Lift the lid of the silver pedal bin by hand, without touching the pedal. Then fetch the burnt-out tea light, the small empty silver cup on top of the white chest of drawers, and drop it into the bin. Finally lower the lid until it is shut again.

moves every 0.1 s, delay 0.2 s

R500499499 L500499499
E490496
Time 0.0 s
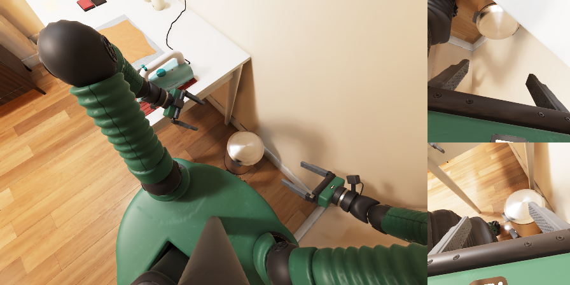C569 R580660282445560558579515559110e585549231 L487658344573568497525478594110e450546305 E534569

E464487
E431474
E405464
E395461
E405465
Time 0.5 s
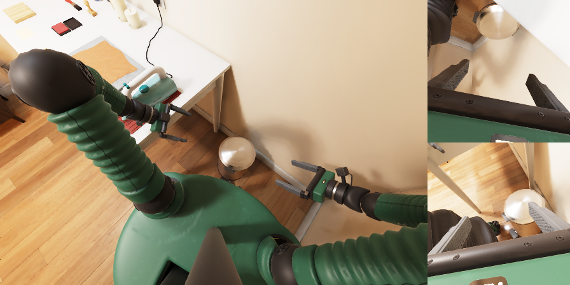C564 R567662297433560544563515576110e584550250 L462659335572568514502478597110e435547289 E520564

E434476
hold
hold
hold
hold
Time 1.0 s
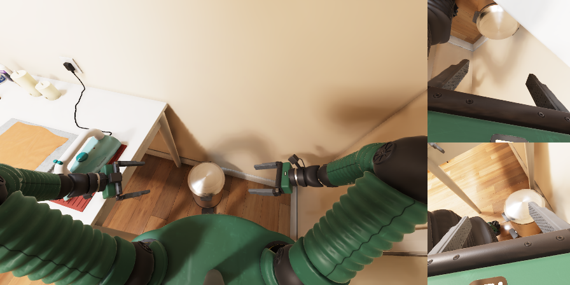C556 R542664314422560518533515593110e575552275 L430661313563568538468478592110e421549261 E500556

hold
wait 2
B496495500
B488484501
L502497498 B478472503
B472465503
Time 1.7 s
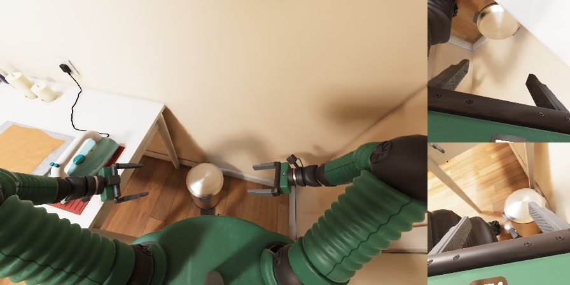C556 R543664313423561518533515593110e576552275 L431662313563568538468478592110e422549261 E500556

B471463503
B475468503
R498499501 B483479502
hold
hold
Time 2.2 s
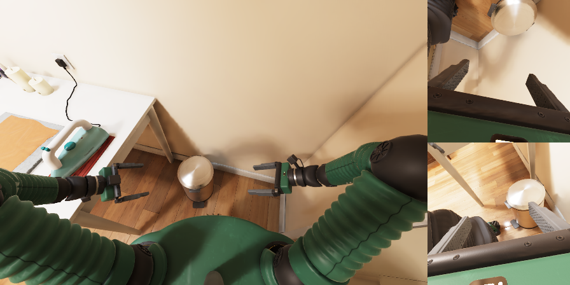C556 R540664314422559518532515593110e571552277 L428660314562568538468477592110e418549262 E500556

hold
hold
hold
hold
hold
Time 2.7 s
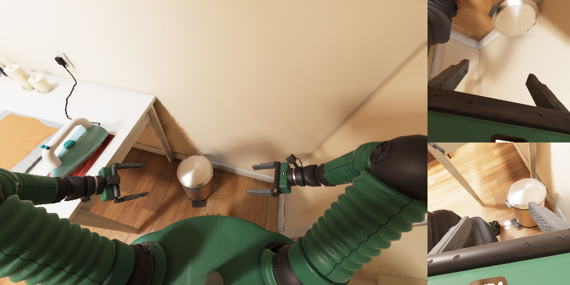C556 R542664314422560518533515593110e574552275 L430661313563568538468478592110e421549261 E500556

hold
hold
L498502496497500502500
L496506493494501505493
L493511491490501508500
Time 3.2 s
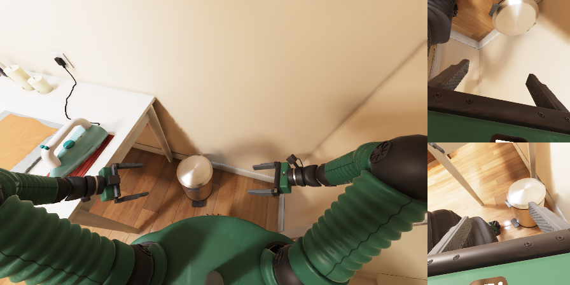C556 R542664314422560518533515593110e574552275 L429662312561570536469480593110e421549261 E500556

L490514488488501510489
L489517487487502512500
L488520488487503513494
L487523489489503514500
L487526490490503515495
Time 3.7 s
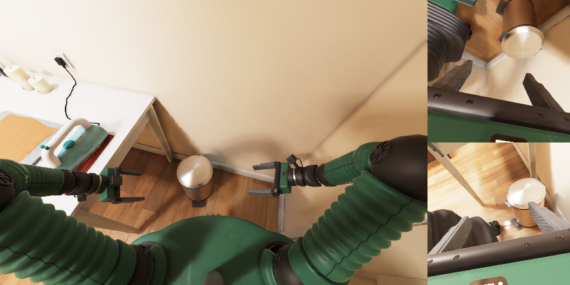C556 R541664314422560518533515593110e574552275 L424670307548585519474493596092e425548264 E500556

L487528493492504517500
L486530496494504518493
L487533500497505518500
L488536503499506518494
L492539507502506517500
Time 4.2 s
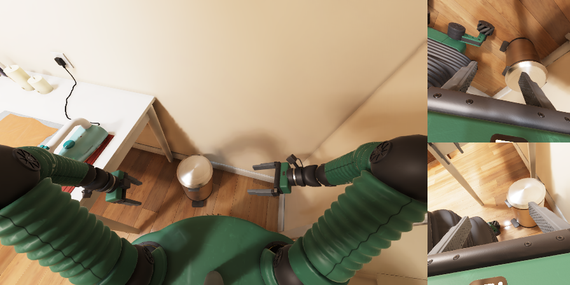C556 R541664314422560518533515593110e574552275 L417687305522597505482499598080e427551273 E500556

L496541512505506517493
L501543516508507515500
L507543519510508513493
L513543521513507511500e473544528
L520541522515506508496e473552528
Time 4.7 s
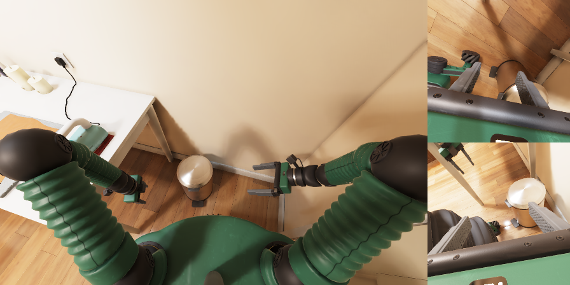C556 R541664314422560518533515593110e574552275 L416710312495599513496487599060e421565289 E500556

L527539522516506505500e473558525
L532537519517506502500e476564522
L536535516517506500500e480568518
L540532514517505497500e485570513
L543529510517504495500
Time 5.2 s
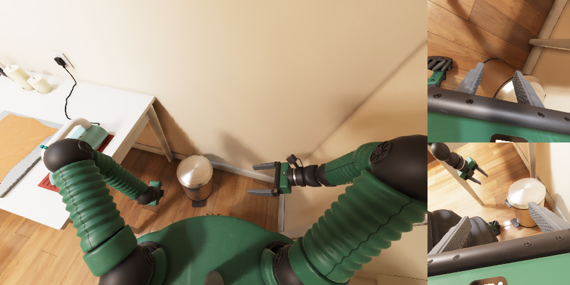C556 R542664314422560518533515593110e574552275 L430731322490591540509460591056e410596302 E500556

L545527506517504493497
L546524502517504491500
L545521498516503490500
L542517495514503489500
L538513493512503489500
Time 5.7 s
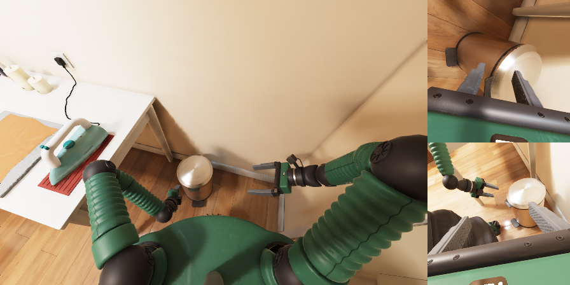C556 R542664314422560518533515593110e574552275 L453745326505576565507435575053e408632303 E500556

L530509493510502491500
L521506494507501493500
L511502496
hold
hold
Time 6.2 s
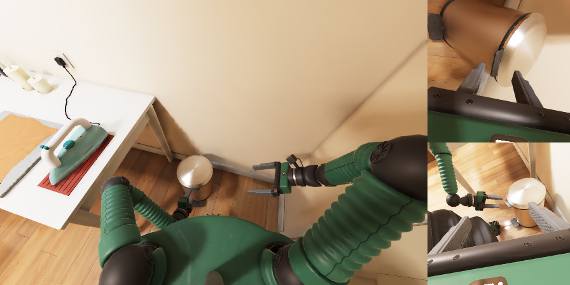C556 R541664314422560518533515593110e574552275 L467750323516563576499423564053e411649298 E500556

hold
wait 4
L501503507
L502508514
L503512519
L504513520
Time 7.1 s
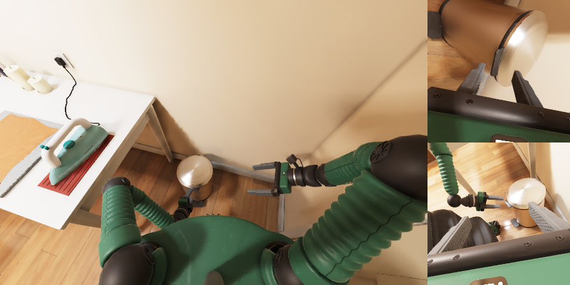C556 R541664314422560518533515593110e574552275 L468752326516564575499424564053e412650299 E500556

L503511517
L502509513
L502507511
L502505509
L501497507
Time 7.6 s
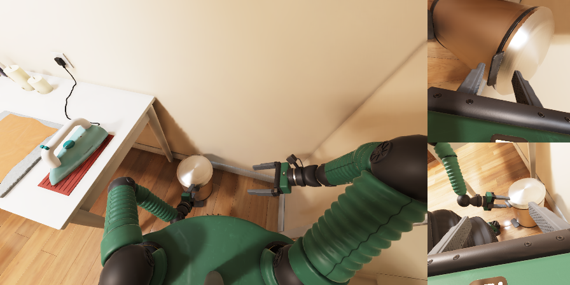C556 R541664314422560518533515593110e574552275 L469759335516563575499424564053e415652300 E500556

L501487505
L500477505498500500500
L500470505497499500497
L500463507497499500500
L500457510497500500500
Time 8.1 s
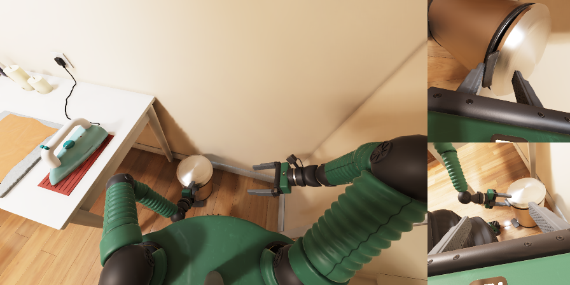C556 R541664314422560518533515593110e574552275 L470751337516566573499426567054e413644302 E500556

L500453513496500500500
L499451517495500500500
L499451521495500499480
L499453525495500500471
L499456530495500500500
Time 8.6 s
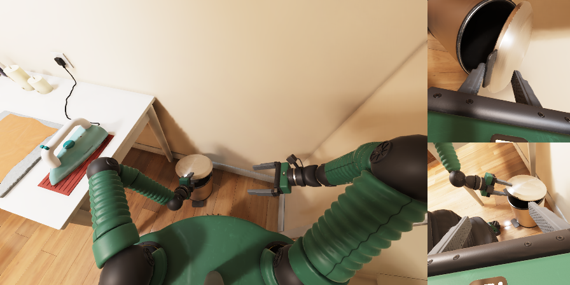C556 R541664314422560518533515593110e574552275 L469728345516572567499432573038e410618306 E500556

L500459534495500500493
L499462537495500500500
L499465540495500500500
L499469543494500500500
L499473544494500500500
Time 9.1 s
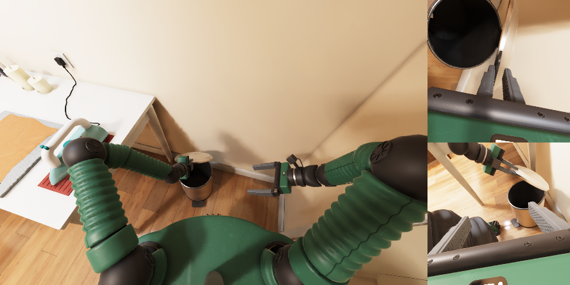C556 R541664314422560518533515593110e574552275 L469708363516579560499440580017e418589304 E500556

L499478543495500500500
L499483542496500500497
L500487538497500500497
L500490533497500500500
L499493529497500500500
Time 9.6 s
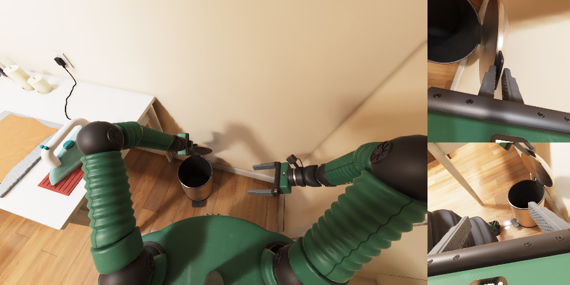C556 R541664314422560518533515593110e574552275 L469698385517584552499448585014e439578306 E500556

L499494526498500500500
L499496520
L499498516499500501500
L498500514
L499499512499499500500
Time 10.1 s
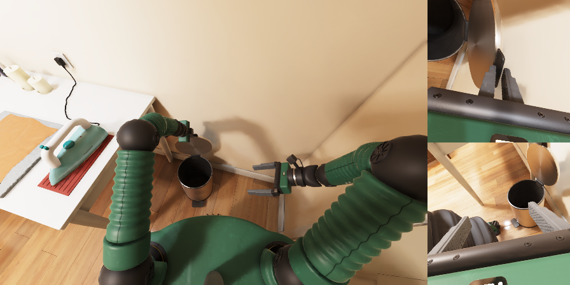C556 R541664314422560518533515593110e574552275 L469696398517586548499451587014e457582309 E500556

L499499507
L499499502500500500500
L499499499
hold
hold
hold
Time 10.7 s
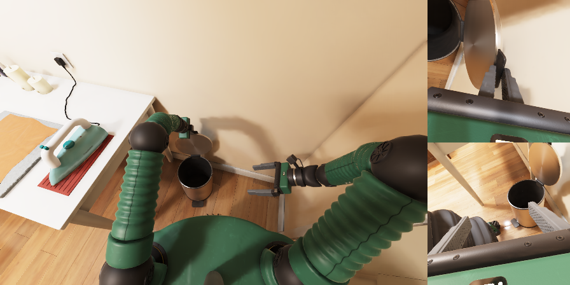C556 R541664314422560518533515593110e574552275 L469696402517587547499452588014e460585311 E500556

hold
L499498498
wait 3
L498489494500500500506
L496479488500500500517
L494468483500501501500
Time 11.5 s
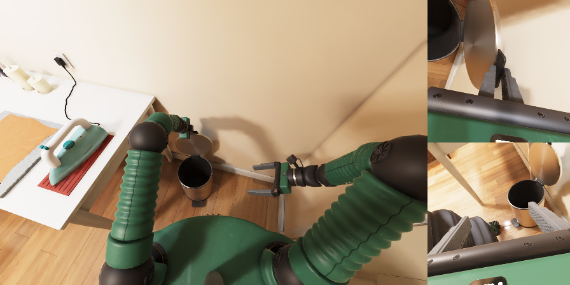C556 R541664313422560518533515593110e574552274 L468695401517587547499452588020e459584310 E500556

L493463479500504502513
L494463476500509505500
L495465474499514507513
L495467474499516509500
L496467475500516509510
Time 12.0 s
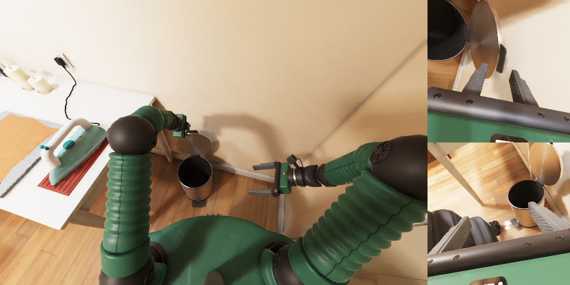C556 R541664314422560518533515593110e574552275 L465676389516588545516453587057e458567299 E500556

L495467475500516509500
L494467475499517509500
L495468476499517509500
L494468476500517510500
L494467476500516510500
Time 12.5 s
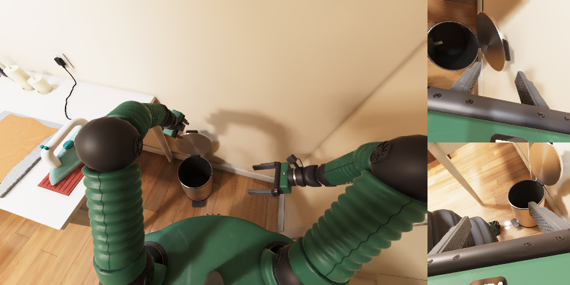C556 R541664314422560518533515593110e574552275 L463661377515590541545457578066e458554285 E500556

L493466476499516509500
L493467476499516509500
L492467476499517509500
L492466477500517509500
L492466478500516510500
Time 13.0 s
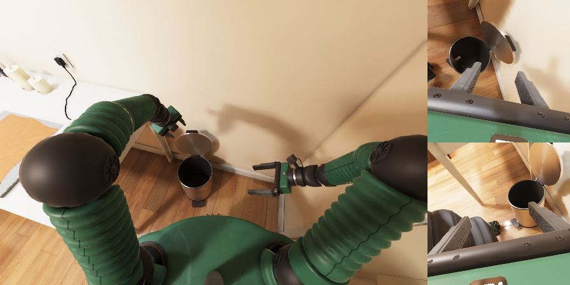C556 R541664314422560518533515593110e574552275 L459642364511592537575468558066e456545269 E500556

L492466478499516510500
L492465478499517509500
L492465478500517509500
L492465479500516509500
L492465479499516509500
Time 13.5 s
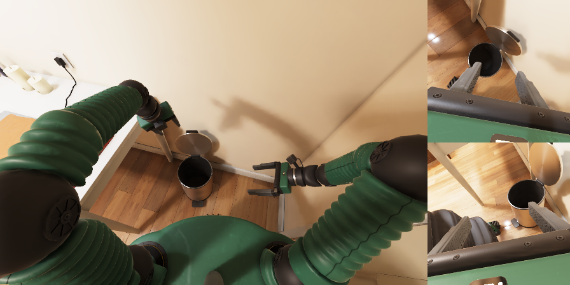C556 R541664314422560518533515593110e574552275 L455625352506593536593482532066e453541254 E500556

L492465480499516510500
L492466481500516509500
L492468482500515508500
L493475486500511506500
L495482491500508505500
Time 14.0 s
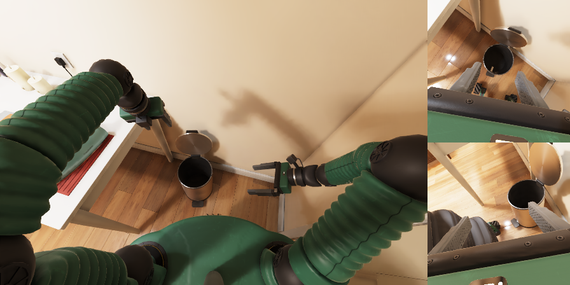C556 R541664314422560518533515593110e574552275 L452609343502594535600496507066e450540242 E500556

L498490495
hold
hold
hold
B499501500
L499499499 B496505500
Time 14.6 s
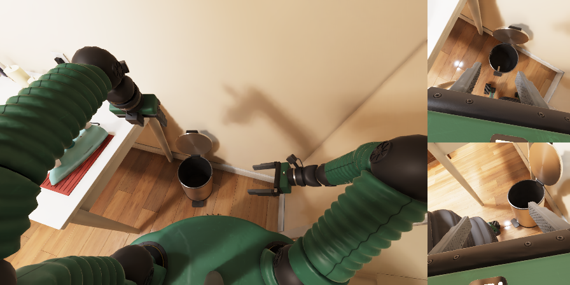C556 R541664314422560518533515593110e574552275 L451605341500594535600500500066e450540239 E500556

B492510501
B487515501
B482521501
B478526502
B475530502
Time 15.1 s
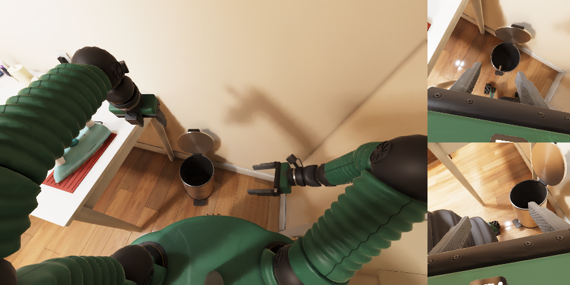C556 R541664314422560518533515593110e571552273 L450605341500594534600500500066e447540237 E500556

B471534502
B467538502
B464542503
B462545503
B460548503
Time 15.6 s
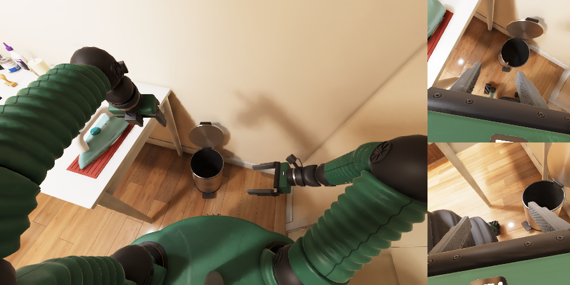C556 R541664314422560518533515593110e573552275 L450605341500594534600500500066e448540239 E500556

B457550503
B456551504
B455552504
B454553503
B454554503
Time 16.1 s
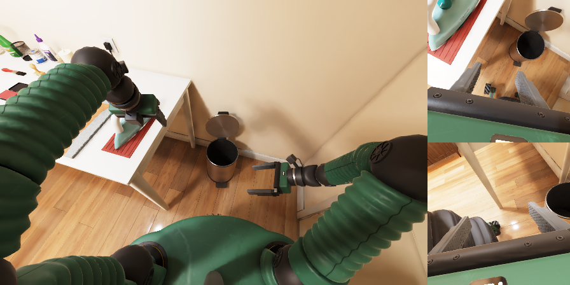C556 R541664314422560518533515593110e571552273 L451605341500594535600500500066e446540237 E500556

B455554504
B456552504
B456551503
B458549503
B460547503
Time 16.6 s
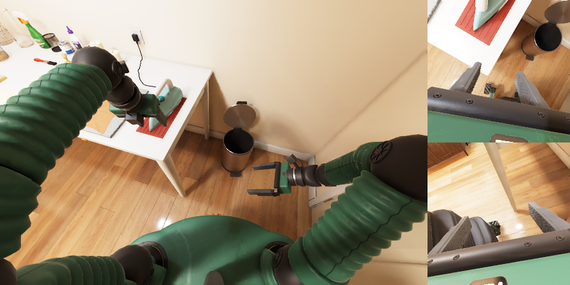C556 R542664314422560518533515593110e572552273 L451605341500594534600500500066e447540237 E500556

B463544503
B466540503
B469536503
B472533502
B476528501
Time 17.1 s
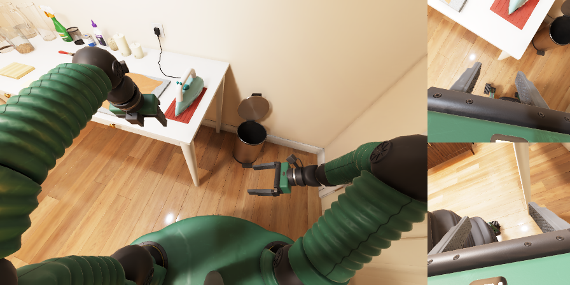C556 R542664314422560518533515593110e573552274 L451605341500594535600500500066e449540238 E500556

B480523501
B484519502
B488514501
B493508500
hold
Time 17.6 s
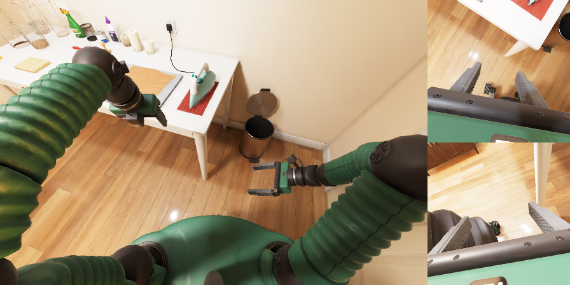C556 R542664314422560518533514593110e574552275 L451605341500594535600500500066e450540239 E500556

B500503502
B502506506
B503510509
B504514512
B504519516
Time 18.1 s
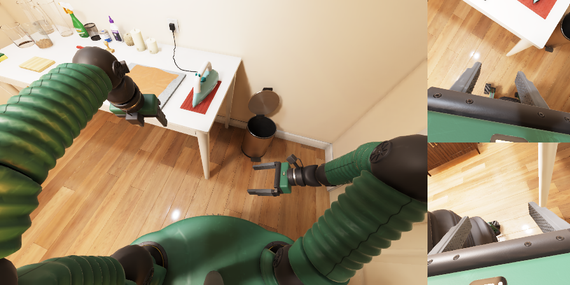C556 R541664314422560518533515593110e573552275 L451605341500594535600500500066e448540239 E500556

B505523520
B506527523
B508530526
B508534530
B508537533
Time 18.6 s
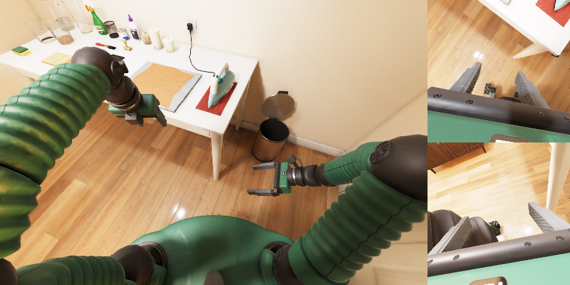C556 R541664314422560518533515593110e571552277 L450605341500594535600500500066e447540239 E500556

B509541536
B510545539
B511548542
B511551545
B512554547
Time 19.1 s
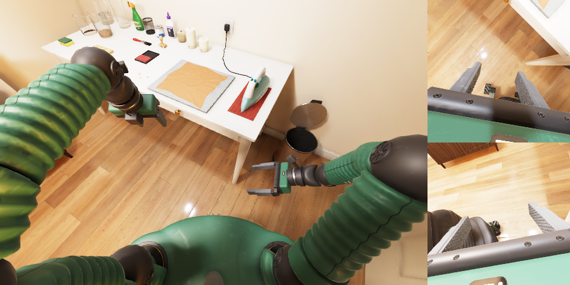C556 R541664314422560518532515593110e573552275 L450605341500594535600500500066e449540239 E500556

B512556549
B512559552
B513562554
B514564555
B514565557
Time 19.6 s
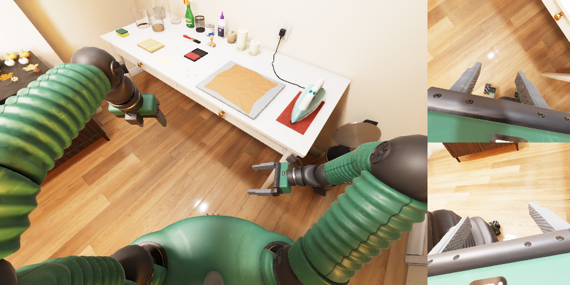C556 R541664314422560518532515593110e573552275 L450605341500594535600500500066e448540239 E500556

B513567559
B513568560
B514570561
B515571561
B515572562
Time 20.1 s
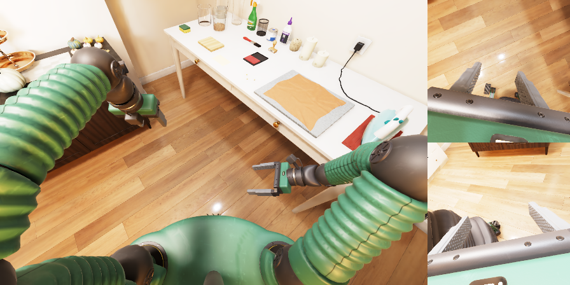C556 R541664314422560518532515593110e568552278 L450605341500594535600500500066e445540239 E500556

B514572563
B514572563
B514572563
B514572563
B514571562
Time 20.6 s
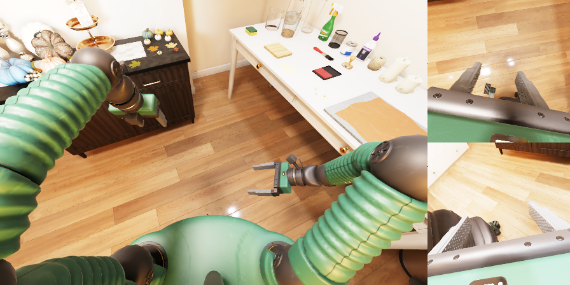C556 R541664314422560518532515593110e568552278 L451605341500594535600500500066e445540239 E500556

B515570561
B514570561
B514569560
B514567558
B513565557
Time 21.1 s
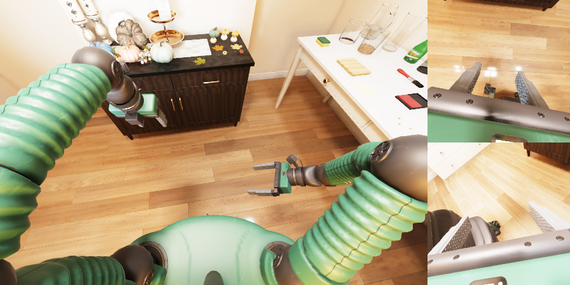C556 R541664314422560518532515593110e569552277 L451605341500594534600500500066e445540238 E500556

B513563555
B513561553
B512558551
B512556549
B512553547
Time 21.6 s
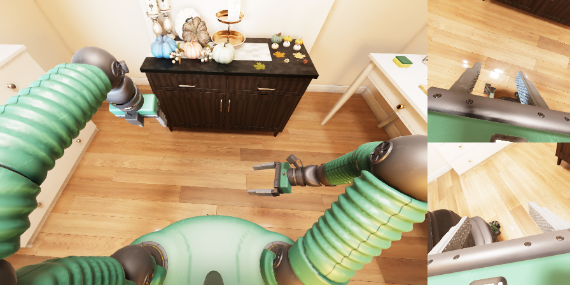C556 R541664314422560518533515593110e574552275 L451605341500594534600500500066e450540239 E500556

B511551544
B510547541
B509544539
B509541536
B509537532
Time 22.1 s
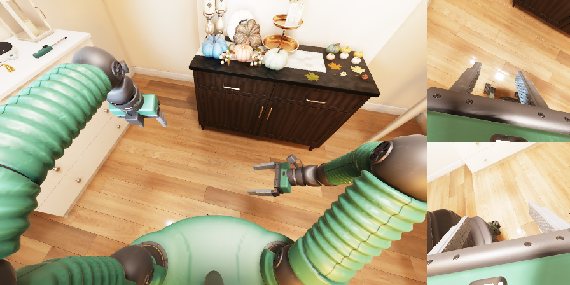C556 R542664314422560518533515593110e572552276 L451605341500594534600500500066e448540239 E500556

B508533529
B507529526
B506526523
B505522519
B504518516
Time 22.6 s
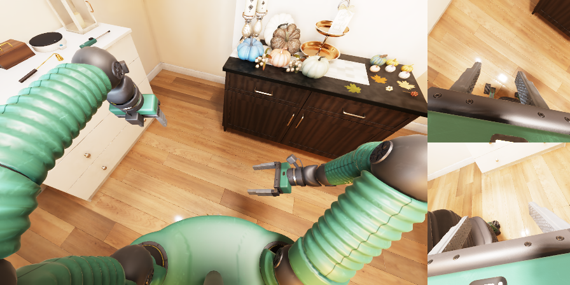C556 R542664314422560518533515593110e575552275 L451605341500594534600500500066e450540239 E500556

B503513512
B502509508
B502505505
B502502503
B505503505
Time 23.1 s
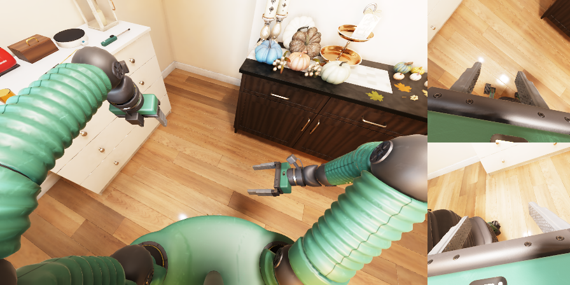C556 R542664314422560518533515593110e575552275 L451605341500594535600500500066e450540239 E500556

B511507510
B518511517
B524516524
B530520530
B536523536
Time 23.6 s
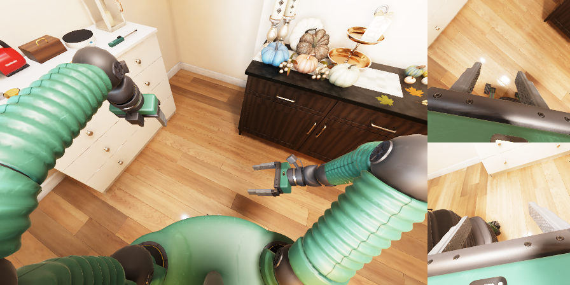C556 R541664314422560518533515593110e571552278 L450605341500594535600500500066e447540241 E500556

B541526541
B545529545
B549532549
B552535552
B555537555
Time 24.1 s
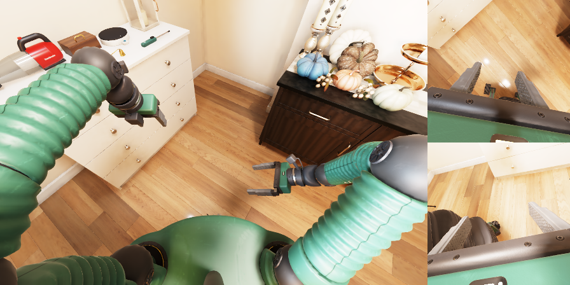C556 R541664314422560518533515593110e570552280 L450605341500594535600500500066e446540241 E500556

B556538557
B557538558
B558538558
B557538558
B556538557
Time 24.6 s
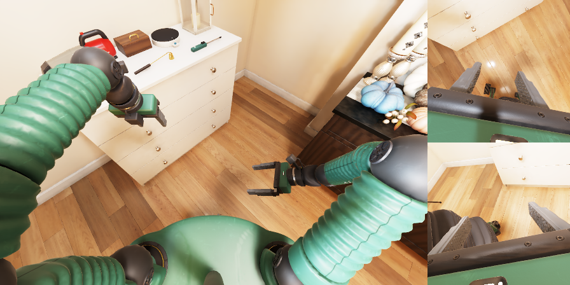C556 R541664314422560518532515593110e570552280 L450605341500594535600500500066e447540241 E500556

B554537555
B552535552
B548532549
B545529545
B540526541
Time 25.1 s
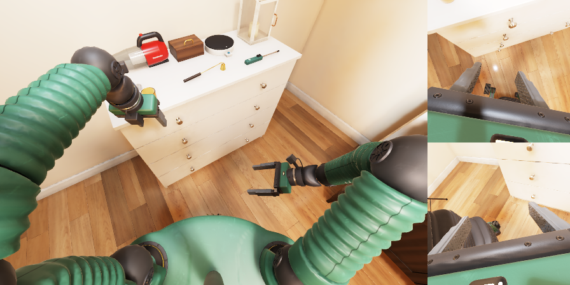C556 R541664314422560518532515593110e571552279 L451605341500594534600500500066e448540240 E500556

B535523536
B530519530
B524515524
B518511517
B511507511
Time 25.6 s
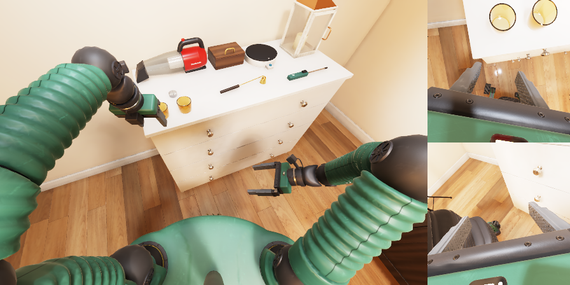C556 R542664313422560518533515593110e574552276 L451605341500594534600500500066e449540239 E500556

hold
hold
hold
hold
hold
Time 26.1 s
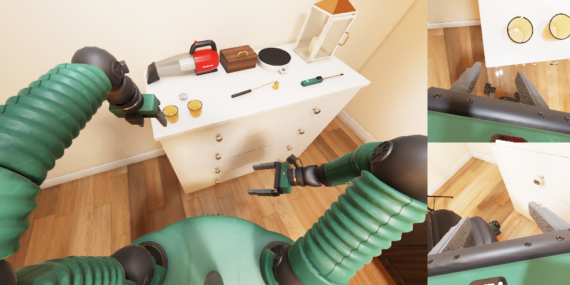C556 R542664314422560518533515593110e574552275 L451605341500594535600500500066e450540239 E500556

hold
hold
hold
L502499509
L506500521501501500500
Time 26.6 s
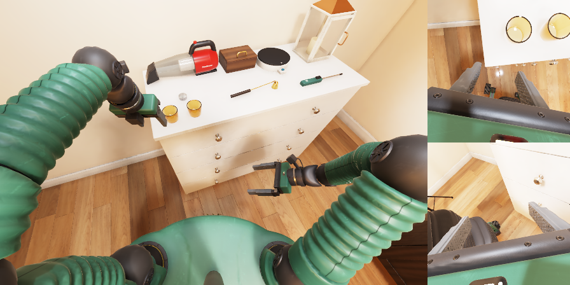C556 R541664314422560518533515593110e574552275 L451605341500594534600500500066e450540239 E500556

L509500534502502500500
L511500542503502500500
L512500547503503500500
L513500549503503499500
L513500549503503499500
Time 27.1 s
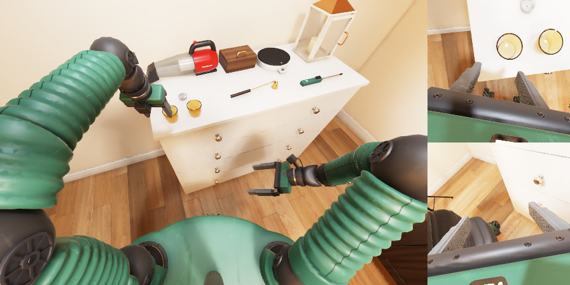C556 R541664314422560518533515593110e574552275 L456605359501593537600500497066e454541256 E500556

L514500549504502500500
L513500547504502500500
L512500543503502500500
L509499533503502500500
L506499522
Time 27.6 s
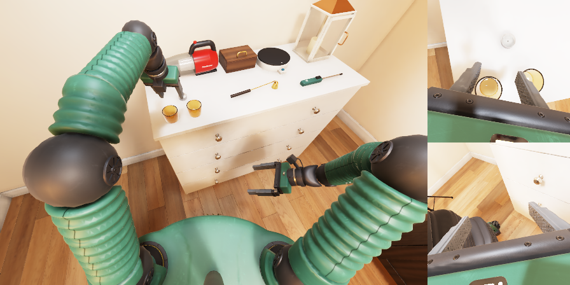C556 R541664314422560518533515593110e574552275 L462606382503592540600500493066e459550279 E500556

L502497511502501499500
L500498503
hold
L500498499501500500500
hold
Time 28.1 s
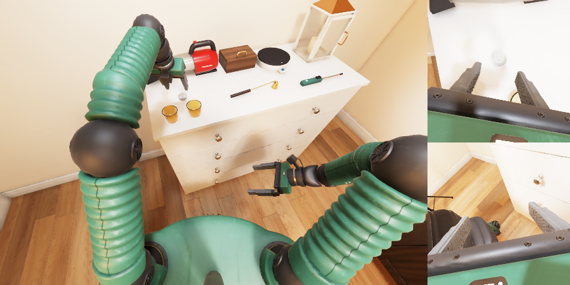C556 R541664314422560518533515593110e574552275 L465607391504591541600500491066e459554285 E500556

L499500500500500500497
L499509504500500500496
L500520509
L501529513500500500497
L501533514
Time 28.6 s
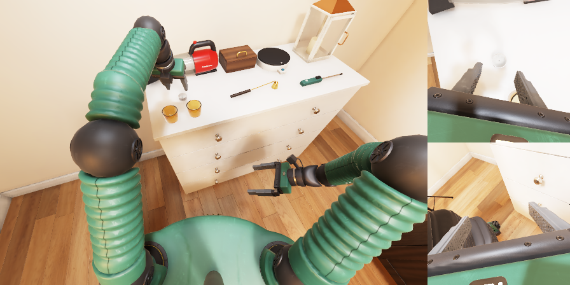C556 R541664314422560518533515593110e574552275 L465609392504591542600500491062e460555286 E500556

L500527511501500500497
L500519508
L500513506501500500497
L500511505500500500500
L500507503
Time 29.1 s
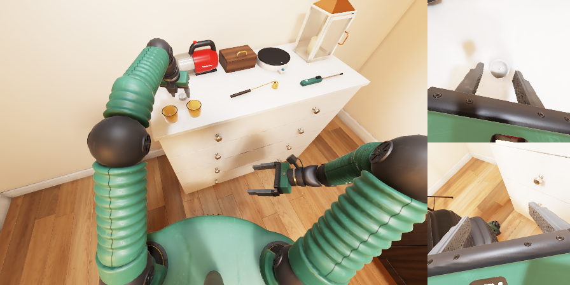C556 R541664314422560518533515593110e574552275 L466623399504591542600500491053e460560292 E500556

hold
hold
L499498498500500500497
L499498499
L499498499500500500497
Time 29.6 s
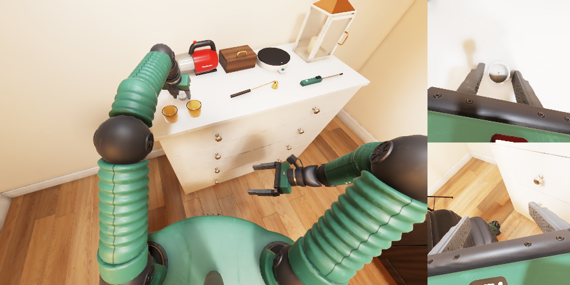C556 R541664314422560518533515593110e574552275 L466626400504591542600500491050e460561293 E500556

hold
L499499499500500500497
hold
L499499499500500500497
hold
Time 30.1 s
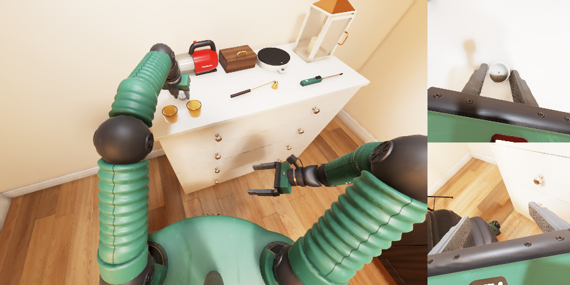C556 R541664314422560518533515593110e574552275 L466626400503591542600500491044e460561293 E500556

L499498499501500500497
hold
L500498499500500500497
hold
hold
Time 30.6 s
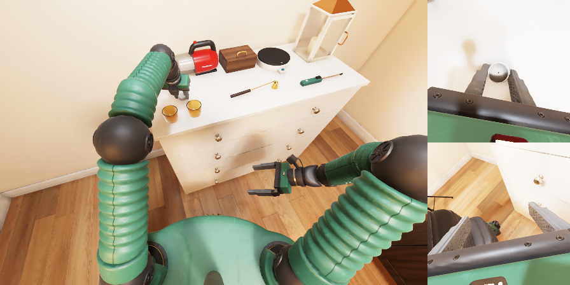C556 R541664314422560518533515593110e574552275 L466626400503591542600500491038e460561293 E500556

hold
L499487498
L499473497
L498462495
L498457491
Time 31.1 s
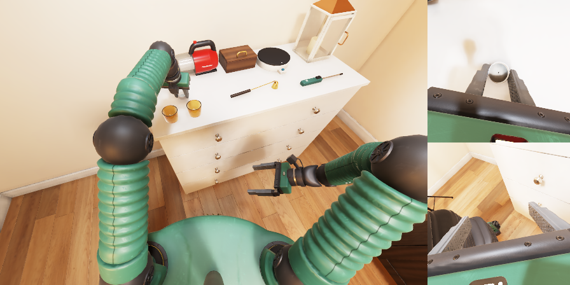C556 R541664313422560518533515593110e574552275 L466621399503591542600500491038e460560292 E500556

L496458482
L493464470499499500500
L489477457498498500500
L486490448497498500500
L485497444497498500500
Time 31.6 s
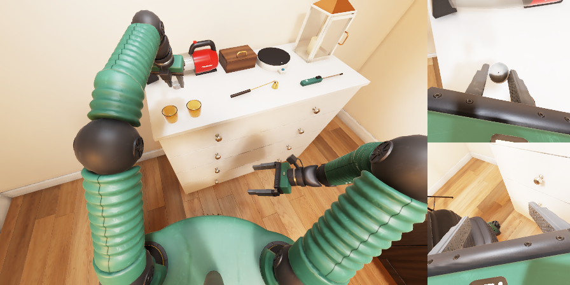C556 R541664314422560518533515593110e574552275 L463603387503591541600500493038e458552282 E500556

L485500444497497500500
L485500444496497500500
L485500444496497500500
L485500445496498500500
L487500449497498500500
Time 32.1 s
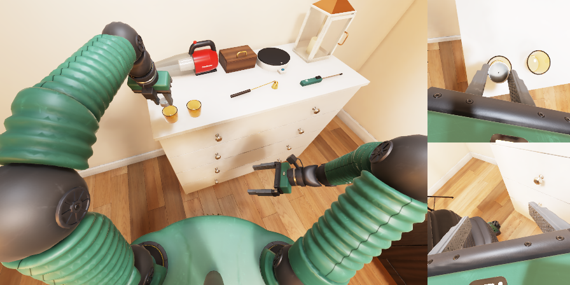C556 R541664314422560518532515593110e574552275 L455602359501593538600500498038e453541255 E500556

L489500460497498500500
L492500472
L496499485
hold
hold
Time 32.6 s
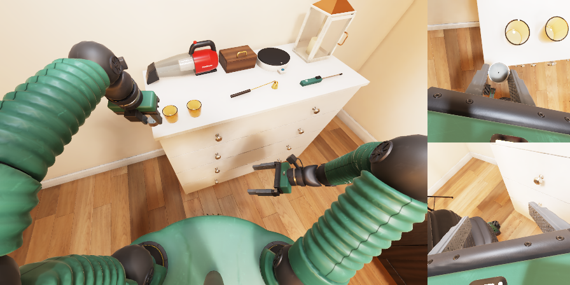C556 R541664314422560518533515593110e574552275 L451603341500594535600500500038e450540239 E500556

hold
hold
L499499499
B497498497
B491494491
B485490484
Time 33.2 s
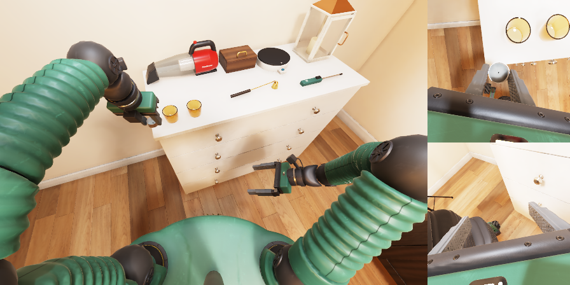C556 R541664314422560518533515593110e575552275 L451603341500594534600500500038e450540239 E500556

B479487478
B473484472
L502498498 B468481466
B463477460
B458475455
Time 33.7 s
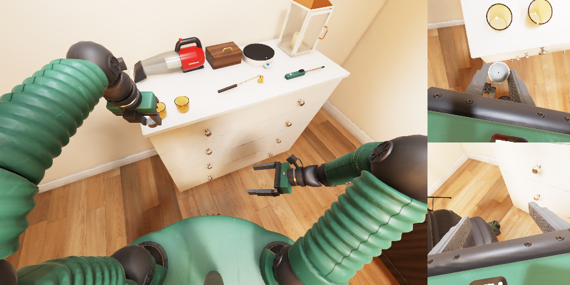C556 R542664313422560518533515593110e577552272 L451603341500594534600500500038e452540237 E500556

B453473451
B449471447
B446469443
B444467441
B442466439
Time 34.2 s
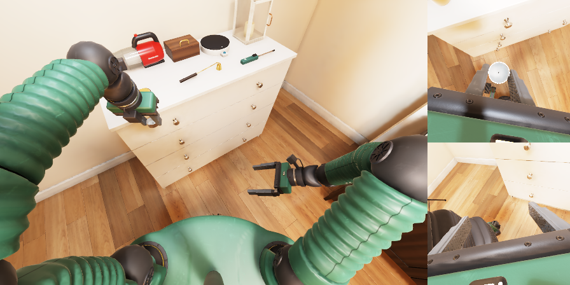C556 R541664314422560518533515593110e574552275 L451603341500594534600500500038e450540239 E500556

B440466437
B439466436
B439465437
B440465437
B441466438
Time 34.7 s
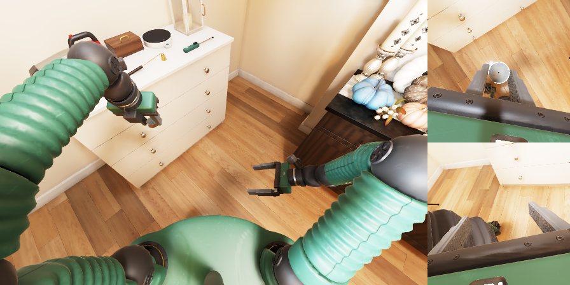C556 R541664314422560518533515593110e574552275 L450603341500594534600500500038e449540239 E500556

B443468440
B445469443
B448470446
B452472450
B457474454
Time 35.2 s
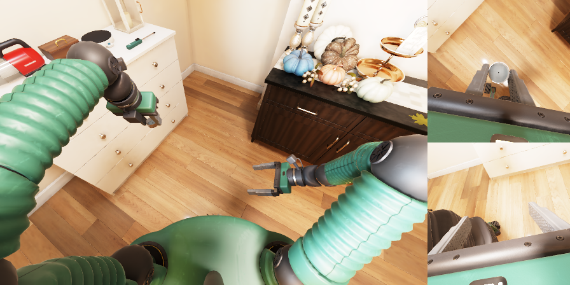C556 R541664314422560518533515593110e576552271 L450603341500594534600500500038e451540238 E500556

B462477459
B467480465
B472483471
B478486476
B484490482
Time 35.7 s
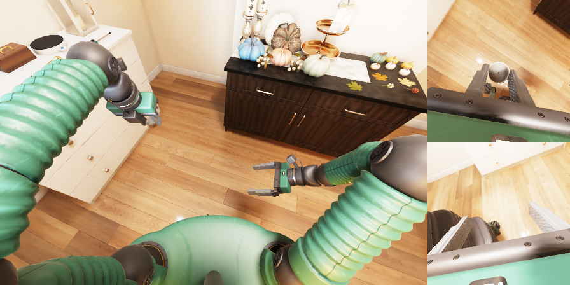C556 R541664314422560518533515593110e573552276 L450603341500594534600500500038e449540240 E500556

B490494489
B495497495
B500499497
B503498495
B504496490
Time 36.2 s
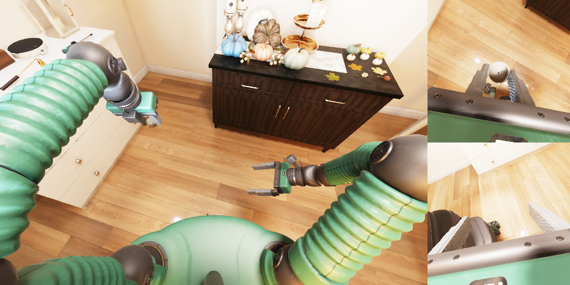C556 R541664314422560518533515593110e573552276 L450603341500594534600500500038e449540240 E500556

B505494485
B506493480
B508491475
B509490471
B510488467
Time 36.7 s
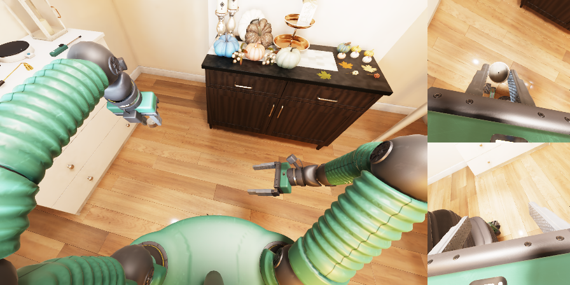C556 R542664314422560518533515593110e575552275 L451603341500594534600500500038e451540240 E500556

B511487462
B513485458
B514483454
B515482450
B516481447
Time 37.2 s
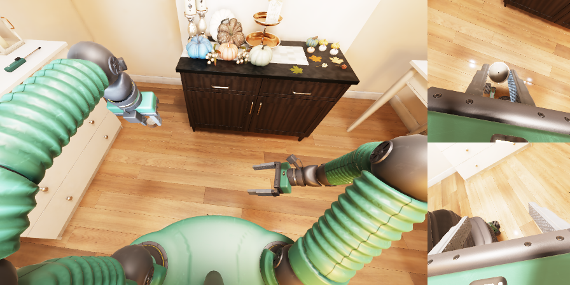C556 R542664314422560518533515593110e577552275 L451603341500594534600500500038e452540241 E500556

B518479443
B519477440
B519476437
B519476433
B520475430
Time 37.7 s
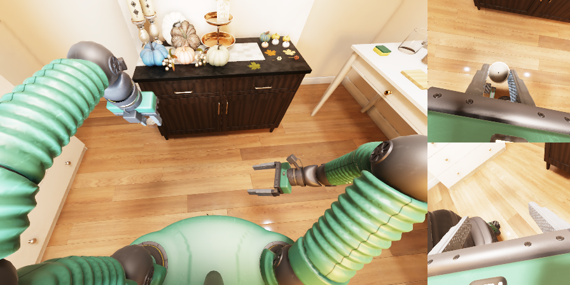C556 R542664314422560518533515593110e577552274 L451603341500594534600500500038e452540241 E500556

B522473428
B522472426
B522472424
B523471422
B524470420
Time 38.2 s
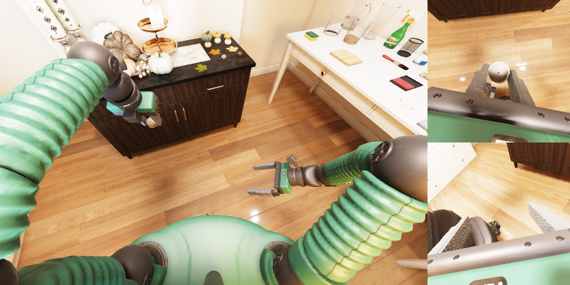C556 R542664314422560518533515593110e578552274 L451603341500594534600500500038e452540242 E500556

B524469419
B524469418
B524469417
B525469416
B525468415
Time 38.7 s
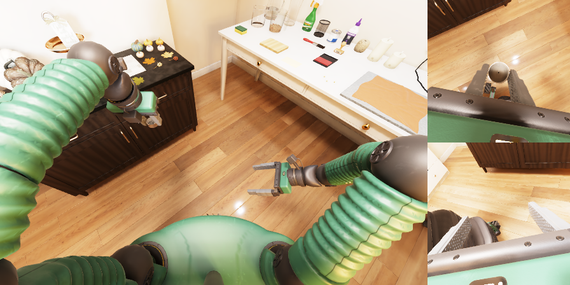C556 R542664314422560518533515593110e574552275 L451603341500594534600500500038e450540239 E500556

B525468415
B524469416
B524469416
B524469416
B525469417
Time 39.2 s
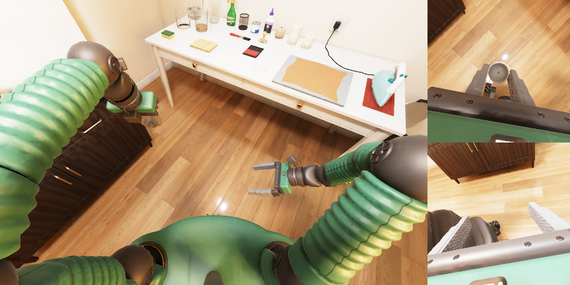C556 R541664314422560518533515593110e578552274 L451603341500594534600500500038e452540242 E500556

B524469419
B523470421
B523471422
B523472423
B522472425
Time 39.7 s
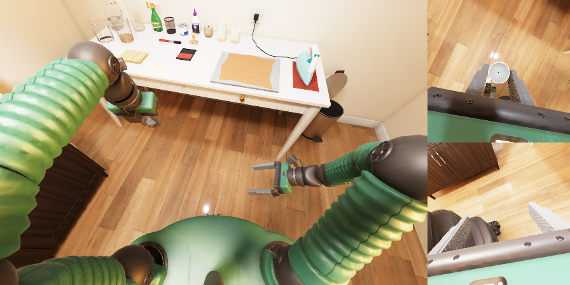C556 R541664314422560518533515593110e574552275 L451603341500594534600500500038e450540239 E500556

B521473428
B521474431
B520476434
B519477437
B518478439
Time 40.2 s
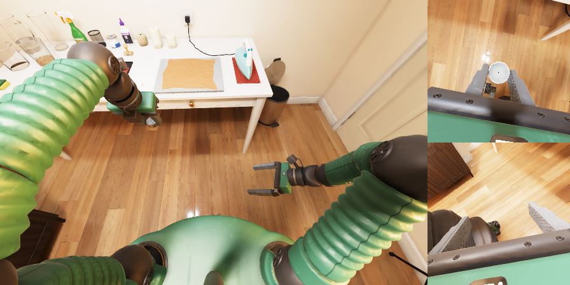C556 R541664314422560518533515593110e574552275 L451603341500594534600500500038e450540239 E500556

B517479443
B516480447
B515482450
B514483454
B513485458
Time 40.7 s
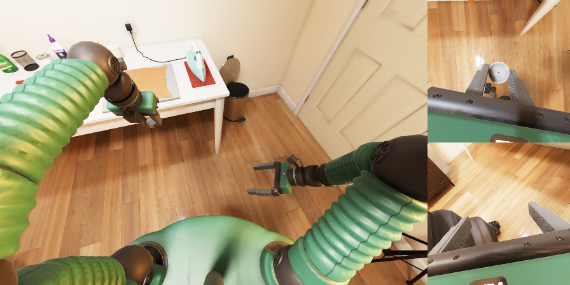C556 R541664314422560518533515593110e576552274 L451603341500594534600500500038e451540241 E500556

B512486462
B510488466
B509489471
B508491475
B506493480
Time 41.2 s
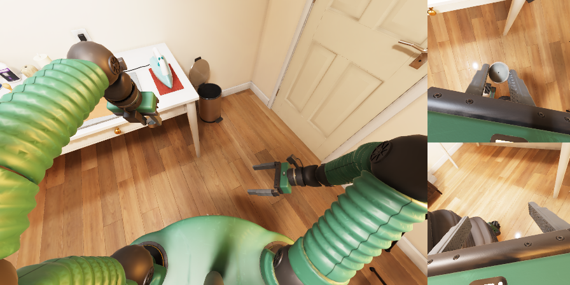C556 R541664314422560518533515593110e574552275 L450603341500594534600500500038e449540239 E500556

B505495484
B504496489
B502498494
hold
hold
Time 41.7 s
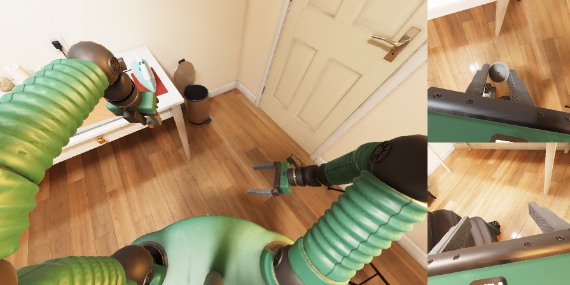C556 R541664314422560518533515593110e574552275 L450603341500594534600500500038e449540239 E500556

hold
hold
hold
hold
B504499500
B509498500
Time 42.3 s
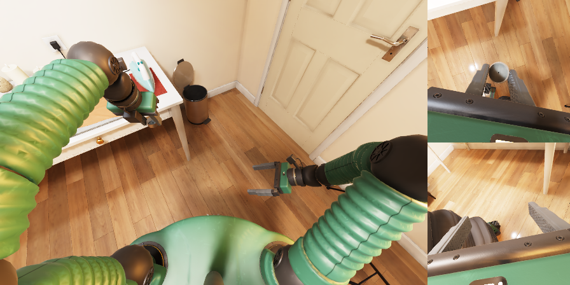C556 R541664314422560518533515593110e574552275 L451603341500594534600500500038e450540239 E500556

B514496500
B519495501
B525494501
B530492501
B534491501
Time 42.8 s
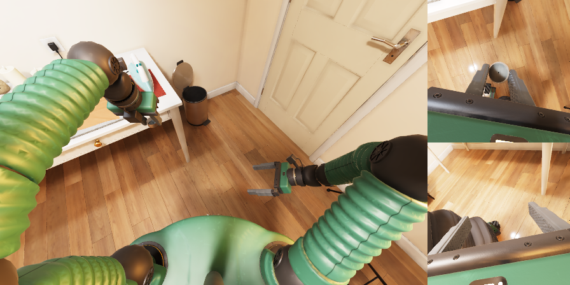C556 R541664314422560518533515593110e575552277 L451603341500594534600500500038e450540241 E500556

B539490501
B544489501
B548488502
B551487502
B554486501
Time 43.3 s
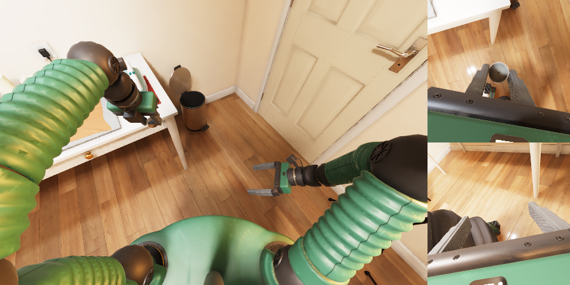C556 R541664314422560518533515593110e575552279 L451603341500594534600500500038e451540242 E500556

B558485501
B561484502
B563483502
B565483502
B567483502
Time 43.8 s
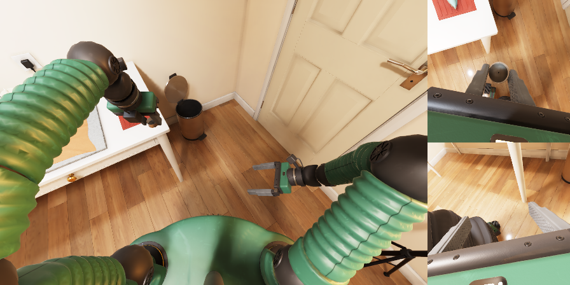C556 R541664314422560518533515593110e574552275 L451603341500594534600500500038e450540239 E500556

B569483502
B570482502
B570482503
B570482503
B569482502
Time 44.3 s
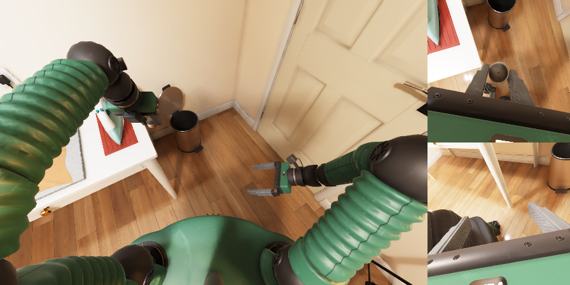C556 R541664314422560518533515593110e575552279 L451603341500594534600500500038e451540243 E500556

B568482502
B568482502
B567483502
B564484502
B561484502
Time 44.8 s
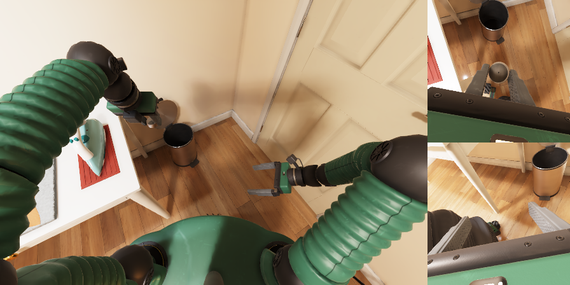C556 R541664314422560518533515593110e575552279 L451603341500594534600500500038e451540243 E500556

B559485502
B556486502
B552486501
B548487501
B545488501
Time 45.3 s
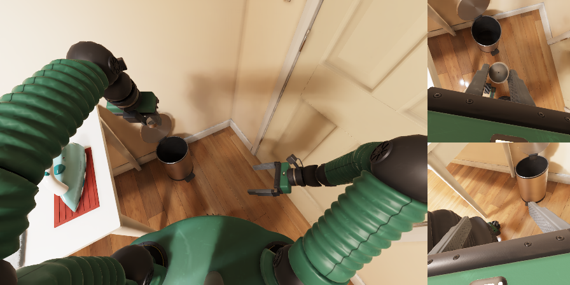C556 R541664314422560518533515593110e574552275 L451603341500594534600500500038e450540238 E500556

B541490501
B536491501
B531492501
B526493501
B521495501
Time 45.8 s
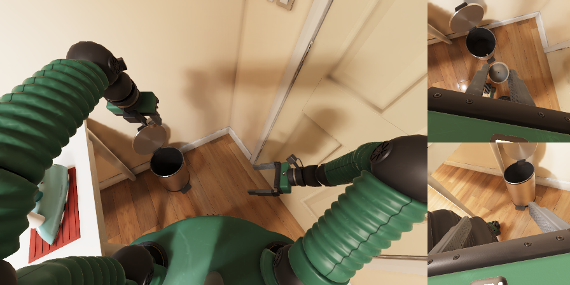C556 R541664313422560518533515593110e574552276 L451603340500594534600500500038e450540240 E500556

B516496501
B510497500
B505498500
hold
hold
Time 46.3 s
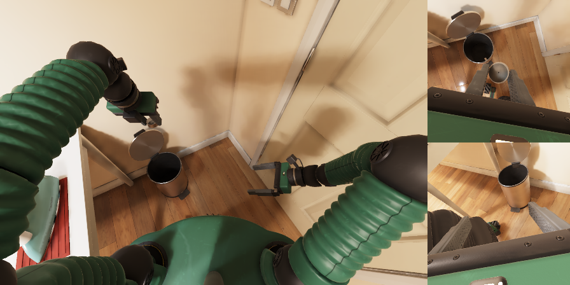C556 R541664313422560518533515593110e574552275 L450603340500594534600500500038e450540238 E500556

hold
hold
hold
L499500499
L497509501
L495521504500499500500
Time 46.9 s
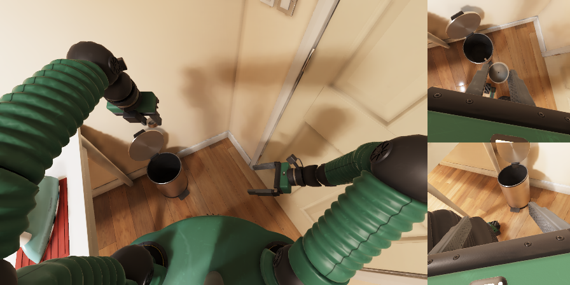C556 R541664314422560518533515593110e574552275 L450603341500594534600500500038e450540239 E500556

L492533508500498500500
L490542510500497500500
L490547510500497500500
L489548510501497500500
L488548511501497500500
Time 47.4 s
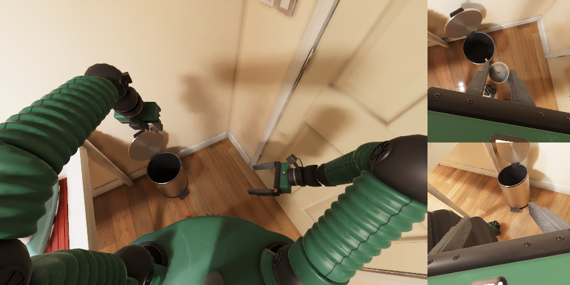C556 R541664314422560518533515593110e574552275 L447622345499594534600500504038e451540246 E500556

L488549511501497500500
L488549511501497500500
L488549510501497500500
L488549510
L488549510500498500500
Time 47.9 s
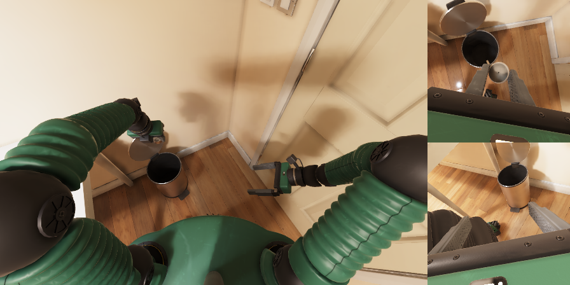C556 R541664314422560518533515593110e574552275 L441646351497594534600500509038e453543262 E500556

L487549510500497500500
L487549510501497500500
L487549510501497500500
L487548510501497500500
L487548511501497500500
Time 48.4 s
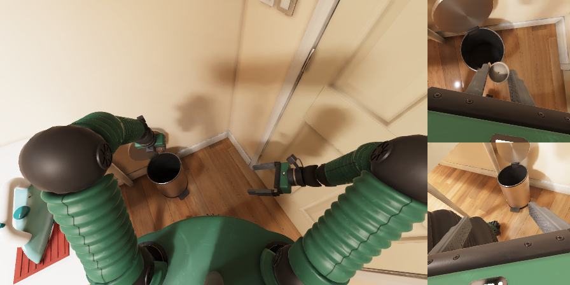C556 R541664314422560518533515593110e574552275 L435673356496594533599500513038e450553283 E500556

L487549510501497500500
L487549510501497500500
L486548510501498500500
L486548510501498500500
L486549509501497500500
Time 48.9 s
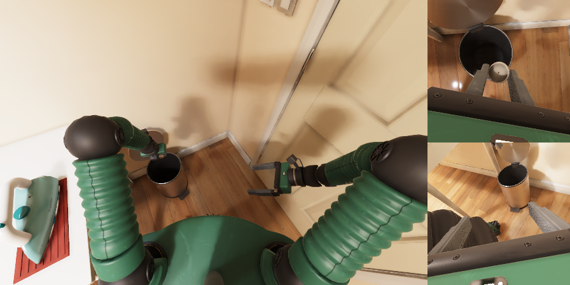C556 R541664314422560518533515593110e574552275 L427702362494594533598500519038e441570301 E500556

L486549509501497500500
L486548509501497500500
L486548510501497500500
L487549510501498500500
L488549509501498500500
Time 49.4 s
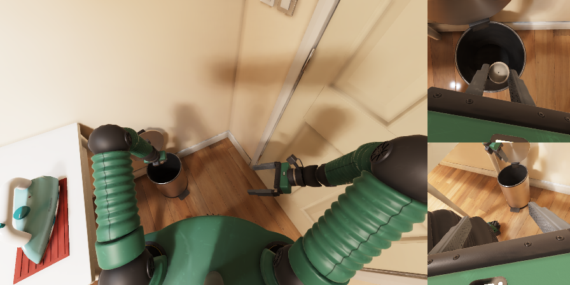C556 R541664314422560518533515593110e574552275 L420726366492594533597500524038e433594312 E500556

L490549509
L493550509501499500500
L496550508
L498548507
L498544507
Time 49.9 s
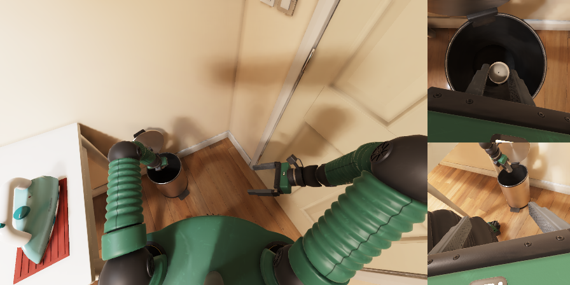C556 R541664314422560518533515593110e574552275 L415754371491594532596500527038e430622315 E500556

L499534506
L500523504501500500523
L500510502
hold
hold
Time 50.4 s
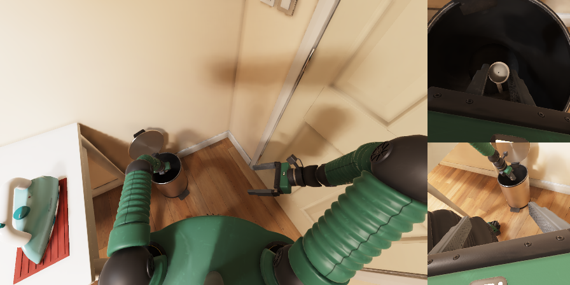C556 R541664313422560518533515593110e574552275 L414773374491594533596500527056e433643311 E500556

hold
hold
hold
L500488499
L500475499
L500462499
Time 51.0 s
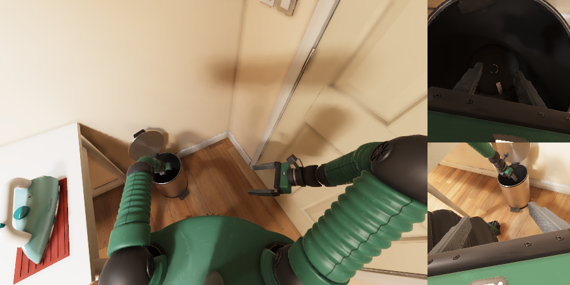C556 R541664313422560518533515593110e574552275 L414772374491594533596500527061e432641312 E500556

L500453498
L500448498500502501500
L499446499500504502496
L497446501500508503500
L496446503500511505497
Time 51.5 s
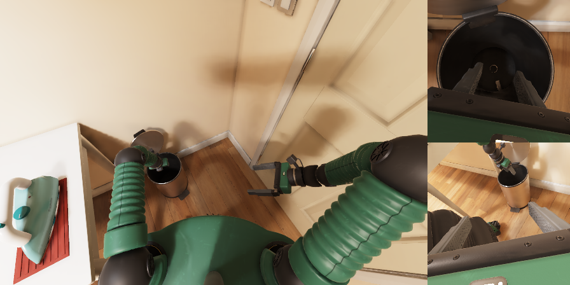C556 R541664314422560518533515593110e574552275 L414751373491594534597501525060e430615315 E500556

L495448505500514506500
L494451506500516507496
L493452507501517507500
L494452507501517507496
L494452507501517507500
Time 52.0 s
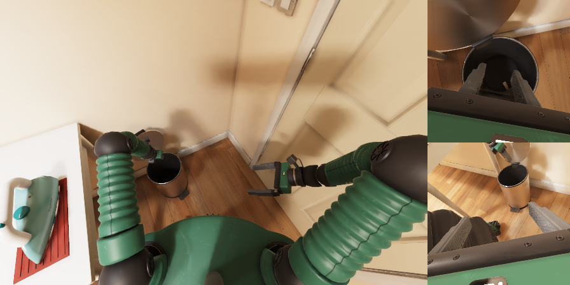C556 R541664314422560518533515593110e574552275 L411724376489592538599511501050e430592310 E500556

L494453507501516507497
L493454507501516507500
L492456508501517507500
L488462510501517507500
L484469512501517507500
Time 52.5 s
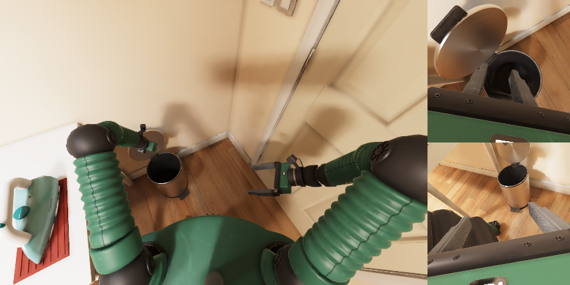C556 R541664314422560518533515593110e574552275 L408699380490590543593524472043e428576301 E500556

L478478515502516506500
L474484518502516506497e477510495
L472490519501516506500
L473493518501515506500
L477495514502511505500
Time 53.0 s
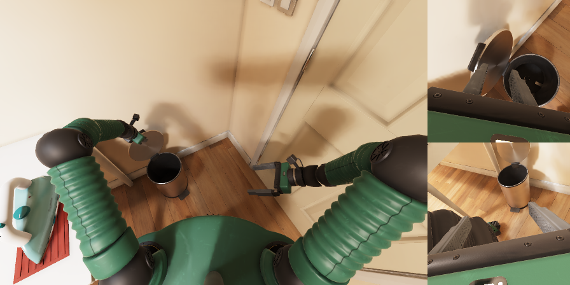C556 R542664314422560518533515593110e574552275 L397687388493588547576535446039e417578297 E500556

L484496509502507504500
L493497504501504502500
hold
L500498500
hold
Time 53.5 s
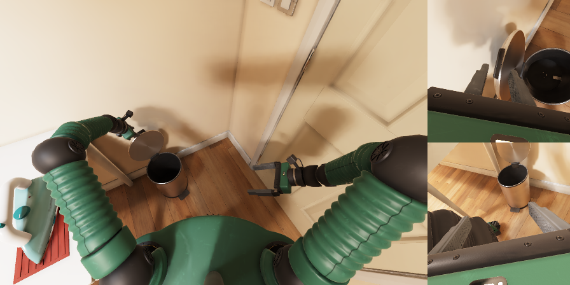C556 R542664314422560518533515593110e574552275 L389686394495587549564541435040e411583297 E500556

L500499500500500500495
L499507505
L498515510500500500495
L498519511
L498516510500501500495
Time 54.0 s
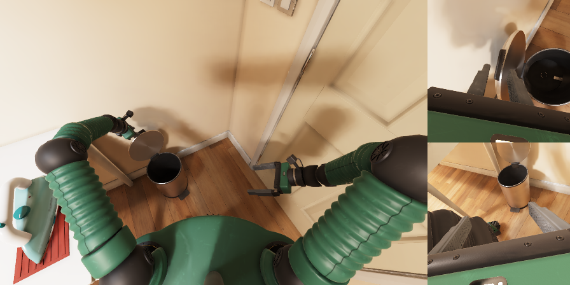C556 R542664314422560518533515593110e574552275 L388689396495587549564541435029e411588299 E500556

L499513507
L501510504501500500495
L506504498
L510498491502500502495
L515496485502500503500
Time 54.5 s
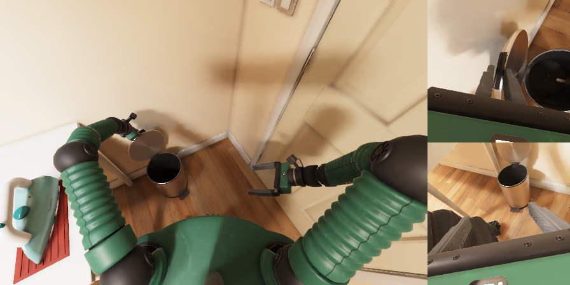C556 R542664313422560518533515593110e574552275 L389696399495587550564541435015e411595302 E500556

L519498481502500502500
L522501478503500502500
L526503474503500503500
L530507470503500504500
L532511468503500504500
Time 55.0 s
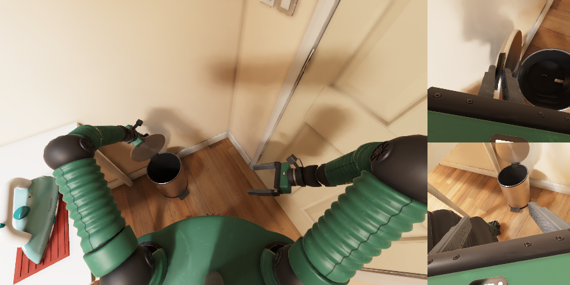C556 R542664314422560518533515593110e574552275 L400697387490583555561548438015e417582300 E500556

L533516467504500504500
L532519467504500504506
L530523469504500505500
L528526471504500505506
L526530472504500505500e522526519
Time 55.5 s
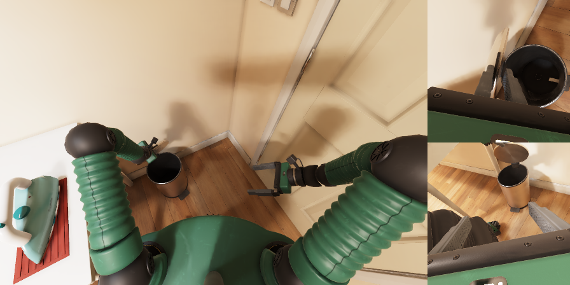C556 R541664314422560518533515593110e574552275 L417708371484578561557558442026e434579305 E500556

L524532474504500504510
L521535477504500504500
L518536481504500505511
L516537484505500505500
L514538486505500504506
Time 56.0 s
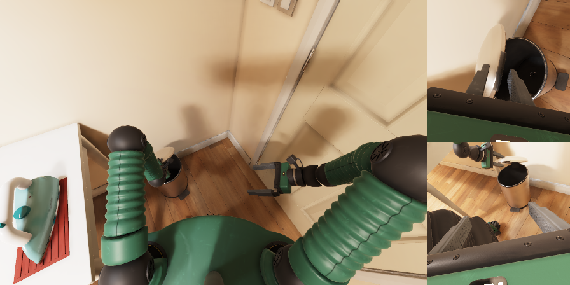C556 R541664314422560518533515593110e574552275 L427724359478572566553566446048e444597315 E500556

L510537489504500503500
L508536491504500503500
L506533493503500503500
L505529495502500503500e505539497
L504523497502500502500
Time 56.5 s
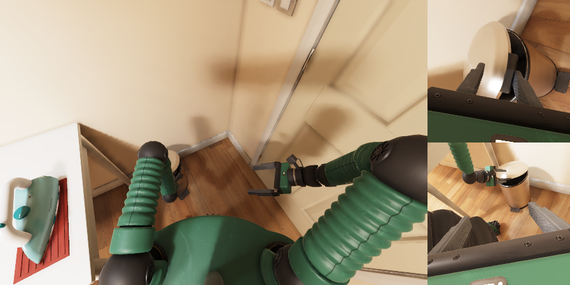C556 R541664314422560518533515593110e574552275 L433746354474565572547573451054e452623318 E500556

L502518497502500502500
L501513498
L500508499
L500505499501500500500
L500503499
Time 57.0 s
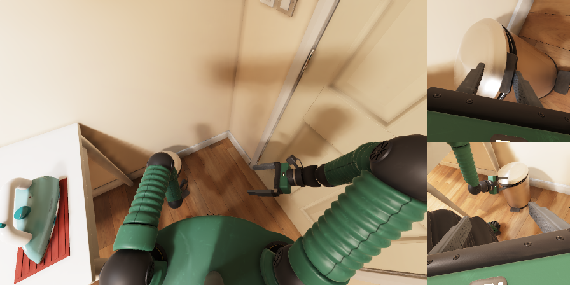C556 R541664314422560518533515593110e574552275 L434755353472562573546576453054e453635316 E500556

L500502500
L500502500
L499502500500500501500
L499502500
L500502500
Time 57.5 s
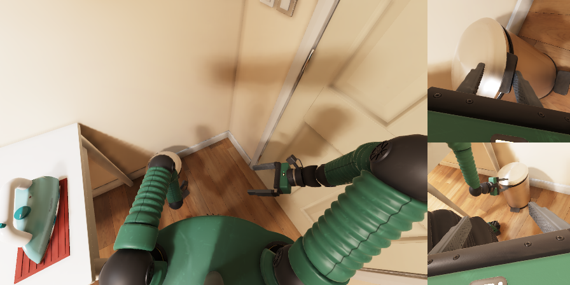C556 R541664314422560518533515593110e574552275 L434757353472562574545576454054e453638316 E500556

L500502499501500500500
L500502500
L500502500
L502502498
L503502496
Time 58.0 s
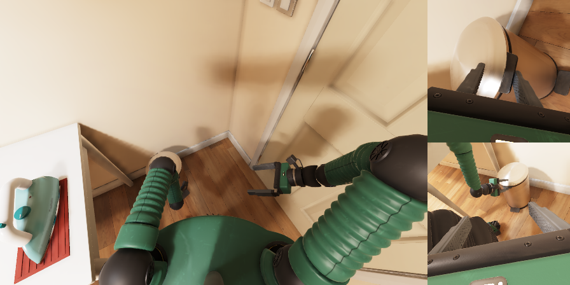C556 R541664314422560518533515593110e574552275 L434759353471561574545577454054e454640315 E500556

L502500497
hold
hold
L503493493
L505486485500500500505
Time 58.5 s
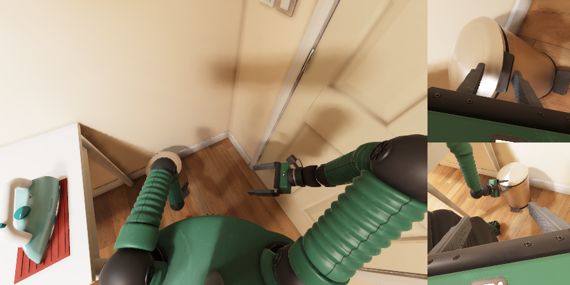C556 R541664314422560518533515593110e574552275 L435759352471561574545577454054e454641315 E500556

L507479482
L507473482500500500516
L506465484e501473506
L505458486500500500511
L504457487
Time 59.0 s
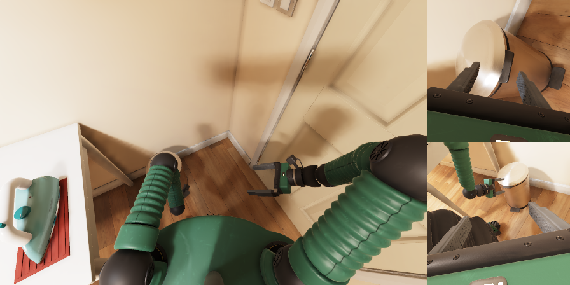C556 R541664314422560518533515593110e574552275 L438747344472561574545576454072e456631317 E500556

L504461489501499500505
L503470492
L501479494
L500488497
L500495499
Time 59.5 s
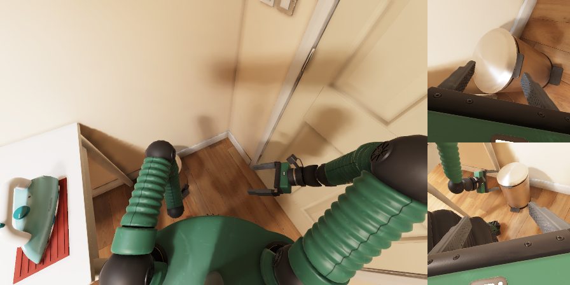C556 R541664314422560518533515593110e574552275 L440729338471561574545576454088e457616318 E500556

hold
hold
hold
hold
hold
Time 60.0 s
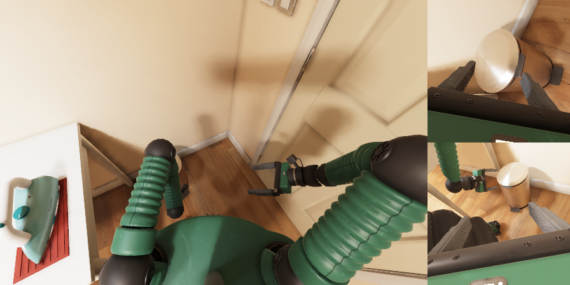C556 R541664314422560518533515593110e574552275 L440729338471561574545577454088e458615318 E500556

hold
hold
hold
hold
hold
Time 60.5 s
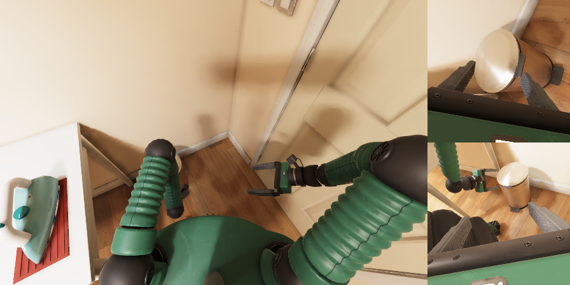C556 R541664314422560518533515593110e574552275 L440729338471561574545577454088e458615318 E500556

done
